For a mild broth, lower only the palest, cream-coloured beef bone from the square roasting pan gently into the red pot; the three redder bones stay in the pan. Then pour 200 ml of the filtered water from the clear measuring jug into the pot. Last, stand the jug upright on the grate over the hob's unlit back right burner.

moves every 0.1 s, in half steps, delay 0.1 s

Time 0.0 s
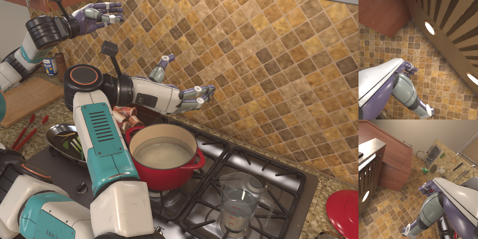C537 R509574393561494579575536445093t515490622i521603619m504605623r487605619l472601598e488600302 L458569475599500516516500401093t515510622i521397619m504395623r487394619l472398598e368619486

hold
R506504496500498500500 L497506501501500503500t500496500i500503501m500504500r500504500l500502501
R513512495501496498500e525554508 L494516504504502506500t500493500i500506502m500507500r500507500l500505503
R513510505500492496500e487512479 L493520506505502509500t500490500i500509503m500510500r500510500l500507504
R511508509498490495500e414438430 L493516506503500508500t500489500i500510503m500511500r500511500l500506503
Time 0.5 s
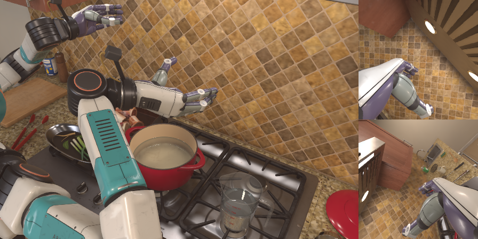C537 R512576394558493581578535448093t515490622i521603619m504605623r487605619l472602598e488605301 L458572476599504515515503401086t515503622i521402621m504402623r488401620l472403601e365620487

R515514489500494500500e382424415 L488510502502500505500t500489500i500511502m500511500r500511500l501507503
R518518477503496503500e420470443 L488510502503502503500t500489500i500511501m500511500r500511500l501508503
R521518485502494501500e468512472 L496514505504502506500t500494500i500503501m500501500r500505500l500506502
R523516496500494500500 L501516507504502506500t501483499i500507501m500504500r500504500l500505502
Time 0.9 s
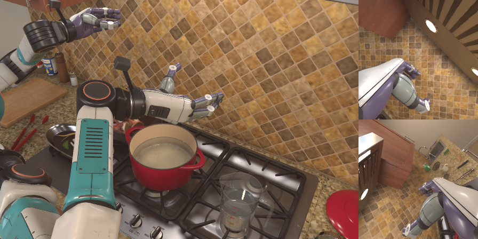C537 R515579391554492584580535452093t515490622i521603619m504605623r487605619l472602598e472597288 L456575477599508514514506401062t515491622i521414623m504414623r488414620l472412605e363622488

R518516494501494498500 L496514505504500506500t500503500i500502500r500501500l500501500
R526526489500490496500 L484524507506502511500t500503500r500502500l500501500
R548542483500482496500 L480542511509504519500t499505500i500498500m500501500l500501500
R565556479502476496500 L480558518512504522500t500488498i500503500m500504499e448520511
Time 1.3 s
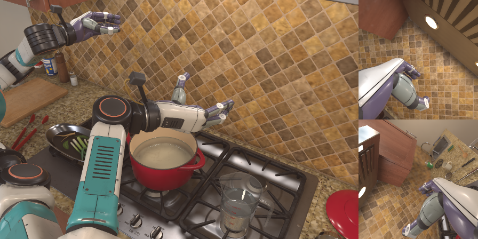C537 R521584390548491588584533458093t515490622i521603619m504605623r487605619l472602598e470601284 L454580478598514513512511401058t515490622i521417623m504416623r488416620l472414605e360623488

R573564476502474494500 L477566519515506526500t500499500i500501500m500501500l500498500e437520511
R577568475503472493500 L474570522518506529500t500496500m500502500l500500501e434518508
R580570474501470492500 L472572521518506531500t500506501i500498500m500499501e436514504
R582574475500470494500 L474574522516506530500m500499500
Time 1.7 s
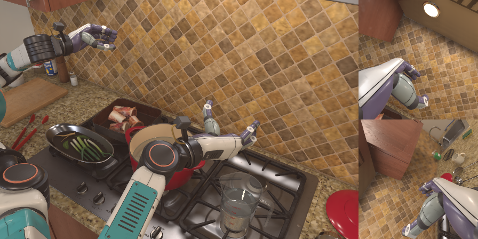C537 R538600386524487596594529480093t515490622i521603619m504605623r487605619l472602598e462613277 L447597484593535513504526404053t515485622i521417623m504418623r488416620l472414605e343628490

R582576475500470494500e519522508 L476574522518506531500
R581574477500470494500 L476574522518506531500
R578572478503470493500 L474572522516506530500
R574578483503468493500e562484543 L474574522516506530500e448506494
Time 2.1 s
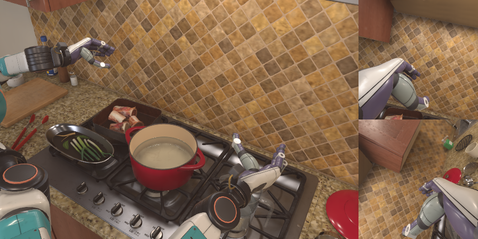C537 R553615381503485599597524500093t515490622i521603619m504605623r487605619l472602598e466615279 L442612488585551514493537407057t515488622i521416623m504417623r488416620l472415605e334631490

R570582488503468493500e574486556 L474574522518506531500
R565584490503468493500 L474572522518506531500
R554588494502466490500 L474574522516506530500
R544586499501466492500 L475574520516504528500
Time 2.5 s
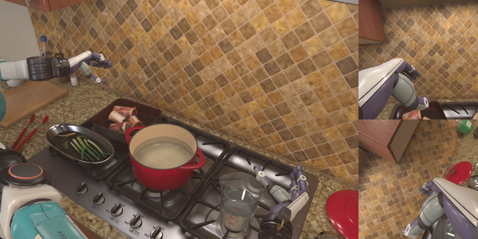C537 R568636379474484595594517529093t515490622i521603619m504605623r487605619l472602598e487617295 L436632493570569519478546414057t515489622i521416623m504417623r488416620l472415605e321634488

R535578504502470494500 L475574520518504529500
R527564502502476494500 L474576522518506531500e473506491
R517544501502484494500 L476574522516506530500e477502493
R509524499502492496500 L475574520516506530500e479506493
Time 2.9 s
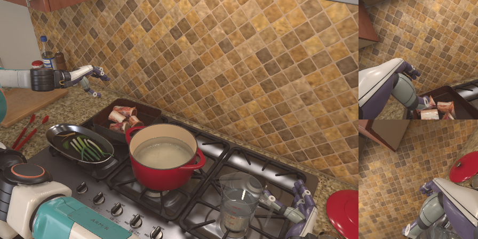C537 R574650379457484589588513545093t515490622i521603619m504605623r487605619l472602598e497626309 L430647498555579526465550421057t515489622i521416623m504417623r488416620l472415605e316636487

L475574518516506530500e485510494
R497498497500498500500 L474570515516506528500e485512494
R499498497 L479560515514504523500e489510495
R501500503500500500500 L485550515511502520500
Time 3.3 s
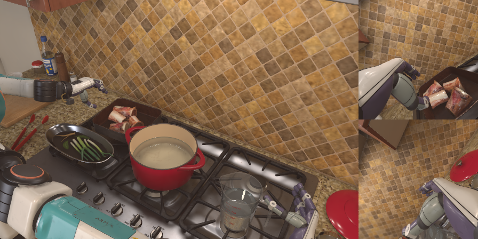C537 R574652378454484587587512548093t515490622i521603619m504605623r487605619l472602598e499629314 L424663502538586533451550429057t515489622i521416623m504417623r488416620l472415605e313638485

R502500505 L488536513507502514500
L491522505505502509500
L495510502
hold
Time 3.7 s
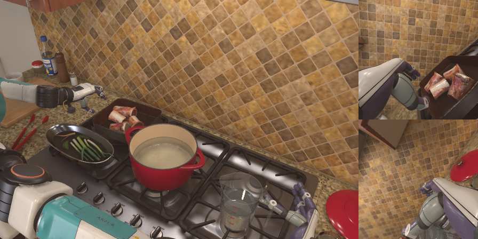C537 R574652379454484587587512548093t515490622i521603619m504605623r487605619l472602598e500630314 L422670504531587538445549432057t515489622i521416623m504417623r488416620l472415605e312640485

hold
R499498497
hold
hold
L499498497
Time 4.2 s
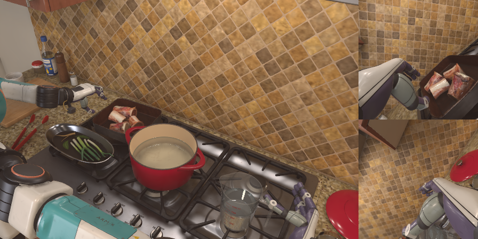C537 R574652379454484587587512548093t515490622i521603619m504605623r487605619l472602598e500630314 L422670504531587538445549432057t515489622i521416623m504417623r488416620l472415605e312640485

R499498497
hold
R498498499 L500498500
hold
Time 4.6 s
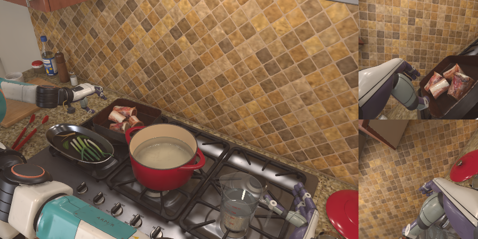C537 R574652379454484587587512548093t515490622i521603619m504605623r487605619l472602598e500629314 L422670504531587538445549432057t515489622i521416623m504417623r488416620l472415605e312640485

hold
L504504502499500502500
R500500500 L510514506497498503500
R500500500 L524528516493498506500
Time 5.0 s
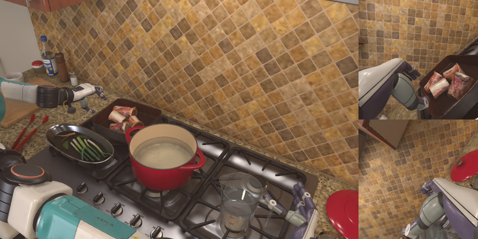C537 R574651379454484587587512548093t515490622i521603619m504605623r487605619l472602598e500629314 L422671505530588537445548431057t515489622i521416623m504417623r488416620l472415605e312640485

L536542523490496509500
L544554529487494512500
R500500500 L548560531484494513500e565510511
R500500500 L540558529485494511500e557508508
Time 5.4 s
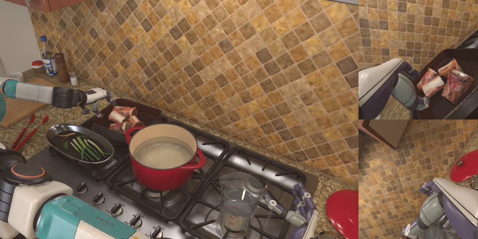C537 R574651379454485588587512548093t515490622i521603619m504605623r487605619l472602598e500629314 L432683511521594529444535425057t515489622i521416623m504417623r488416620l472415605e325643488

L530550523488494508500
L519542517491498505500
L511536511494500504500
L506530507496500505500
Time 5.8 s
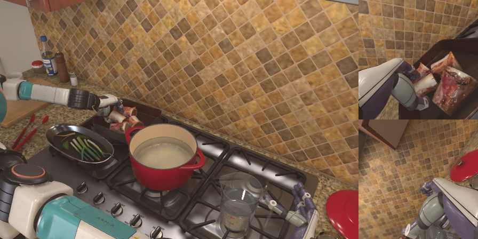C537 R574652379454484587587512548093t515490622i521603619m504605623r487605619l472602598e500629314 L437693515515596522444526421057t515489622i521416623m504417623r488416620l472415605e332646488

R500498500 L502522505497500503500
L503514503
hold
hold
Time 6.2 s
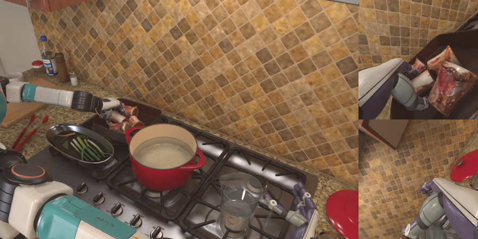C537 R574651379454484587587512548093t515490622i521603619m504605623r487605619l472602598e500629314 L437697516514597520444524421057t515489622i521417623m504417623r488416620l472415605e334647488

hold
Rt509505502i500504499m500501500
Rt537526501i501512495m500511497r500505498l500501500
Rt557556487i503525485m500527489r498516492l497504497 Lt500500499
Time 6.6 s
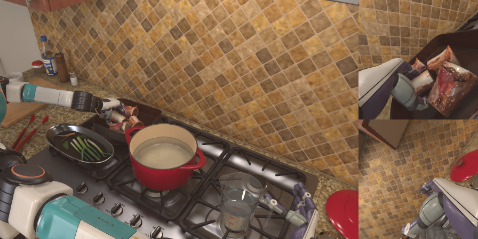C537 R574651379454484587587512548093t520493623i521605618m504606623r487606619l472602598e500629314 L437697515514597520444524421057t515489622i521417623m504417623r488416620l472415605e334647488

Rt549580467i505530478m500535482r497525484l493511492
Rt511587454m501531480r496526481l490516485
Rt486563463m501518485r497521481
Rt484530481m500508491
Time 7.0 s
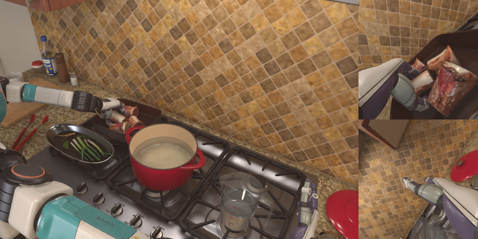C537 R574651379454484587587512548034t571592580i526637596m505646602r484636599l462617586e500629314 L437697515514597520444525421056t515488621i521417623m504417623r488416620l472415605e334647488

Rt489509496i500497503m500502497r499505494 Lt500500501
Rt497501500i499483511m500491508r500497502l499499501
Rt500498502i498466515m500472517r501481514l501491508
Rt502496504i498461511m500458516r503462518l504476514
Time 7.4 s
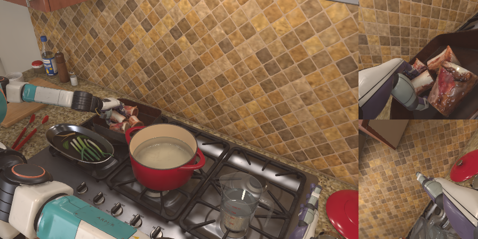C537 R574651379454484587587512548020t561601576i526627604m504643603r483638596l461618584e500629314 L437697516514597520444525421057t515489622i521417623m504417623r488416620l472415605e334647488

Rt504496502i498469503m500458508r503458512l505465511 L498500499
Ri499483499m500472502r502465504l505468505
R499500502t502499500m500485499 L500500500
R500500504t500499501i500497499l501492499 L497500501
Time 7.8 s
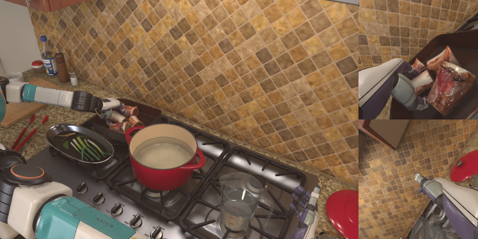C537 R574651378454484588587512548000t564597578i524591610m505597616r486592611l467581597e499629313 L437697515514597520444525421057t515488622i521417623m504417623r488416620l472415605e334647488

Lt500499500i500497500m500501500
Lt500496500i500501500m500504500r500504500l500504501
L500502500t500495500m500505500
L501502498i500501500m500505500r500505500l500504501
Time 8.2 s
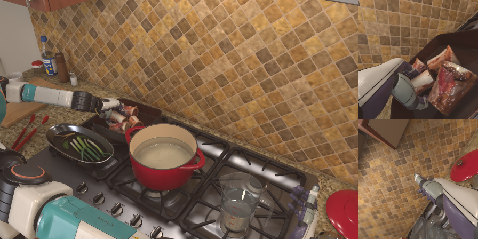C537 R574651379454484587587512548000t564596579i524589610m505593616r486588611l467577597e500630314 L437697516514597520444525421054t515486622i521416623m504419623r488418620l472417606e334647488

Li500501500m500505500r500505500l500503501
Lm500505500r500505500l500503501
L500500500t500499500m500505500r500505500l500504501
Lt500498500i500501500m500505500r500506500l500505501
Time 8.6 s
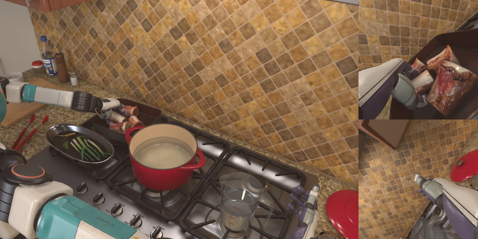C537 R574651379454484587587512548000t564596579i524589610m505593616r486588611l467577597e500630314 L437697515514597520444524421047t515483622i521418623m504425623r488424620l472421607e334647488

Lt500497500m500505500r500506500l500505501
Lm500505500r500506500l500506500
Lt500501500m499500500r500501500
Lt500495499i500498500m500501500r500497500l500498500
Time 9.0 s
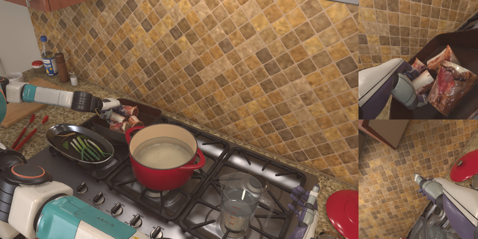C537 R574651379454484587587512548000t564596579i524589610m505593616r486588611l467577597e500630314 L437697515514597520444524421043t515482622i521418623m504429623r488429620l472429608e334647488

Lt500489498i500502500m500502499
Lt501484496i500505500m501505498r500499499
hold
Lt500488497i500505499m500510497r500504499l501502500
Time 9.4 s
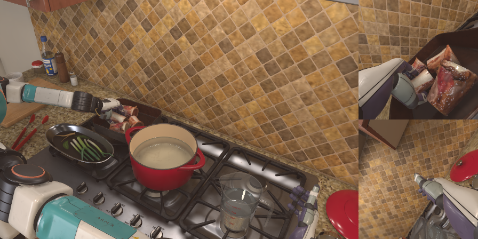C537 R574651379454484587587512548000t564596579i524589610m505593616r486588611l467577597e500630314 L437697515514597520444524421037t516477621i521422623m504426623r487426619l472425608e334647488

Li500503500m500512497r500503500
Lt499487498i500505500m500515497l500504500
Lt499486497i500504500r500502500l500504500
Lm501512497r500503500
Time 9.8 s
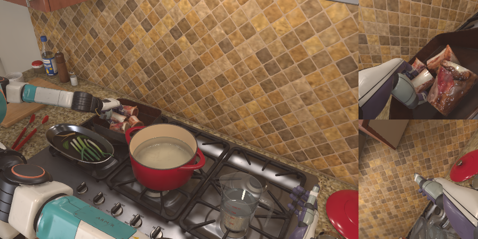C537 R574651379454484587587512548000t564596579i524589610m505593616r486588611l467577597e500630314 L437697516514597520444525421036t517478622i521425623m503429624r487428619l472429608e334647488

hold
Lt499484496i500506499m501509498l500503500
Lt500489498i500507499m500504500r500502500
L498490499t500493499i500505499m500503500
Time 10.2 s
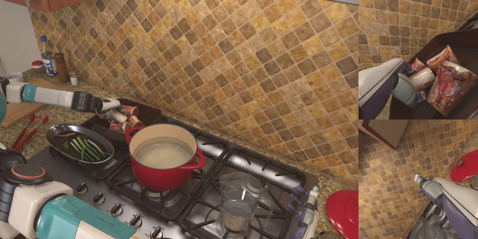C537 R574651379454484587587512548000t564596579i524589610m505593616r486588611l467577597e500630314 L437697515514597520444525421025t515471621i521426623m504437622r487431619l473432608e334647488

L499480497
L499466497r500501500
L497454497t501491498i499505500m500503500r500501500l500502500e498472506
L497454497t501490497m500503499r500502500
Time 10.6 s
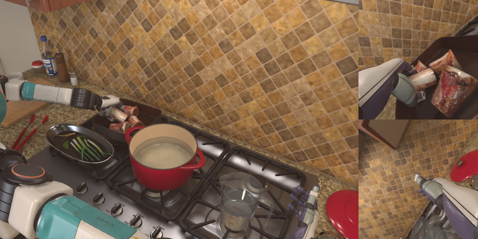C537 R574651379454484587587512548000t564596579i524589610m505593616r486588611l467577597e500629314 L437691515514597520444525421024t514472622i521426623m504439622r487433619l472433608e333644488

L497464497t502488496i499507499
L497480497t502487496i500508499r500502500
Lt502491497m500502499r500502500
L500498500t501493498m500503500l500502500
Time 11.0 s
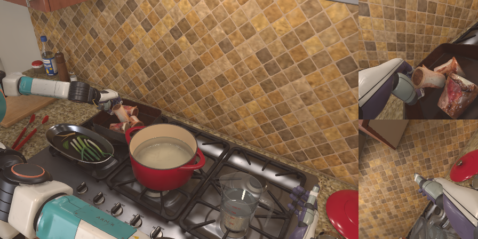C537 R574652379454484587587512548000t564596579i524589610m505593616r486588611l467577597e500629314 L437686514514597520444525421009t516461618i521433622m504441621r487435619l472434608e333642489

Lr500502500
Li500501500m500503500l500502500
L498500499t498510505i500496501m500498502r500502500
Lt498507505i500499501m500501501r500505500l500504500
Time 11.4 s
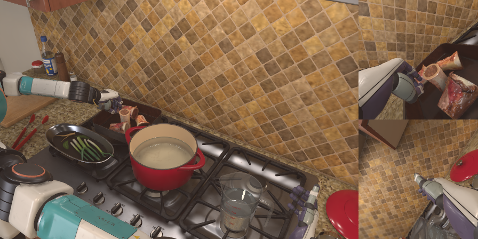C537 R574652379454484587587512548000t564596579i524589610m505593616r486588611l467577597e500629314 L437686515514597520444525421004t516458618i521434622m504444622r487437619l472436608e333642489

L498500499t499504504i500500501m500502501l500504500
Lt500498501i500503500m500505500r500505500l500504500
Lt500495500i500505500m500504500r500505500l500504500
Lt500495500i500505499m500503500r500505500l500504500
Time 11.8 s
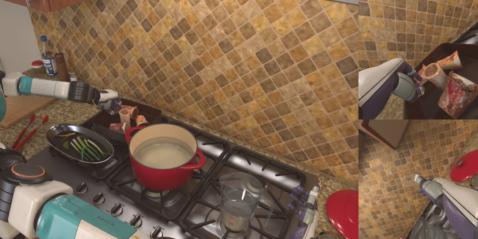C537 R574651379454484587587512548000t564596579i524589610m505593616r486588611l467577597e500629314 L436686515514597520444525421005t515461622i521435623m504447623r487443619l472441608e332642489

Lt500496500i500505499r500505500l500505499
Lt500496500i500504499
R499498502 Li500501500r500502500
hold
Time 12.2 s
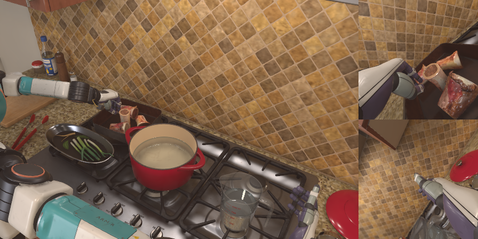C537 R574652379454484588587512548000t564596579i524589610m505593616r486588611l467577597e500629314 L437686515514597520444525421000t515457622i521440622m504449623r487448619l472446607e333642489

Ll500499500
Li500501500
hold
Lt500503500i500505499m500497500r500497500l500496501
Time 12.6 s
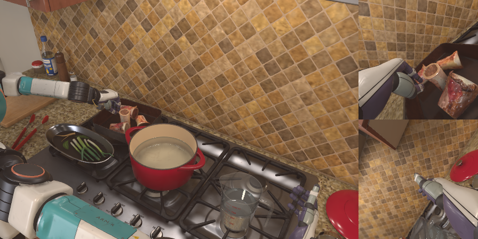C537 R574651379454484587587512548000t564596579i524589610m505593616r486588611l467577597e500629314 L437686515514597520444525421000t515456622i521440622m504448623r487448619l472445607e332642489

Lt500508500i500501500m500492501r500493500l500493501
Lt500511500i500496501m500489500r500492500l500492501
Lt500512500i500491502m500489500r500490500l501493500
Lt500512500i500489501m500489500r500488500l500491500
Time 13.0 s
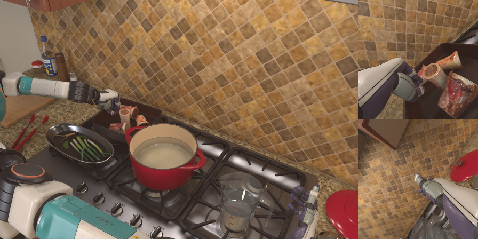C537 R574651379454484587587512548000t564596579i524589610m505593616r486588611l467577597e500629314 L436686515514597520444525421010t515465622i521439622m504440623r487441619l472438608e332642489

Lt500512500i500488501m500489500r500492500l500488500
Lt500512500i500489500m500489500r500488500l500489499
Lt500511500i500489500m500489500r500489500l500488499
Lt500511500i500490499m500489500r500486500l500490498
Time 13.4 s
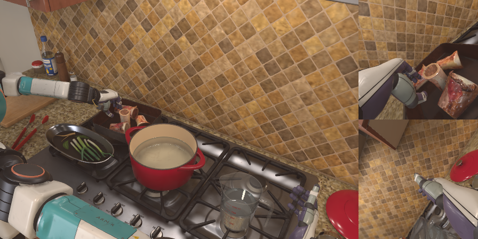C537 R574651379454484587587512548000t564596579i524589610m505593616r486588611l467577597e500629314 L436686515514597520444525421038t515479622i521425624m504426623r487428620l472425608e332642489

Lt500509499i500491499m500491499r500489500l500491498
Lt500506500l500494498
Lm500497500
hold
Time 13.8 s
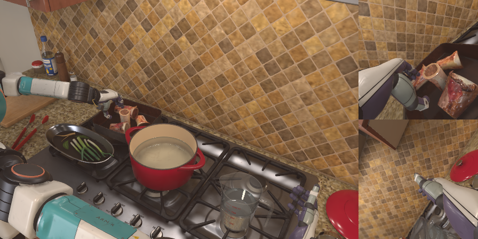C537 R574651379454484587587512548000t564596579i524589610m505593616r486588611l467577597e500629314 L436686515514597520444525421060t515489622i521415623m504415623r487415620l472414605e332642489

Lt500501500
hold
L498492499
L497484501497502501500
L497472501495502502500
L497462501494502504500
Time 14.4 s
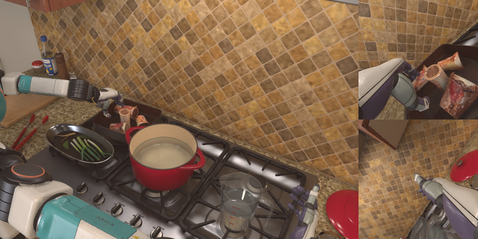C537 R574651379454484587587512548000t564596579i524589610m505593616r486588611l467577597e500629314 L436684515514597519443523421060t515490622i521415623m504415623r487415620l472414605e332641489

L503460499493506506500
L506462496493510508500
L516476492490518509500
R500500504 L525492491490524509500
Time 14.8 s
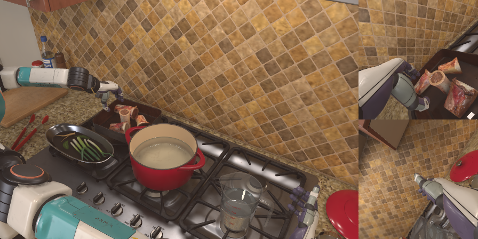C537 R574651378454484588587512548000t564596579i524589610m505593616r486588611l467577597e499629313 L437676514510599513438516424060t515490622i521415623m504415623r487415620l472414605e333636490

L531500487492526510500
L533502483492528510500
L528504484492526510500e530488501
R500500500 L525504486493520508500e528488501
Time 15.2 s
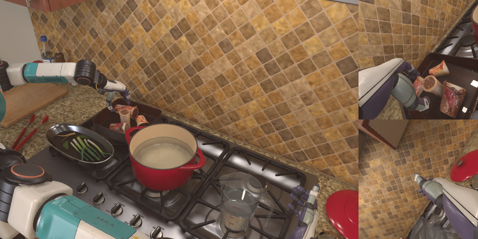C537 R574651379454484587587512548000t564596579i524589610m505593616r486588611l467577597e500629314 L444676511504600504422506437060t515490622i521415623m504415623r487415620l472414605e339634490

R499500497 L520502489493514506500
L512500492497510503500
R499498497 L504498495499506502500
hold
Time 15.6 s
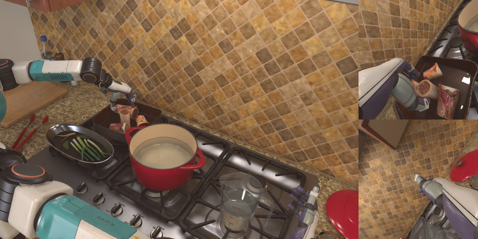C537 R574652379454484587587512548000t564596579i524589610m505593616r486588611l467577597e500629314 L447677509500600500416500445060t515490622i521415623m504415623r487415620l472414605e344632490

L500500500
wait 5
L500498500
hold
hold
L500508500
L500516500
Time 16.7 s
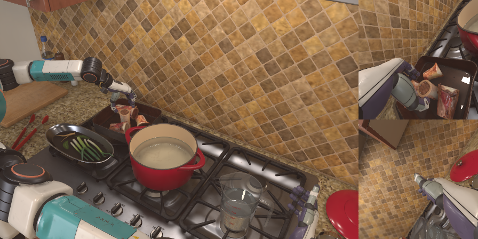C537 R574651379454484587587512548000t564596579i524589610m505593616r486588611l467577597e500629314 L448677509500600500416500446060t515490622i521415623m504415623r487415620l472414605e344632490

L500526500
L498530499
L498532499
L498532499
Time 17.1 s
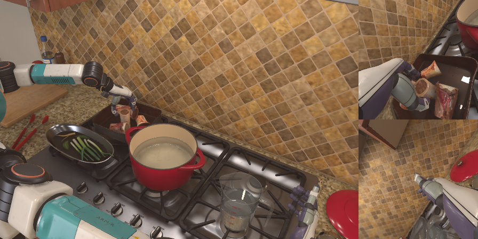C537 R574651379454484587587512548000t564596579i524589610m505593616r486588611l467577597e500629314 L448682509500600500416500446060t515490622i521415623m504415623r487415620l472414605e345635490

L500528500
L500520500
hold
hold
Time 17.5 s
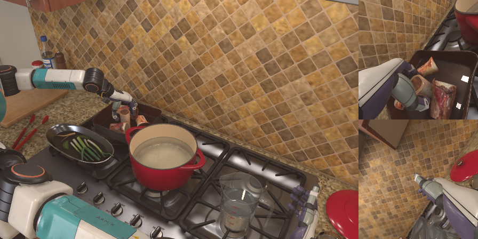C537 R574651379454484587587512548000t564596579i524589610m505593616r486588611l467577597e500629314 L448688509500600500416500446060t515490622i521415623m504415623r487415620l472414605e345638490

hold
hold
Lt501494500i500508500m500507500
Lt502484500i501503501m500503501
Lt501484500i502503501m499503501
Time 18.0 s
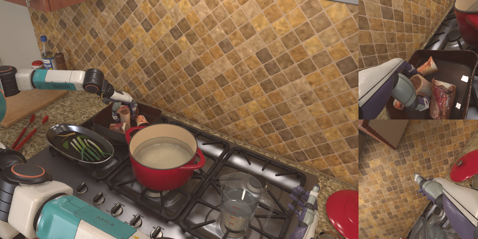C537 R574651379454484587587512548000t564596579i524589610m505593616r486588611l467577597e500629314 L448688509500600500416500446050t516484622i521420623m504419623r487415620l472414605e345638490

Lt501484499i502503500m499503501
Lt501484498i501503500m499503501
Lt501484497i500503500m500503501
Lt501485497i500503500m500503501
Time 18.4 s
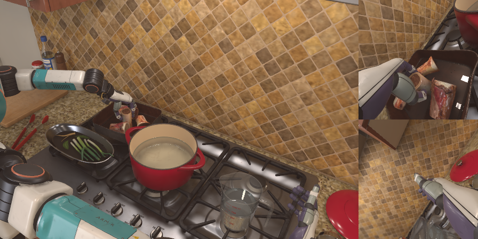C537 R574651379454484587587512548000t564596579i524589610m505593616r486588611l467577597e500629314 L448688509500600500416500446035t517470622i523419624m503421625r487415620l472414605e345638490

L500500500t501485496m500503501
Lt500485496m500503501
Lt500484496
Lt499484496m500503501
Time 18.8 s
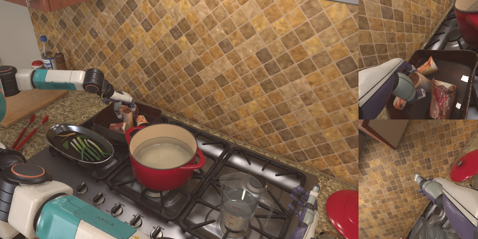C537 R574651379454484587587512548000t564596579i524589610m505593616r486588611l467577597e500629314 L448688509500600500416500446031t516466622i523418623m502420626r487415620l472414605e345638490

hold
hold
L500494500
L498488499
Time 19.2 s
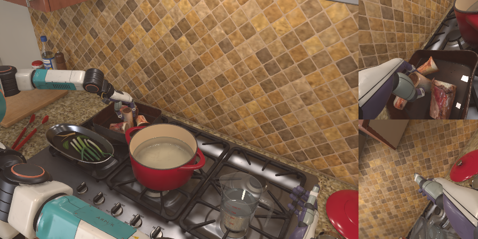C537 R574651379454484587587512548000t564596579i524589610m505593616r486588611l467577597e500629314 L448688509499600500416500445031t514465623i524417623m502419627r487415620l472414605e345638490

L500476500
L498468499
L498468499
L500474500
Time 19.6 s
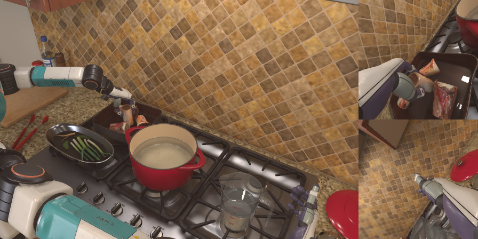C537 R574651379454484587587512548000t564596579i524589610m505593616r486588611l467577597e500629314 L447683509500600500416500445032t514465623i524417623m502419628r487415620l472414605e344636490

R500500500 L502484501e499486502
hold
hold
hold
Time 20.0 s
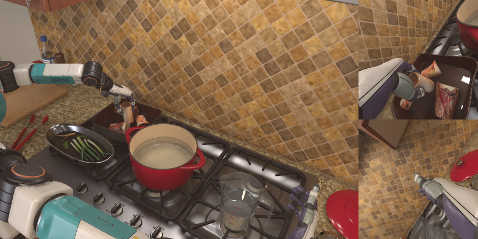C537 R574651379454484588587512548000t564596579i524589610m505593616r486588611l467577597e500629314 L448681509500600500416500446032t514465623i524417623m502419628r487415620l472414605e344634490

L500488500
L499472497
L499448497
L499430497
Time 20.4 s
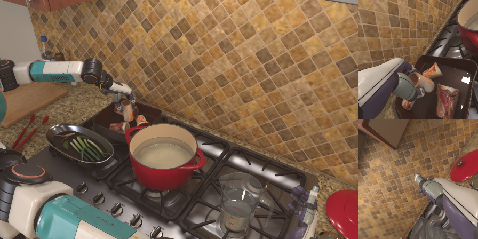C537 R574651379454484587587512548000t564596579i524589610m505593616r486588611l467577597e500629314 L448675509500600500416500446032t514465623i524417623m502419628r487415620l472414605e344631490

L500416496
L501414492
L511416483e518454499
L521422470e528452496
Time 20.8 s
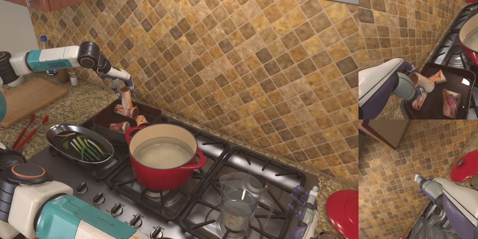C537 R574651379454484587587512548000t564596579i524589610m505593616r486588611l467577597e500629314 L448659507500600500416500445032t514465623i524417623m502419628r487415620l472414605e345625491

L538442451502500501500
R501500498 L551464434504500502500
L557486424505500504500
L560496421505500504500
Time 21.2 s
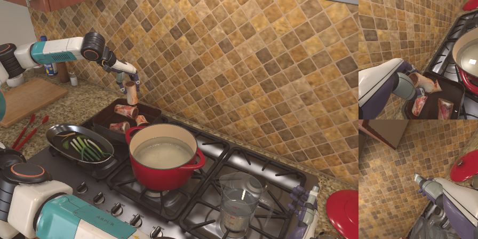C537 R574652379454484587587512548000t564596579i524589610m505593616r486588611l467577597e500629314 L459648494498600502416500445032t514465623i524417623m502419628r487415620l472414605e358617488

L561502419e572484478
L560500421504500502500
L560500421504500502500
L560502421504500502500
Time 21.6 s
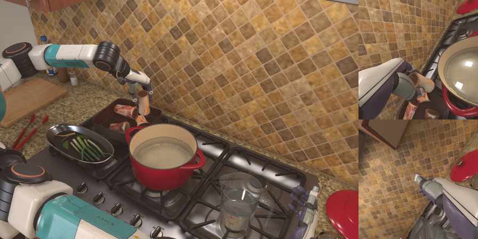C537 R574651379454484587587512548000t564596579i524589610m505593616r486588611l467577597e500629314 L473649476496600505416499445032t514465623i524417623m502419628r487415620l472414605e375614483

L560500421506500502500
L560500421505500504500e577482449
L561500419e575480444
L559504420504500502500e568470439
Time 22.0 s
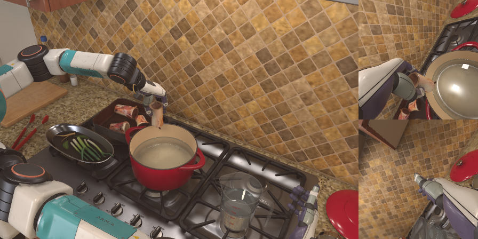C537 R574652379454485588587512548000t564596579i524589610m505593616r486588611l467577597e500629314 L485650461493600507416499445032t514465623i524417623m502419628r487415620l472414605e388612475

L553520429504500502500e560484443
L546536441504500502500e554504448
L531558461e536534469
L517572479e520552489
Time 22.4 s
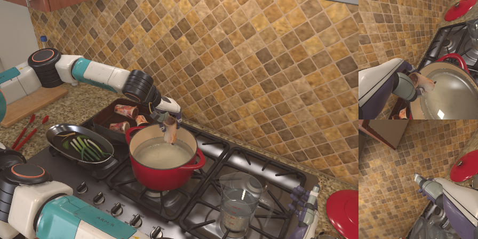C537 R574651379454484587587512548000t564596579i524589610m505593616r486588611l467577597e500629314 L496656447491599510416498445032t514465623i524417623m502419628r487415620l472414605e402609463

L506578492e510550497
L501578498e504546502
L501576498e504554500
L501574498e503564499
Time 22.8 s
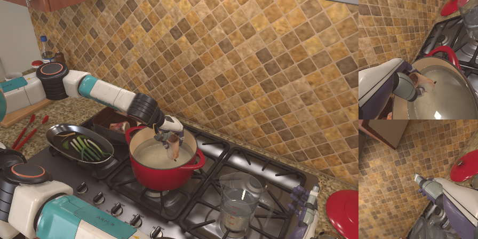C537 R574651379454484587587512548000t564596579i524589610m505593616r486588611l467577597e500629314 L498675445492599510416498445032t514465623i524417623m502419628r487415620l472414605e405623461

L501558498e498560499
L499542497
L498528499
L498520499
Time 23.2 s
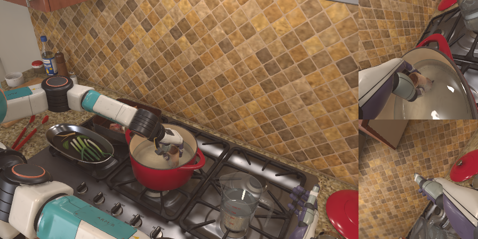C537 R574652379454484587587512548000t564596579i524589610m505593616r486588611l467577597e500629314 L498685445492599510416499445032t514465623i524417623m502419628r487415620l472414605e405632461

L498516499
L498514499
L497510497
hold
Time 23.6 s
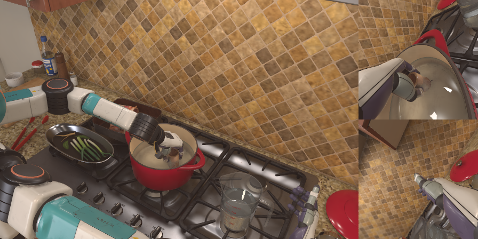C537 R574651378454484588587512548000t564596579i524589610m505593616r486588611l467577597e499629313 L498688445492599510416499445031t512464623i524417623m502418628r487415620l472414605e405634460

R500500504
hold
hold
R500498500 L498506499
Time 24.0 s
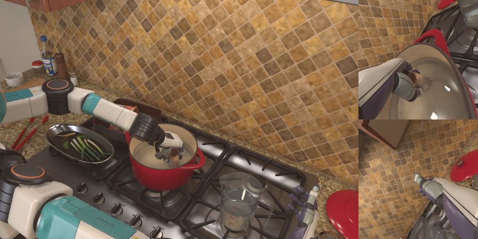C537 R574651379454484587587512548000t564596579i524589610m505593616r486588611l467577597e500630314 L498688445492599510416499445031t512464623i524417623m502418628r487415620l472414605e405634460

Lt499508500i500498500m500492500
R499500497 Lt499511501i500495500
Lt499516502i499493499m500492500
Lt499516501i499492499m500494499
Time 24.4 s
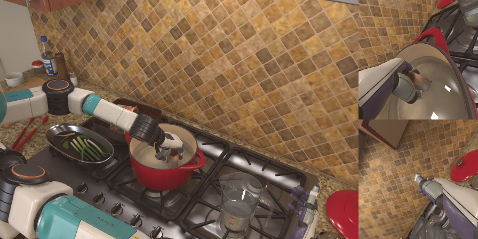C537 R574652379454484587587512548000t564596579i524589610m505593616r486588611l467577597e500630314 L498689445492599510416499445043t512471623i524414623m502411628r487415620l472414605e405634460

Lt498515500i499494499m501497499
R500498500 Lt498511499m501497499
Lt499507499i499499500m502497499
Lt500502498m501497499
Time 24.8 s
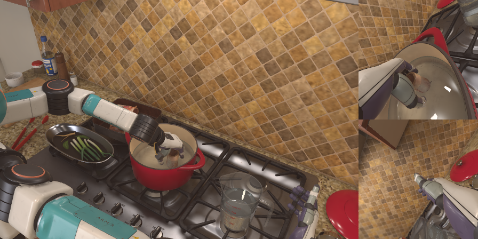C537 R574652379454484587587512548000t564596579i524589610m505593616r486588611l467577597e500629314 L498689445492599510416499445066t510488623i523407622m503407627r487415620l472414605e405634460

Li499500500m501497499
Lm500497499
Lm500497499
Lm500497499
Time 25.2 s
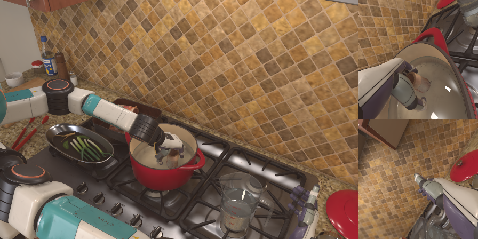C537 R574651379454484587587512548000t564596579i524589610m505593616r486588611l467577597e500629314 L498689445492599510416499445069t510488622i521407622m504402625r487415620l472414605e405634460

Lm500498499
L500498500t505504500i500502500m500495498r500498500l500498499
L505492504i500505501m500500498
L508482506i500504501m500504499
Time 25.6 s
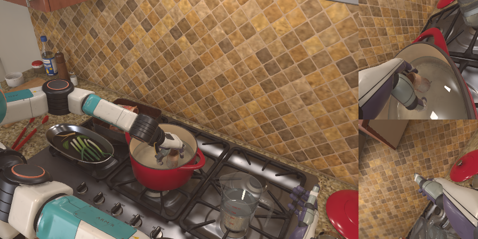C537 R574651379454484587587512548000t564596579i524589610m505593616r486588611l467577597e500629314 L498689445492599510416499445072t512490622i521408622m504399624r487414620l472413605e405634460

L508462506i500504500m500509499
L505440504i500502500m500510500
L498422506498502495500m500499500
L493412508494506489500t501493500i500504500m500499500r500501500l500501500e478462528
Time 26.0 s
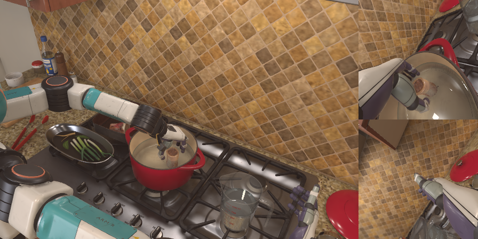C537 R574652379454484587587512548000t564596579i524589610m505593616r486588611l467577597e500629314 L500677446494599509416500446067t515492622i521413623m504408623r487413620l472412605e405629461

L485410522492508484500t500501500i499500500m500502500r500499500l500499500e466458540
L477416536492508484500t500501500i500499500e449448550
L466440557493508491500i500498500m500505500r500499500l500499500e442460552
L456464575494508498500i500500501m501500500e436482551
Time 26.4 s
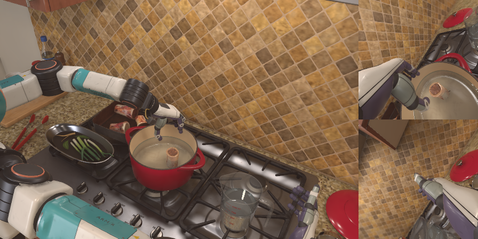C537 R574652379454484587587512548000t564596579i524589610m505593616r486588611l467577597e500629314 L496661452504600505413506450065t515491622i521413623m504409623r487412620l472411604e398621468

L452484586495508502500t500495500i500504500m500501500e433498548
L448494589497508503500t500500501i500501500m500501500e439504542
L449498587498508506500t500499500m500501500e437504537
L449498587498508506500t500503500i500498500m500503500e444508531
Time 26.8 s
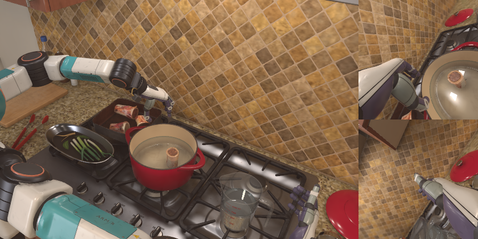C537 R574652379454485587587512548000t564596579i524589610m505593616r486588611l467577597e500630314 L484658473502600501410502456063t515490622i521414623m504410623r487412620l472411604e380619480

L453492589498506504500e448514526
L449498587498506504500i500499500
L450504585498506506500
L455506583498506504500
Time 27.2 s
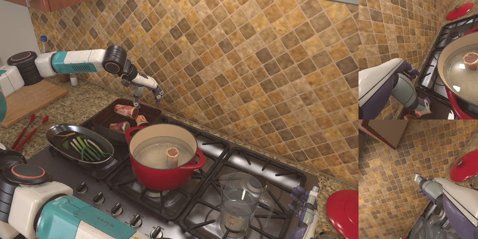C537 R574651379454484587587512548000t564596579i524589610m505593616r486588611l467577597e500630314 L473657492499600500408499461064t515492622i521413623m504413623r487412620l472411604e369622486

L460526572498506504500
L467544560498504504500
L479560541
L489570526
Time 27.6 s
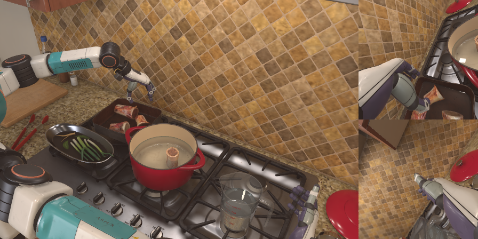C537 R574651379454484587587512548000t564596579i524589610m505593616r486588611l467577597e500630314 L466664505497600498407497464064t515492622i521413623m504413623r487412620l472411604e364626487

L493570517e494532500
L495562513e492522499
L495546507e496520498
L497530503
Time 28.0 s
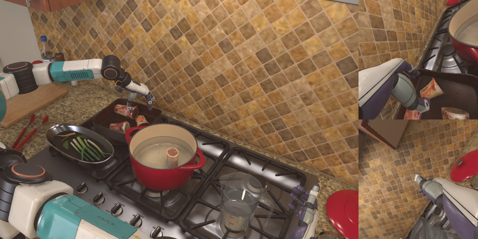C537 R574651379454484587587512548000t564596579i524589610m505593616r486588611l467577597e500629314 L464679508497600499407496464064t515492622i521413623m504413623r487412620l472411604e362633487

hold
L503502499
hold
hold
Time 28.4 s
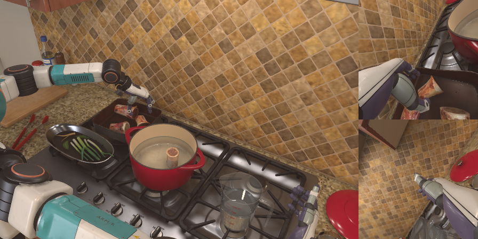C537 R574651379454484587587512548000t564596579i524589610m505593616r486588611l467577597e500629314 L465682509497600499407497464064t515492622i521413623m504413623r487412620l472411604e362635487

L498510499
L498522499
L497534501499500502500
L497542501
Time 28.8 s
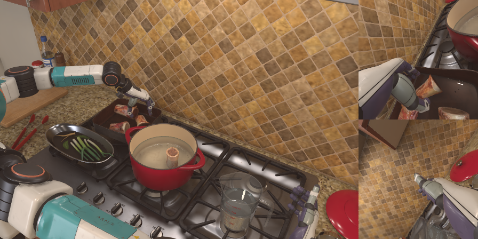C537 R574651379454484588587512548000t564596579i524589610m505593616r486588611l467577597e500629314 L465685509497600499407496464064t515492622i521413623m504413623r487412620l472411604e362636487

L496542498499500502500
L493534497498500504500
L489514495498500504500
L485498494498500506500
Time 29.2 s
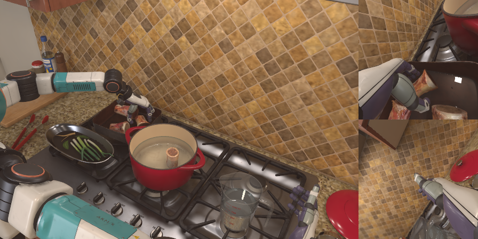C537 R574651379454484587587512548000t564596579i524589610m505593616r486588611l467577597e500629314 L464693508494600497407494464064t515492622i521413623m504413623r487412620l472411604e363640486

L483490493499500508500
L485488494499500508500
L485488494497500507500
L485488494497500507500i500501500
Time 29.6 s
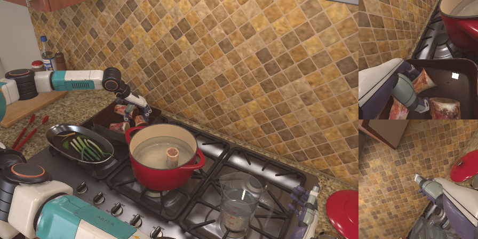C537 R574651379454484587587512548000t564596579i524589610m505593616r486588611l467577597e500629314 L460691507488599496408488464065t515492622i521412623m504413623r487412620l472411604e362639487

L485488494497500507500
L483488493496500509500
L485486494497500507500
L486482497498500506500
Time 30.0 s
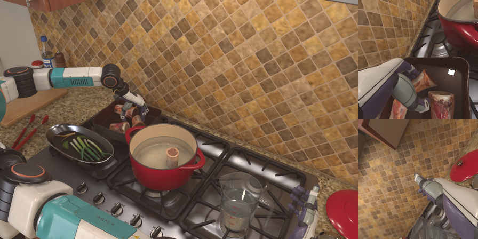C537 R574651379454484587587512548000t564596579i524589610m505593616r486588611l467577597e500629314 L457689505483598494408482464064t515492622i521413623m504413623r487412620l472411604e361637487

L492474499e498480504
L498466499501500498500e494478504
L500466500502500496500
L500472500502500496500
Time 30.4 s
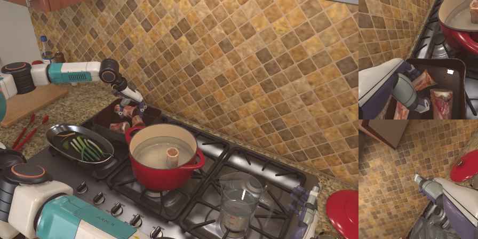C537 R574651379454484587587512548000t564596579i524589610m505593616r486588611l467577597e500629314 L455683505483598494408482464064t515492622i521413623m504413623r487412620l472411604e360633488

L500486500
hold
hold
hold
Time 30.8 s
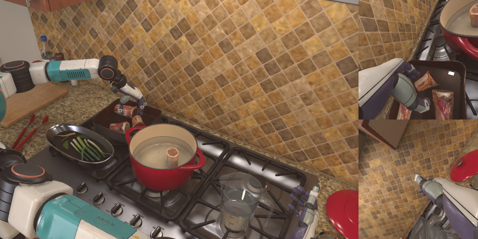C537 R574651379454484587587512548000t564596579i524589610m505593616r486588611l467577597e500629314 L456680505484598494408483464064t515492622i521413623m504413623r487412620l472411604e359632488

R497510501 L497488497502502496500
R498522506 L496474494503502493500
R496540509 L492454488503502486500
R495554511 L488438482506502481500
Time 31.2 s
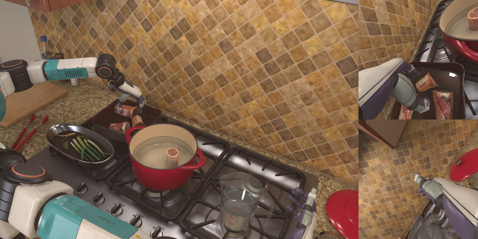C537 R574655380454484588587512548000t564596579i524589610m505593616r486588611l467577597e500630315 L455677504488599496407487465064t515492622i521413623m504413623r487412620l472411604e358631489

R497562514 L484422472508504475500
R497562514 L479416457510506470500e436482508
R491560516 L475422440508506469500e435484506
R486552518 L471434428508506469500
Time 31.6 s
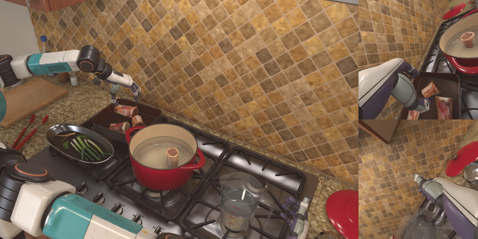C537 R573670383454485587587512548000t564596579i524589610m505593616r486588611l467577597e502639323 L452658495511599503406511469064t515492622i521413623m504413623r487412620l472411604e342627491

R479536519 L470444416508506471500
R471518523 L468450414507506473500
R467506528 L470454416507504473500
R468500526 L470458416507504473500
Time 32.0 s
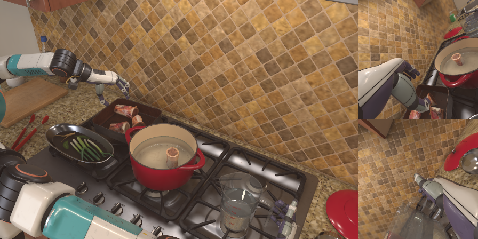C537 R568676387454484587587512548000t564596579i524589610m505593616r486588611l467577597e502640322 L447647479530595509409532473064t515492622i521413623m504413623r487412620l472411604e333628490

R473498519 L473462424505506476500
R479498513 L479468435504506480500e484500498
R488500508 L486478455503504486500
L492488473503502493500
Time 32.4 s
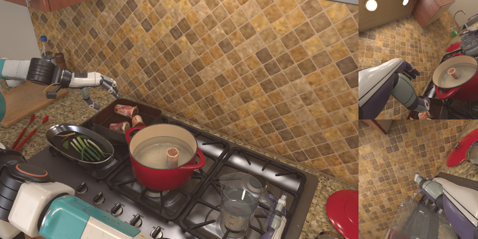C537 R563676392454484587587512548000t564596579i524589610m505593616r486588611l467577597e501635318 L442639463547587512415549478064t515492622i521413623m504413623r487412620l472411604e327630490

R499500497 L497494486
hold
Rl500499499
R500498500
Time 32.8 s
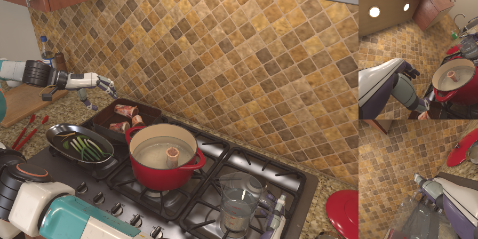C537 R563676391454485587587512548000t564596579i524589610m505593616r486588611l467577596e501635318 L442638461548587512416550479064t515492622i521413623m504413623r487412620l472411604e328630490

hold
hold
hold
hold
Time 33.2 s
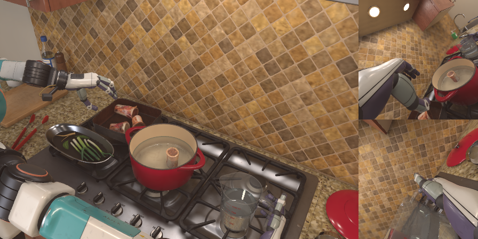C537 R563676391454485587587512548000t564596579i524589610m505593616r486588611l467576596e501635318 L442638461548587512416550479064t515492622i521413623m504413623r487412620l472411604e328630490

hold
R500500500
hold
R500500500
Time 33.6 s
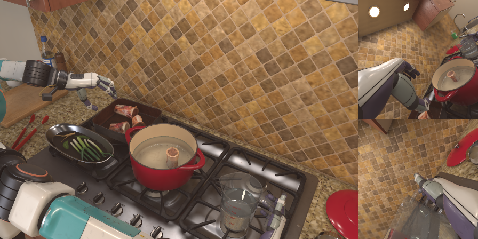C537 R563676392454484587587512548000t564596579i524589610m505593616r486588611l467576596e501635318 L442638461548587512416550479064t515492622i521413623m504413623r487412620l472411604e328630490

hold
hold
R499498497i499489499m500488499r501488498l502490499
Ri499485497m500483497r501484496l502487498
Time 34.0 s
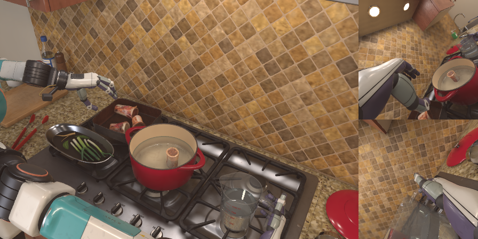C537 R563676392454484587587512548000t564596579i523586610m505590616r486585611l468574595e501636318 L441638461548587512416550479064t515492622i521413623m504413623r487412620l472411604e327630490

R500498500500498500500i499485497m500483497r501485496l500499500 L499500502
R500498500i499486495m500484495r501485495l499505501
Ri499487494m500485493r501486494 L500498500
R501498498i500487493m500486492r501486493
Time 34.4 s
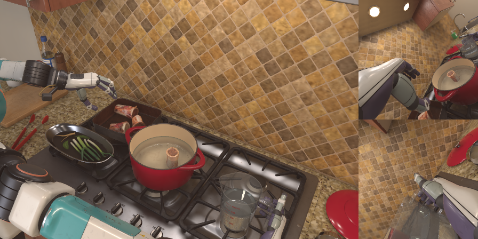C537 R563676391453484587586512549000t564596579i522569605m505571611r488567606l468572596e501636318 L441638461548587512416550479064t515492622i521413623m504413623r487412620l472411604e327630490

Ri500488492m500487491r501488492 L501500498
Ri500489491m500488490r500489491 L498500499
R497498501i499488490m501487489r500488490
Ri499488489m501487488r501488488
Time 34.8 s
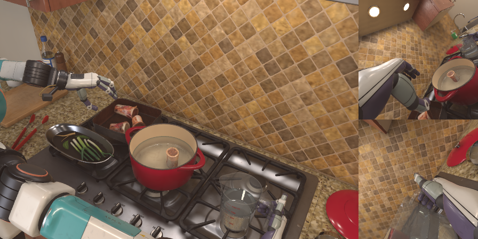C537 R563675391453484587586512549000t564596579i522553595m504554600r488551596l468573596e501636318 L442638461548587512416550479064t515492622i521413623m504413623r487412620l472411604e327630490

Ri500488487m500487486r500497498
Ri500497497m500497497r500501500l501497499
Ri501500500m499500500r500500499l501496499
Rt498501500i500500499m500500499r500499499l501496499
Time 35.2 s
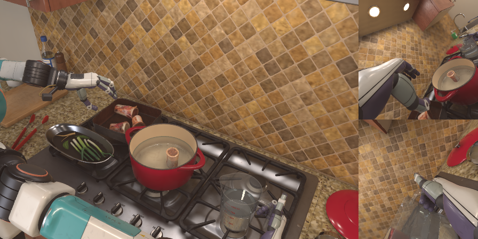C537 R563675392453484587586512549000t564596579i521543585m505542588r489545590l468572595e501636318 L442638461548587512416550479064t515492622i521413623m504413623r487412620l472411604e327630490

Rt496502500i500499498m500499498r500499498l500495499
Rt495503499i500499497m500499497r500498497l500495499
R501496503502500501500t495502499i500499497m500499496l501495499
R500496504504498502500i500499497r500498497l501495498
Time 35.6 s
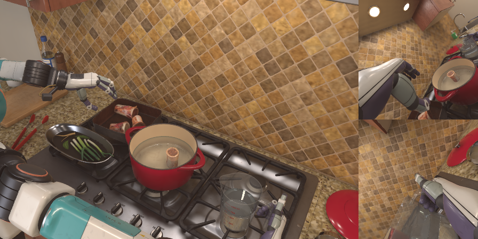C537 R563675392453484587586512549000t560598579i522542583m505542587r489543587l469566594e501636318 L442638461548587512416550479064t515492622i521413623m504413623r487412620l472411604e327630490

R502494505t496501499i500498496m500498495r500498496
R502494505503498503500i500498495m500498495r500498496
R501492507503498503500t497501499m500498495r500498496l500498499
R501494507504498502500i500499496m500499496r500499497
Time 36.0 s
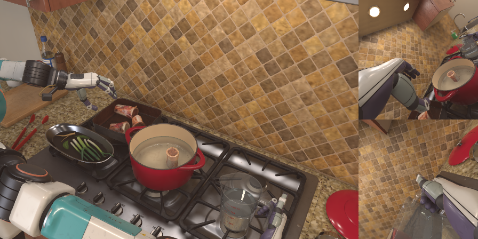C537 R563674393452481586585512550000t556599578i522540578m505539581r489540583l469562592e502637320 L441638461548587512416550479064t515492622i521413623m504413623r487412620l472411604e327630490

R500494506504498502500t498501500r500499498
R500494504m500499498r500499498
R501494503502500501500i500500498l500499500
R501496503502500501500m500500498r500499498
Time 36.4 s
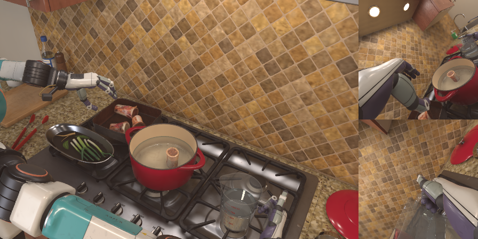C537 R564673394451479585585512552000t553600578i522539576m505538578r489539580l469560592e502637321 L441638461548587512416550479064t515492622i521413623m504413623r487412620l472411604e327630490

R501498503501498503500m500500498
R499498502t501500500i500500498r500499498l500499499
R499496502502500501500
Rm500500498r500499498
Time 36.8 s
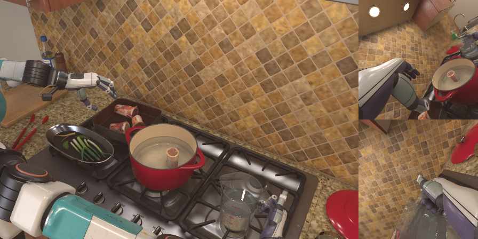C537 R564673395451478584584513552000t554600578i521539575m505538577r489538578l469559591e502638321 L442638461548587512416550479064t515492622i521413623m504413623r487412620l472411604e327630490

R499498502i500500498l501499499
R499498502i500500499m500500499l501497499
R499496502
R499496502502498501500i500499497m500499497r500499497l500499499
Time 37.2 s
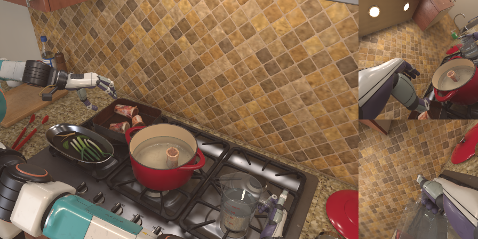C537 R564672395451477584584513552000t554600578i521538575m505537577r489537576l470557590e502638322 L442638461548587512416550479064t515492622i521413623m504413623r487412620l472411604e327630490

R499496502i500500499m500500499r500500499l500497498
R498496504i500500498m500500498r500500498
R498494504502500501500m500500498r500500498l500497498
R498492504i501500497m500500497l501497498
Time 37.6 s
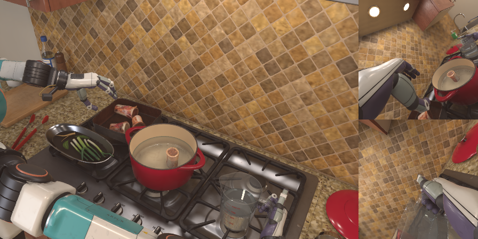C537 R564672395450476584584512553000t554600578i521538574m505537576r489537575l470554588e502639322 L442638461548587512416550479064t515492622i521413623m504413623r487412620l472411604e327630490

R498484504i501499495m500499495r500499496
R497472503
R495458502499500497500m500500495r500499496l500498499
R493452501497500497500i500499495m500500495r500499496
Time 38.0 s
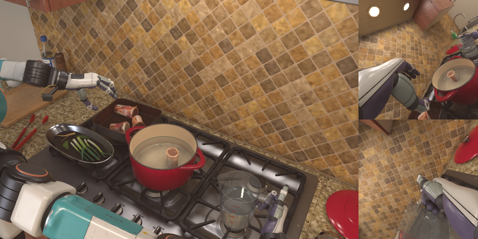C537 R564669396450476583584512553000t554600578i521537573m505535573r489535573l471552587e502637321 L442638461548587512416550479064t515492622i521413623m504413623r487412620l472411604e327630490

R493454501497500497500m500500495l500498499
R495464502497500497500m500500495r500499496l500498498
R497478501i501500495m500500495r500500496
R497490501498500504500i501500495m500500495r500500496
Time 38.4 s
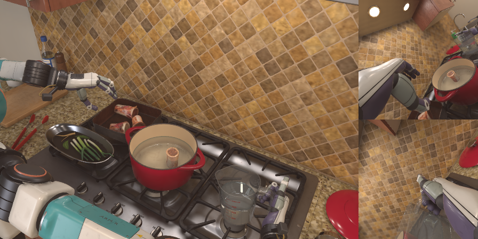C537 R563661397449480584584509553000t554600578i521535571m505533571r489533571l471549585e501632316 L442638461548587512416550479064t515492622i521413623m504413623r487412620l472411604e327630490

R498496499i501500495m500500495r500500496l500498498
Ri501500495m500500495
Rm500500495r500500496
Ri501500495m500500495r500500496l501499498
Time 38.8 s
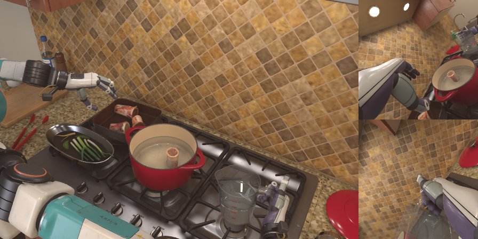C537 R563661397449480584584510553000t554600578i521534569m505532568r489533569l471548583e501632316 L442638461548587512416550479064t515492622i521413623m504413623r487412620l472411604e327630490

Rm500500495r500500496l501499498
Ri501500495m500500495r500500496
Rm500501495r500500496l500499498
Ri501500495m500501495r500500496l500499498
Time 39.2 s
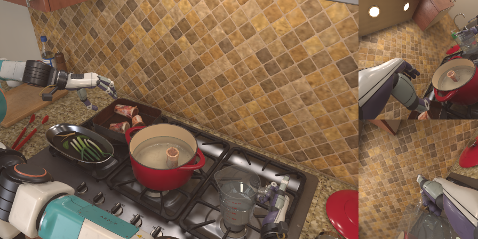C537 R563661397449480584584510553000t554600578i521533568m505530565r489531567l472547581e501632316 L442638461548587512416550479064t515492622i521413623m504413623r487412620l472411604e327630490

R496496498m500501495r500500496
Ri501500495m500501495r500500496l500499498
R497490501m500501495r500500496
R497482503498500504500i501500495m500501495r500500496l500499498
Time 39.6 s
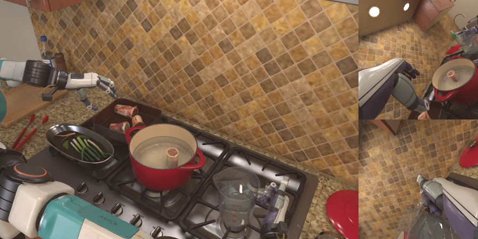C537 R563660397449480584584510553000t554600578i521532567m505529562r489530565l472546578e500631316 L442638461548587512416550479064t515492622i521413623m504413623r487412620l472411604e327630490

R493466506497502503500m500501495r500500496l500499498
R490446509495502502500i501501495m500501495r500500496
R487428510493504501500i501501495m500501495r500500496l500499498
R485418515493504501500r499500496
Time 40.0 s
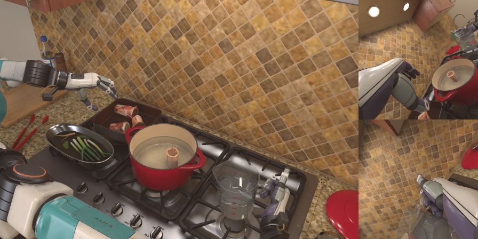C537 R561650398451483586585512551000t554600578i521532566m505528558r489528562l471545576e498626310 L442638461548587512416550479064t515492622i521413623m504413623r487412620l472411604e327630490

R480416527491504501500i501501495r499500496l500499498
R471420534490506498500i501501495r500500496
R457434541490508494500i501501495r500501496l500499498
R445452549489508489500r500501496
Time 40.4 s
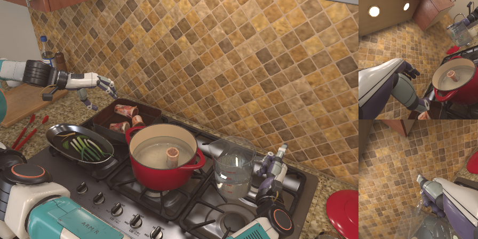C537 R555635406454490588588512546000t554600578i521532566m505527557r489527559l471544574e493620303 L442638461548587512416550479064t515492622i521413623m504413623r487412620l472411604e327630490

R438468557488508487500r500501496l500499498
R433480557487508484500i501501495e489480489
R431488558487508484500r500501496e494490493 L499498497
R431492558489508485500i501501495r500501496e499504497
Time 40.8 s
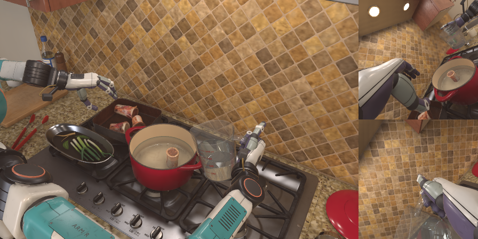C537 R544631417459502591591505541000t554600578i521531565m505527557r489527558l471543574e491617301 L442638461548587512416550479064t515492622i521413623m504413623r487412620l472411604e327630490

R434490555491506485500l500499498e505516504
R443496548490506487500r500501496e508522507
R450494542491506490500i501501495e509528510 Le500502500
R445494544489506489500r499501496e511528515 Le500504500
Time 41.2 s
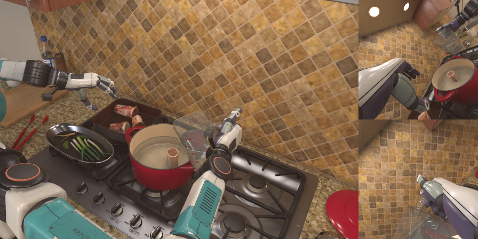C537 R530630430465513593593496535000t554600578i520531565m505527557r489526555l472542573e492622302 L442638461548587512416550479064t515492622i521413623m504413623r487412620l472411604e328630490

R436494551487504484500r499501496e520522525
R442488547488504482500
R456494534485502483500r500501496
R467492523487500484500r500501496
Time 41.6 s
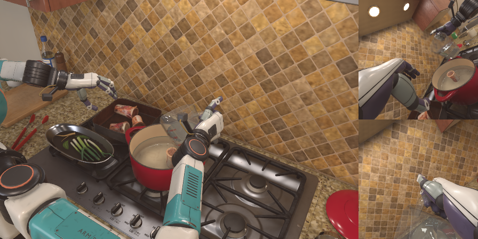C537 R520629439470525592593488533000t554600578i520531564m505527557r489525553l472542573e495625306 L442638461548587512416550479064t515492622i521413623m504413623r487412620l472411604e328630490

R472494516487500484500r500501496l500499498
R474494515487500484500r500501496
R476496516486500486500r500501496
R477496514488500487500
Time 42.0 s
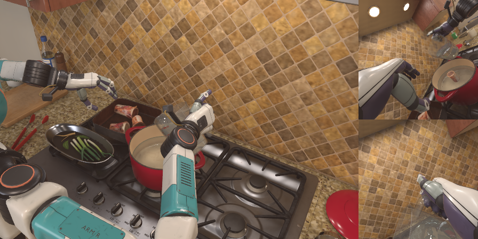C537 R514629443475537590591479535000t554600578i520531564m505527557r489525550l472541572e497624309 L442638461548587512416550479064t515492622i521413623m504413623r487412620l472411604e328630490

R480498511490500487500
R484498508491500490500
R487498505494500493500
R490498504495500496500
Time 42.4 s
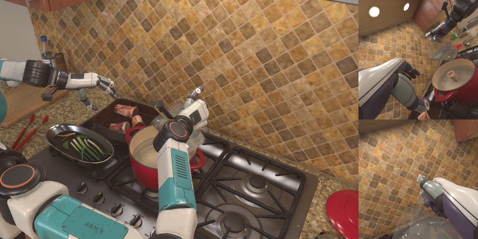C537 R511630445478544587589473536000t554600578i520531563m505527557r489524549l472541572e499624313 L442638461548587512416550479064t515492622i521413623m504413623r487412620l472411604e328630490

R492498503495500496500
R493498501495500496500
R491498501495500496500
R490496503493500495500
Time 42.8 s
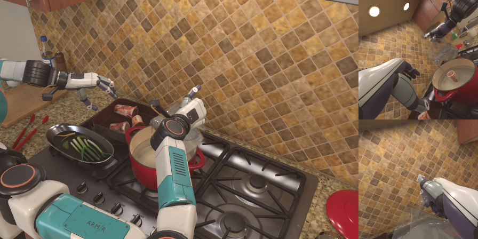C537 R509630446480547586588470537000t554600578i520531563m505527557r489524549l472541572e500625315 L441638461548587512416550479064t515492622i521413623m504413623r487412620l472411604e327630490

R492498503
R495498502494500498500
R493498501495500496500l500499498
R493498501495500496500
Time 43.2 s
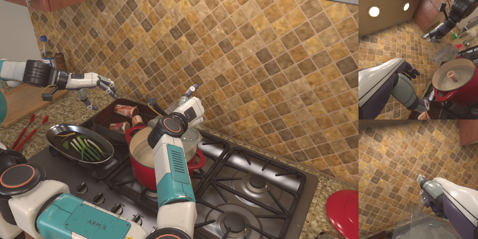C537 R508631447481550585587468538000t554600578i520531563m505527557r489524549l472541572e501625316 L442638461548587512416550479064t515492622i521413623m504413623r487412620l472411604e328630490

R492498503493500495500
R491498505493500495500
R490498504495500496500l501499498
R490498503495500496500
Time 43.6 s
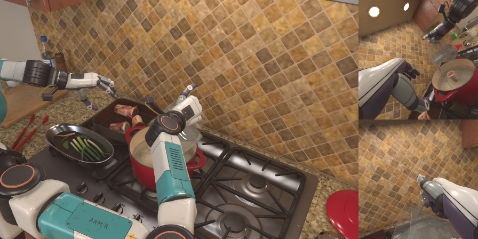C537 R506631448483553583586466539000t554600578i520531563m505527557r489524549l472540571e502625318 L442638461548587512416550479064t515492622i521413623m504413623r487412620l472411604e328630490

R493498501495500496500
R493496501495500496500l500499498
R492498503495500496500
R492498503495500496500e505494509
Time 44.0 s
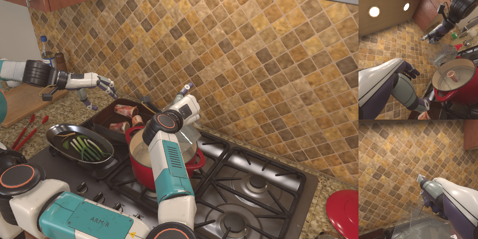C537 R505632449485555582585464539000t554600578i520531563m505527557r489524549l473539570e502625319 L442638461548587512416550479064t515492622i521413623m504413623r487412620l472411604e328630490

R492498503495500496500l500499498e505494509
R493496501495500496500e503496508
R493498501495500496500e502500505 L498500499
Rl500499498e504498506
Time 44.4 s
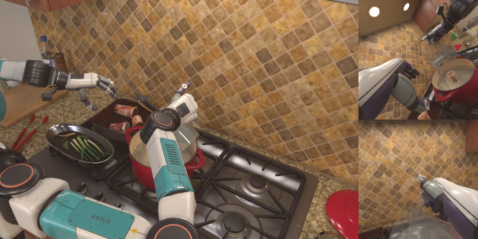C537 R504632450487557581583462540000t554600578i520531563m505527557r489524549l473538569e503624321 L442638461548587512416550479064t515492622i521413623m504413623r487412620l472411604e328630490

hold
hold
Rl500500498
hold
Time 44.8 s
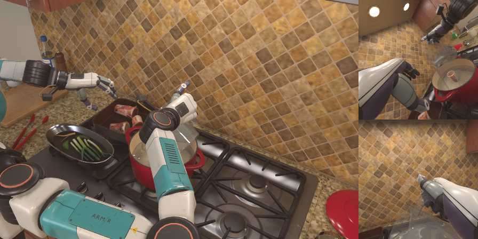C537 R504632450487558581583462540000t554600578i521531563m505527557r489524549l473537568e503624321 L442638461548587512416550479064t515492622i521413623m504413623r487412620l472411604e328630490

Rl500500498
hold
hold
Rl500500498
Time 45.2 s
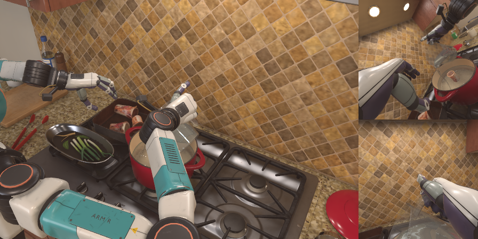C537 R504632450487558581583462540000t554600578i521531563m505527557r489524549l473536568e503624321 L442638461548587512416550479064t515492622i521413623m504413623r487412620l472411604e328630490

hold
hold
Rl500500498
hold
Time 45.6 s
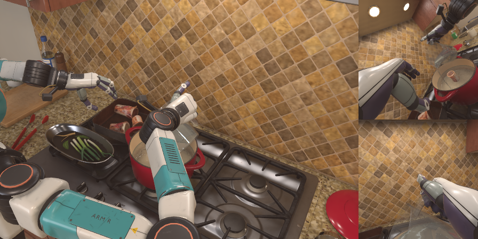C537 R504632450487558581583462540000t554600578i521531563m505527557r489524549l473536567e503624321 L442638461548587512416550479064t515492622i521413623m504413623r487412620l472411604e328630490

hold
Rl500500498
hold
hold
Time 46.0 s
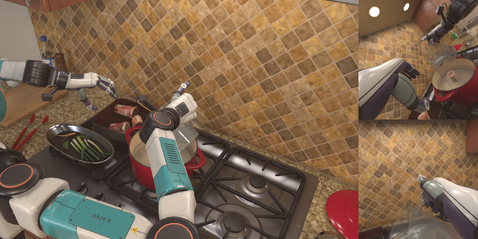C537 R504632450487558581583462540000t554600578i521531563m505527557r489524549l473536567e503624321 L442638461548587512416550479064t515492622i521413623m504413623r487412620l472411604e328630490

Rl500500498
R496498498
R496498500496500498500
R496498500i501501496l500500498
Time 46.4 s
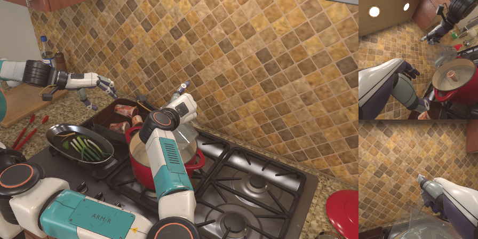C537 R504632450487558581583462540000t554600578i521531563m505527557r489524549l473535566e503624321 L442638461548587512416550479064t515492622i521413623m504413623r487412620l472411604e328630490

R493498501495500496500
R493498501
R494496500497500497500l500500498
R496498500496500498500
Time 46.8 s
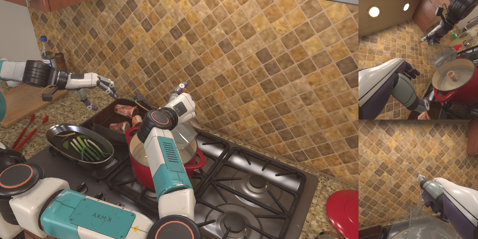C537 R503633450489559580582461541000t554600578i521531563m505527557r489524549l473535566e503624322 L442638461548587512416550479064t515492622i521413623m504413623r487412620l472411604e328630490

R497498503
Rl500500498
hold
hold
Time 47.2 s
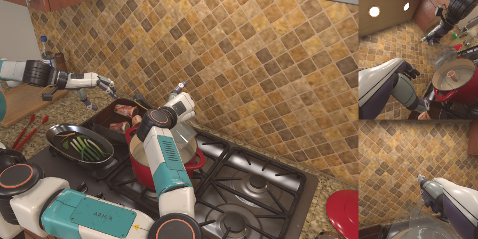C537 R502633451489560579582461541000t554600578i521531562m505527557r489524549l473535565e504624323 L442638461548587512416550479064t515492622i521413623m504413623r487412620l472411604e327630490

Rl500500498
hold
hold
Rl500500498
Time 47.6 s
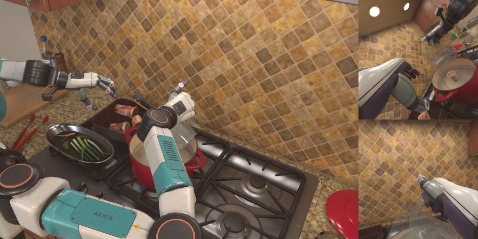C537 R502633451489560579582461541000t554600578i521531562m505527557r489524549l473534565e504624323 L442638462548587512416550479064t515492622i521413623m504413623r487412620l472411604e327630490

hold
hold
hold
Rl500500498
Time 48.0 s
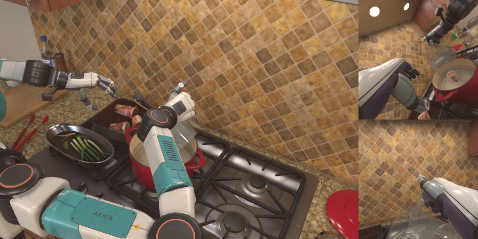C537 R502633451489560579582461541000t554600578i521531562m505527557r489524549l473534564e504624323 L442638462548587512416550479064t515492622i521413623m504413623r487412620l472411604e327630490

hold
hold
hold
Rl499500498
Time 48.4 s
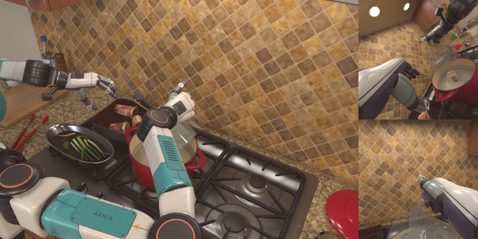C537 R502633451489560579582461541000t554600578i521531562m505527557r489524549l474533564e504624323 L442638462548587512416550479064t515492622i521413623m504413623r487412620l472411604e327630490

hold
R499498497498500499500
R496498498497500497500l500500498
R494500500495500496500
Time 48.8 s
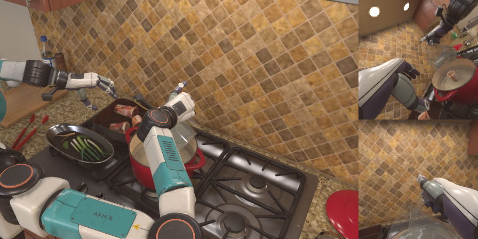C537 R502633451489560579582460541000t554600578i521531562m505527557r489524549l473533563e504624323 L442638461548587512416550479064t515492622i521413623m504413623r487412620l472411604e328630490

R493500501495500496500
R495498502l500500498
hold
hold
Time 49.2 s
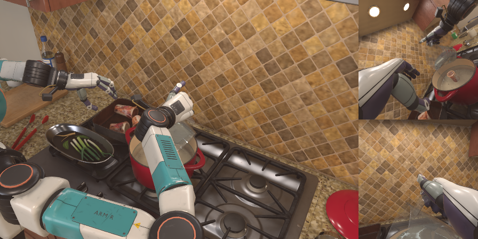C537 R501633452491562578581459542000t554600578i521531562m505527557r489524549l473533563e504624324 L442638461548587512416550479064t515492622i521413623m504413623r487412620l472411604e328630490

Rl500500498
hold
hold
Rl500500498
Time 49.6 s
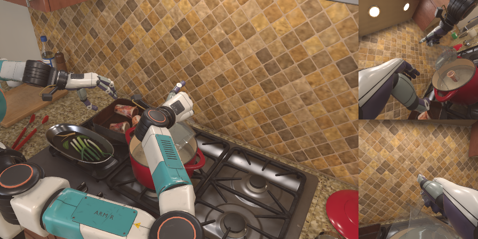C537 R501633452491562578581459542000t554600578i521531562m505527557r489524549l473532562e504624324 L442638461548587512416550479064t515492622i521413623m504413623r487412620l472411604e328630490

hold
hold
Rl500500498
hold
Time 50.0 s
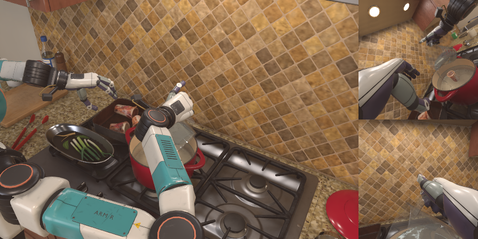C537 R501633452491562578581459542000t554600578i521531562m505527557r489524549l473532561e504624324 L442638461548587512416550479064t515492622i521413623m504413623r487412620l472411604e328630490

hold
Rl500500498
hold
hold
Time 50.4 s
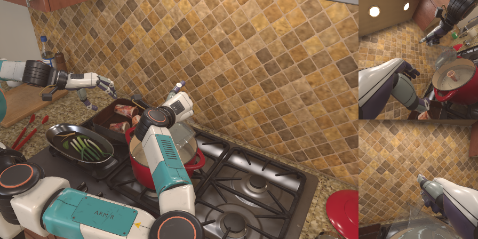C537 R501633452491562578581459542000t554600578i521531562m505527557r489524549l473531560e504624324 L441638461548587512416550479064t515492622i521413623m504413623r487412620l472411604e327630490

Rl500500498
hold
hold
Rl500500498
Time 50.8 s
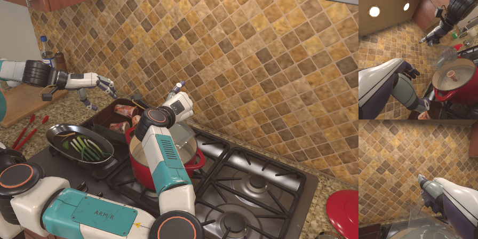C537 R501633452491562578581459542000t554600578i521531562m505527557r489524549l473531560e504624324 L441638461548587512416550479064t515492622i521413623m504413623r487412620l472411604e327630490

hold
hold
Rl500500498
hold
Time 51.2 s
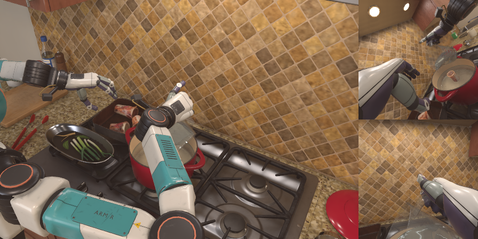C537 R501633452491562578581459542000t554600578i521531562m505527557r489524549l473530559e504624324 L442638461548587512416550479064t515492622i521413623m504413623r487412620l472411604e327630490

R502496496499500502500
R506494492502500505500l500500498
R512492487504500510500
R518490483509500515500
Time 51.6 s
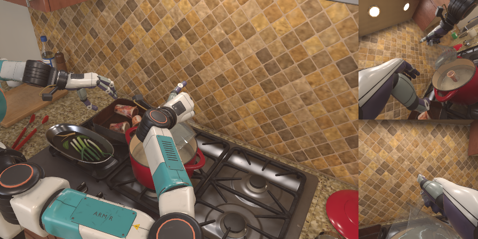C537 R502633451489560579582460541000t554600578i521531562m505527557r489524549l474530558e504624323 L442638461548587512416550479064t515492622i521413623m504413623r487412620l472411604e328630490

R526488478512500518500l500500498
R530488475515500521500
R533490472516500524500
R536494471517500527500l500500498
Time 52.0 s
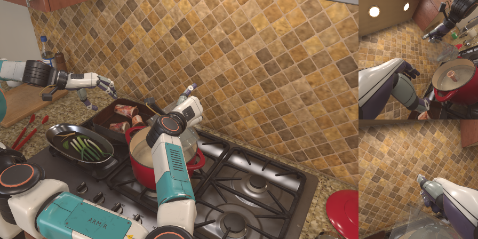C537 R509630446480547586588470537000t554600578i521531562m505527557r489524549l474529557e500624314 L442638461548587512416550479064t515492622i521413623m504413623r487412620l472411604e328630490

R538496470517500527500
R537498472517500527500
R535498473517500527500l500500498
R532502474515500526500
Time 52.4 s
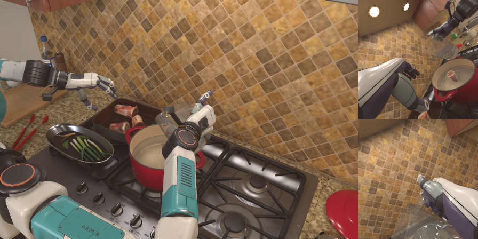C537 R516630441473532591592482534000t554600578i521531562m505527557r489524549l474529556e497624309 L442638461548587512416550479064t515492622i521413623m504413623r487412620l472411604e328630490

R530504475516502524500
R526506478515502521500l500500498
R520506482512500518500
R516506487507500514500
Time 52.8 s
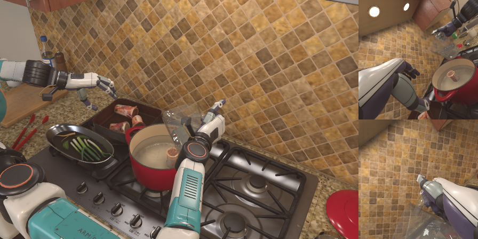C537 R523630436469516594594493532000t554600578i520531562m505527557r489524549l474528554e495625305 L442638461548587512416550479064t515492622i521413623m504413623r487412620l472411604e328630490

R510502491505500509500l500500498
R504502495502500505500
hold
Rl500500498
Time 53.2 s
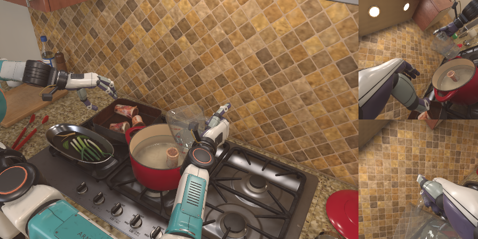C537 R525631435468511594595497532000t554600578i520531563m505527557r489524549l474528553e494627304 L442638461548587512416550479064t515492622i521413623m504413623r487412620l472411604e328630490

hold
hold
Rl499500498
R499500502
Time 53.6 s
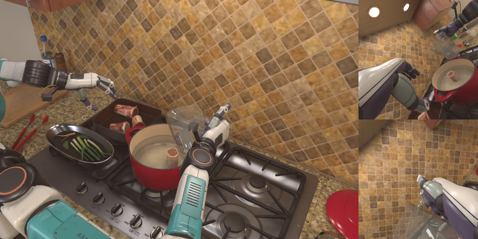C537 R525631434468511594595498532000t554600578i520531563m505527557r489524549l474528552e494627304 L442638461548587512416550479064t515492622i521413623m504413623r487412620l472411604e328630490

R499500502
Rl500500498e499522502 Le498500499
hold
R497498501
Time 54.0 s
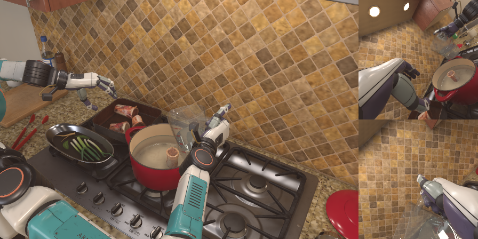C537 R525631434468511594595498532000t554600578i520531563m505527557r489524549l473527551e494628304 L442638461548587512416550479064t515492622i521413623m504413623r487412620l472411604e327630490

Rl500501498e499518502
R498498499
Re497522501
hold
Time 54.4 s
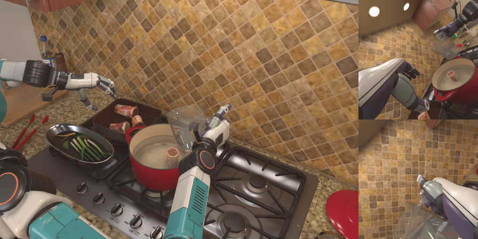C537 R525631435468511594595498532000t554600578i520531563m505527557r489524549l473527550e494633304 L442638461548587512416550479064t515492622i521413623m504413623r487412620l472411604e328631490

R496496500502500501500e498524504
R500500500e498524504
R510496496501502503500e499512502
R525500491502504505500e500500500
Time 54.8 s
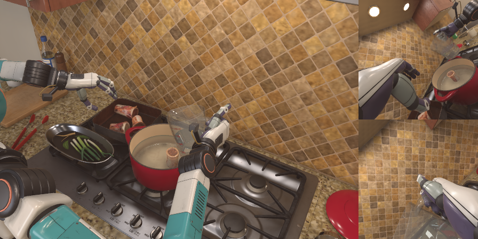C537 R526631434468510594595498532000t554600578i520531563m505527557r489524549l473527550e493638304 L442638461548587512416550479064t515492622i521413623m504413623r487412620l472411604e328630490

R545502484508506507500
R566500477510510508500
R580504472511512511500
R577502475511512511500
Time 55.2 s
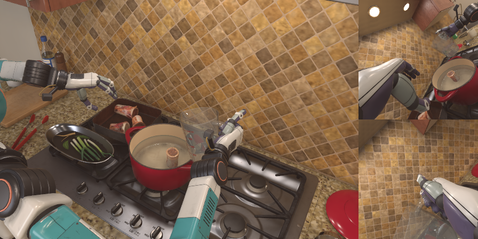C537 R538632431473503596596501527000t554600578i520531563m505527557r489524549l473527550e493638304 L442638461548587512416550479064t515492622i521413623m504413623r487412620l472411604e328630490

R554502483508510507500
R534498490506506507500
R523498490504504506500
R525498493503504503500
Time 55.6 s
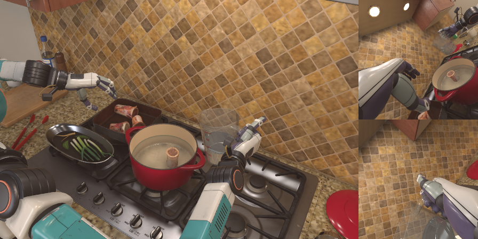C537 R550633427479496598598505521000t554600578i520531563m505527557r489524549l473527550e494637306 L441638461548587512416550479064t515492622i521413623m504413623r487412620l472411604e327630490

R528500494503504503500
R528500494505506504500e506492507
R542504498506510507500
R570508503508516507500
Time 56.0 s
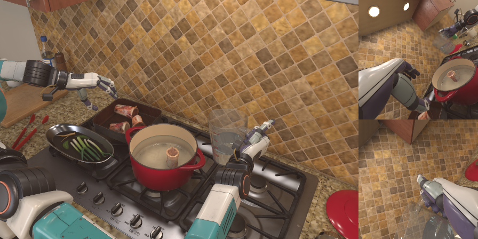C537 R557633427483492598598506518000t554600578i520531563m505527557r489524549l473527550e496634308 L442638461548587512416550479064t515492622i521413623m504413623r487412620l472411604e328630490

R592516512507520509500
R592518523507518509500e541434579
R586522527508518507500e537462584
R580528526508518507500e530490586 Le500502500
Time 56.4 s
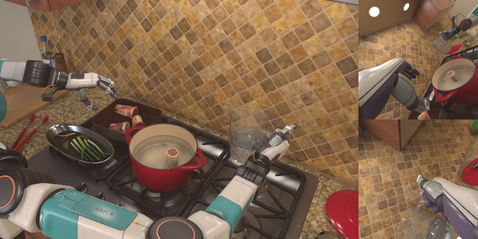C537 R577638431496487599599509505000t554600578i520531563m505527557r489524549l473527550e504620324 L442638461548587512416550479064t515492622i521413623m504413623r487412620l472411604e328631490

R568538524506516507500e524508579 Le498500499
R556550521504514506500e518524572 Le498498499
R543560517502512505500e514536562
R530566512502510505500e509540551
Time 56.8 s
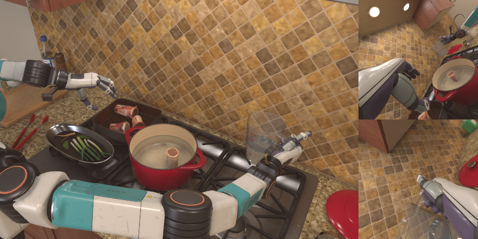C537 R590649436506484599599512496000t554600578i520531563m505527557r489524549l473527550e508625340 L442638461548587512416550479064t515492622i521413623m504413623r487412620l472411604e328631490

R520566508e506536548
R515562506501506503500e504532547
R508550506
R505534504499504502500
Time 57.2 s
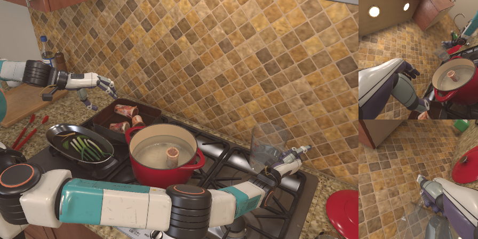C537 R594662438509484598599512493000t554600578i520531563m505527557r489524549l473527550e509630348 L442638461548587512416550479064t515492622i521413623m504413623r487412620l472411604e328631490

R504516502
hold
R498496499
hold
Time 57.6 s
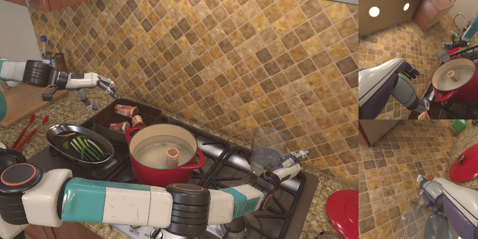C537 R594666439511484598599512491000t554600578i520531563m505527557r489524549l473527550e509633352 L442638461548587512416550479064t515492622i521413623m504413623r487412620l472411604e328630490

hold
R498496499502500501500
hold
R497502497505496504500
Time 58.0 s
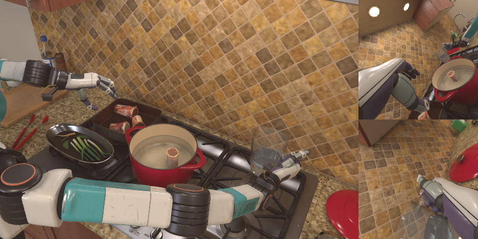C537 R594666438511484598599512491000t554600578i520531563m505527557r489524549l473527550e509634352 L442638461548587512416550479064t515492622i521413623m504413623r487412620l472411604e328631490

R494510493507494505500
R493518491508494506500
R496518490509494504500e497524503
R497516492
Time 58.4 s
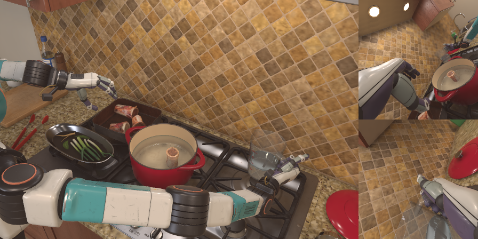C537 R593669437507479598599515496000t554600578i520531563m505527557r489524549l473527550e508636353 L442638461548587512416550479064t515492622i521413623m504413623r487412620l472411604e328631490

R497514497503498503500
R498510499
R497508501
hold
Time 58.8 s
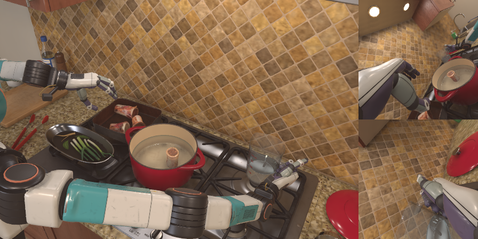C537 R593672436506478597599516498000t554600578i520531563m505527557r489524549l473527550e508639354 L442638461548587512416550479064t515492622i521413623m504413623r487412620l472411604e328631490

R498502499
hold
hold
R501502498501500498500i501501497m500501497r500501498l500500499
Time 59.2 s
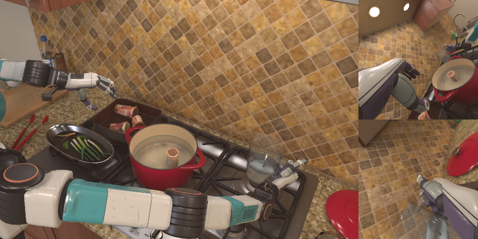C537 R593673436506478597599516498000t554600578i521531562m505527557r489524549l474527550e508640354 L442638461548587512416550479064t515492622i521413623m504413623r487412620l472411604e328631490

R502502494t503499501i501505516m500504520r500502521l500503515
R502500494t507497502i501528540m500526547r500520548l498520537
R503500493t509496502i502550543m500557554r498553558l495543542
Ri502546530m500559538r498555541l494544530
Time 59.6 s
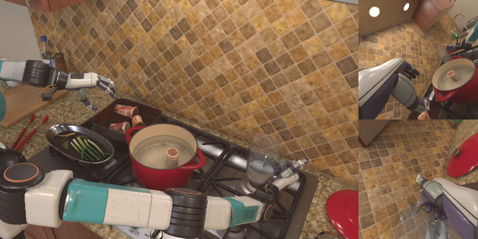C537 R594673435506478597599515498000t560598579i522554599m505549601r489541594l472544585e508640354 L442638461548587512416550479064t515492622i521413623m504413623r487412620l472411604e328631490

Rt504498500r497544515
Ri501515503m500518503r498520503
Ri500509500m500507500r499509501l499506500
R499498497i500506500m500503500l499503500
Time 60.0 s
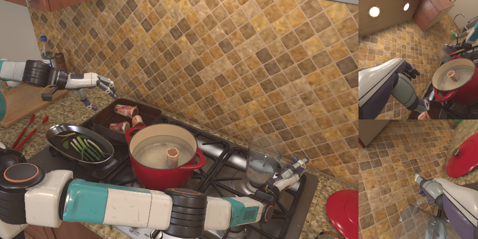C537 R594673435506478597599515498000t564596580i523584610m505591616r486585610l468574596e508640354 L442638461548587512416550479064t515492622i521413623m504413623r487412620l472411604e328631490

R500498496
R505498489
R509496478498500499500
R517496464
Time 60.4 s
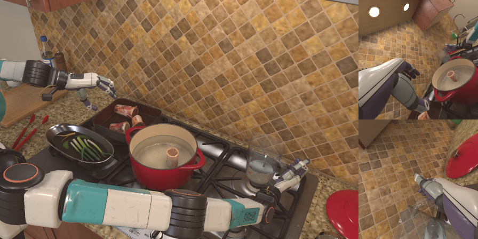C537 R595673432506478597599515497000t564596580i523588610m505593616r486587611l467576596e508640353 L442638461548587512416550479064t515492622i521413623m504413623r487412620l472411604e328631490

R523494453496500498500
R525490445
R521478439496498498500
R508460432
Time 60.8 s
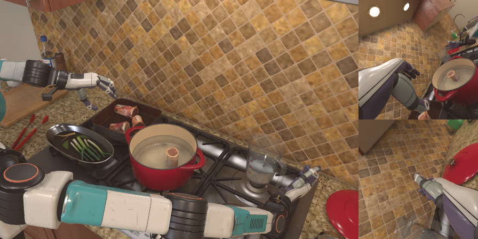C537 R599671423505480598599514498000t564596580i523588610m505593616r486587611l467576596e508640351 L442638461548587512416550479064t515492622i521413623m504413623r487412620l472411604e328631490

R494440430496500498500
R487426427
R482424432496500498500
R483432441
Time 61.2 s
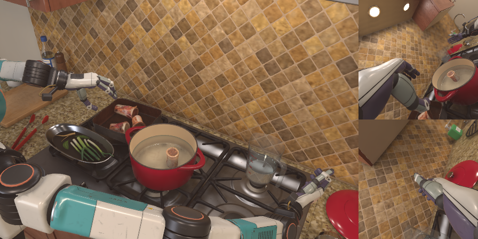C537 R598656406505483598599513497000t564596579i523588610m505593616r486587611l467576596e505629328 L442638461548587512416550479064t515492622i521413623m504413623r487412620l472411604e328631490

R487444452499498497500
R490460466499498497500
R493476480
R497488490
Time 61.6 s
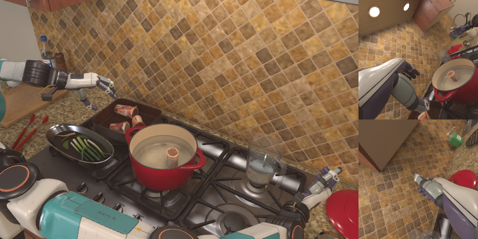C537 R596648399505484599599512497000t564596579i523588610m505593616r486587611l467576596e502627318 L442638461548587512416550479064t515492622i521413623m504413623r487412620l472411604e328631490

hold
hold
hold
hold
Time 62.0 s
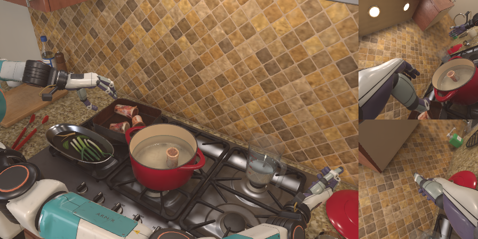C537 R596647398505484599599512497000t564596579i523588610m505593616r486587611l467576596e501627317 L442638461548587512416550479064t515492622i521413623m504413623r487412620l472411604e328631490

hold
hold
R501498503
hold
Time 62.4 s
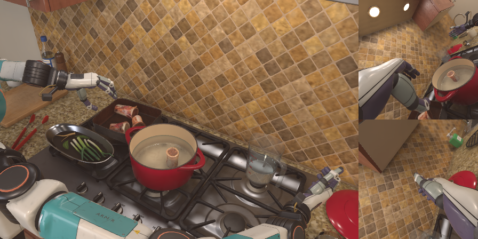C537 R596647398505484599599512497000t564596579i523588610m505593616r486587611l467576596e501627317 L442638461548587512416550479064t515492622i521413623m504413623r487412620l472411604e328631490

hold
hold
hold
hold
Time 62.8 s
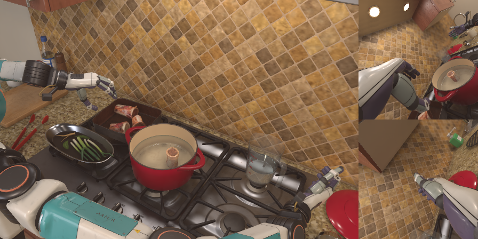C537 R596647398504484599599512497000t564596579i523588610m505593616r486587611l467576596e501627317 L442638461548587512416550479064t515492622i521413623m504413623r487412620l472411604e328631490

hold
hold
hold
hold
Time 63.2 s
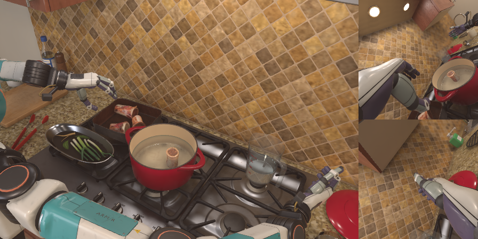C537 R596647398504484599599512497000t564596579i523588610m505593616r486587611l467576596e501627317 L442638461548587512416550479064t515492622i521413623m504413623r487412620l472411604e328631490

hold
hold
hold
hold
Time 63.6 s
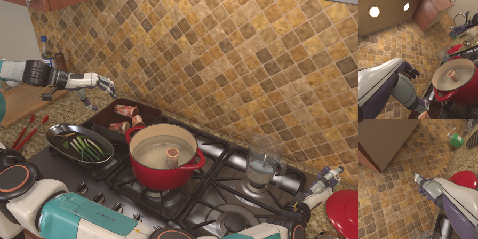C537 R596647398504484599599512497000t564596579i523588610m505593616r486587611l467576596e501627317 L442638461548587512416550479064t515492622i521413623m504413623r487412620l472411604e328631490

hold
hold
hold
hold
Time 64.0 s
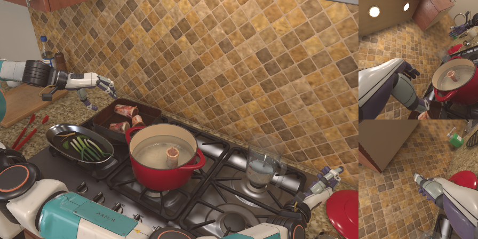C537 R596647398504484599599512497000t564596579i523588610m505593616r486587611l467576596e501627317 L442638461548587512416550479064t515492622i521413623m504413623r487412620l472411604e328631490

done
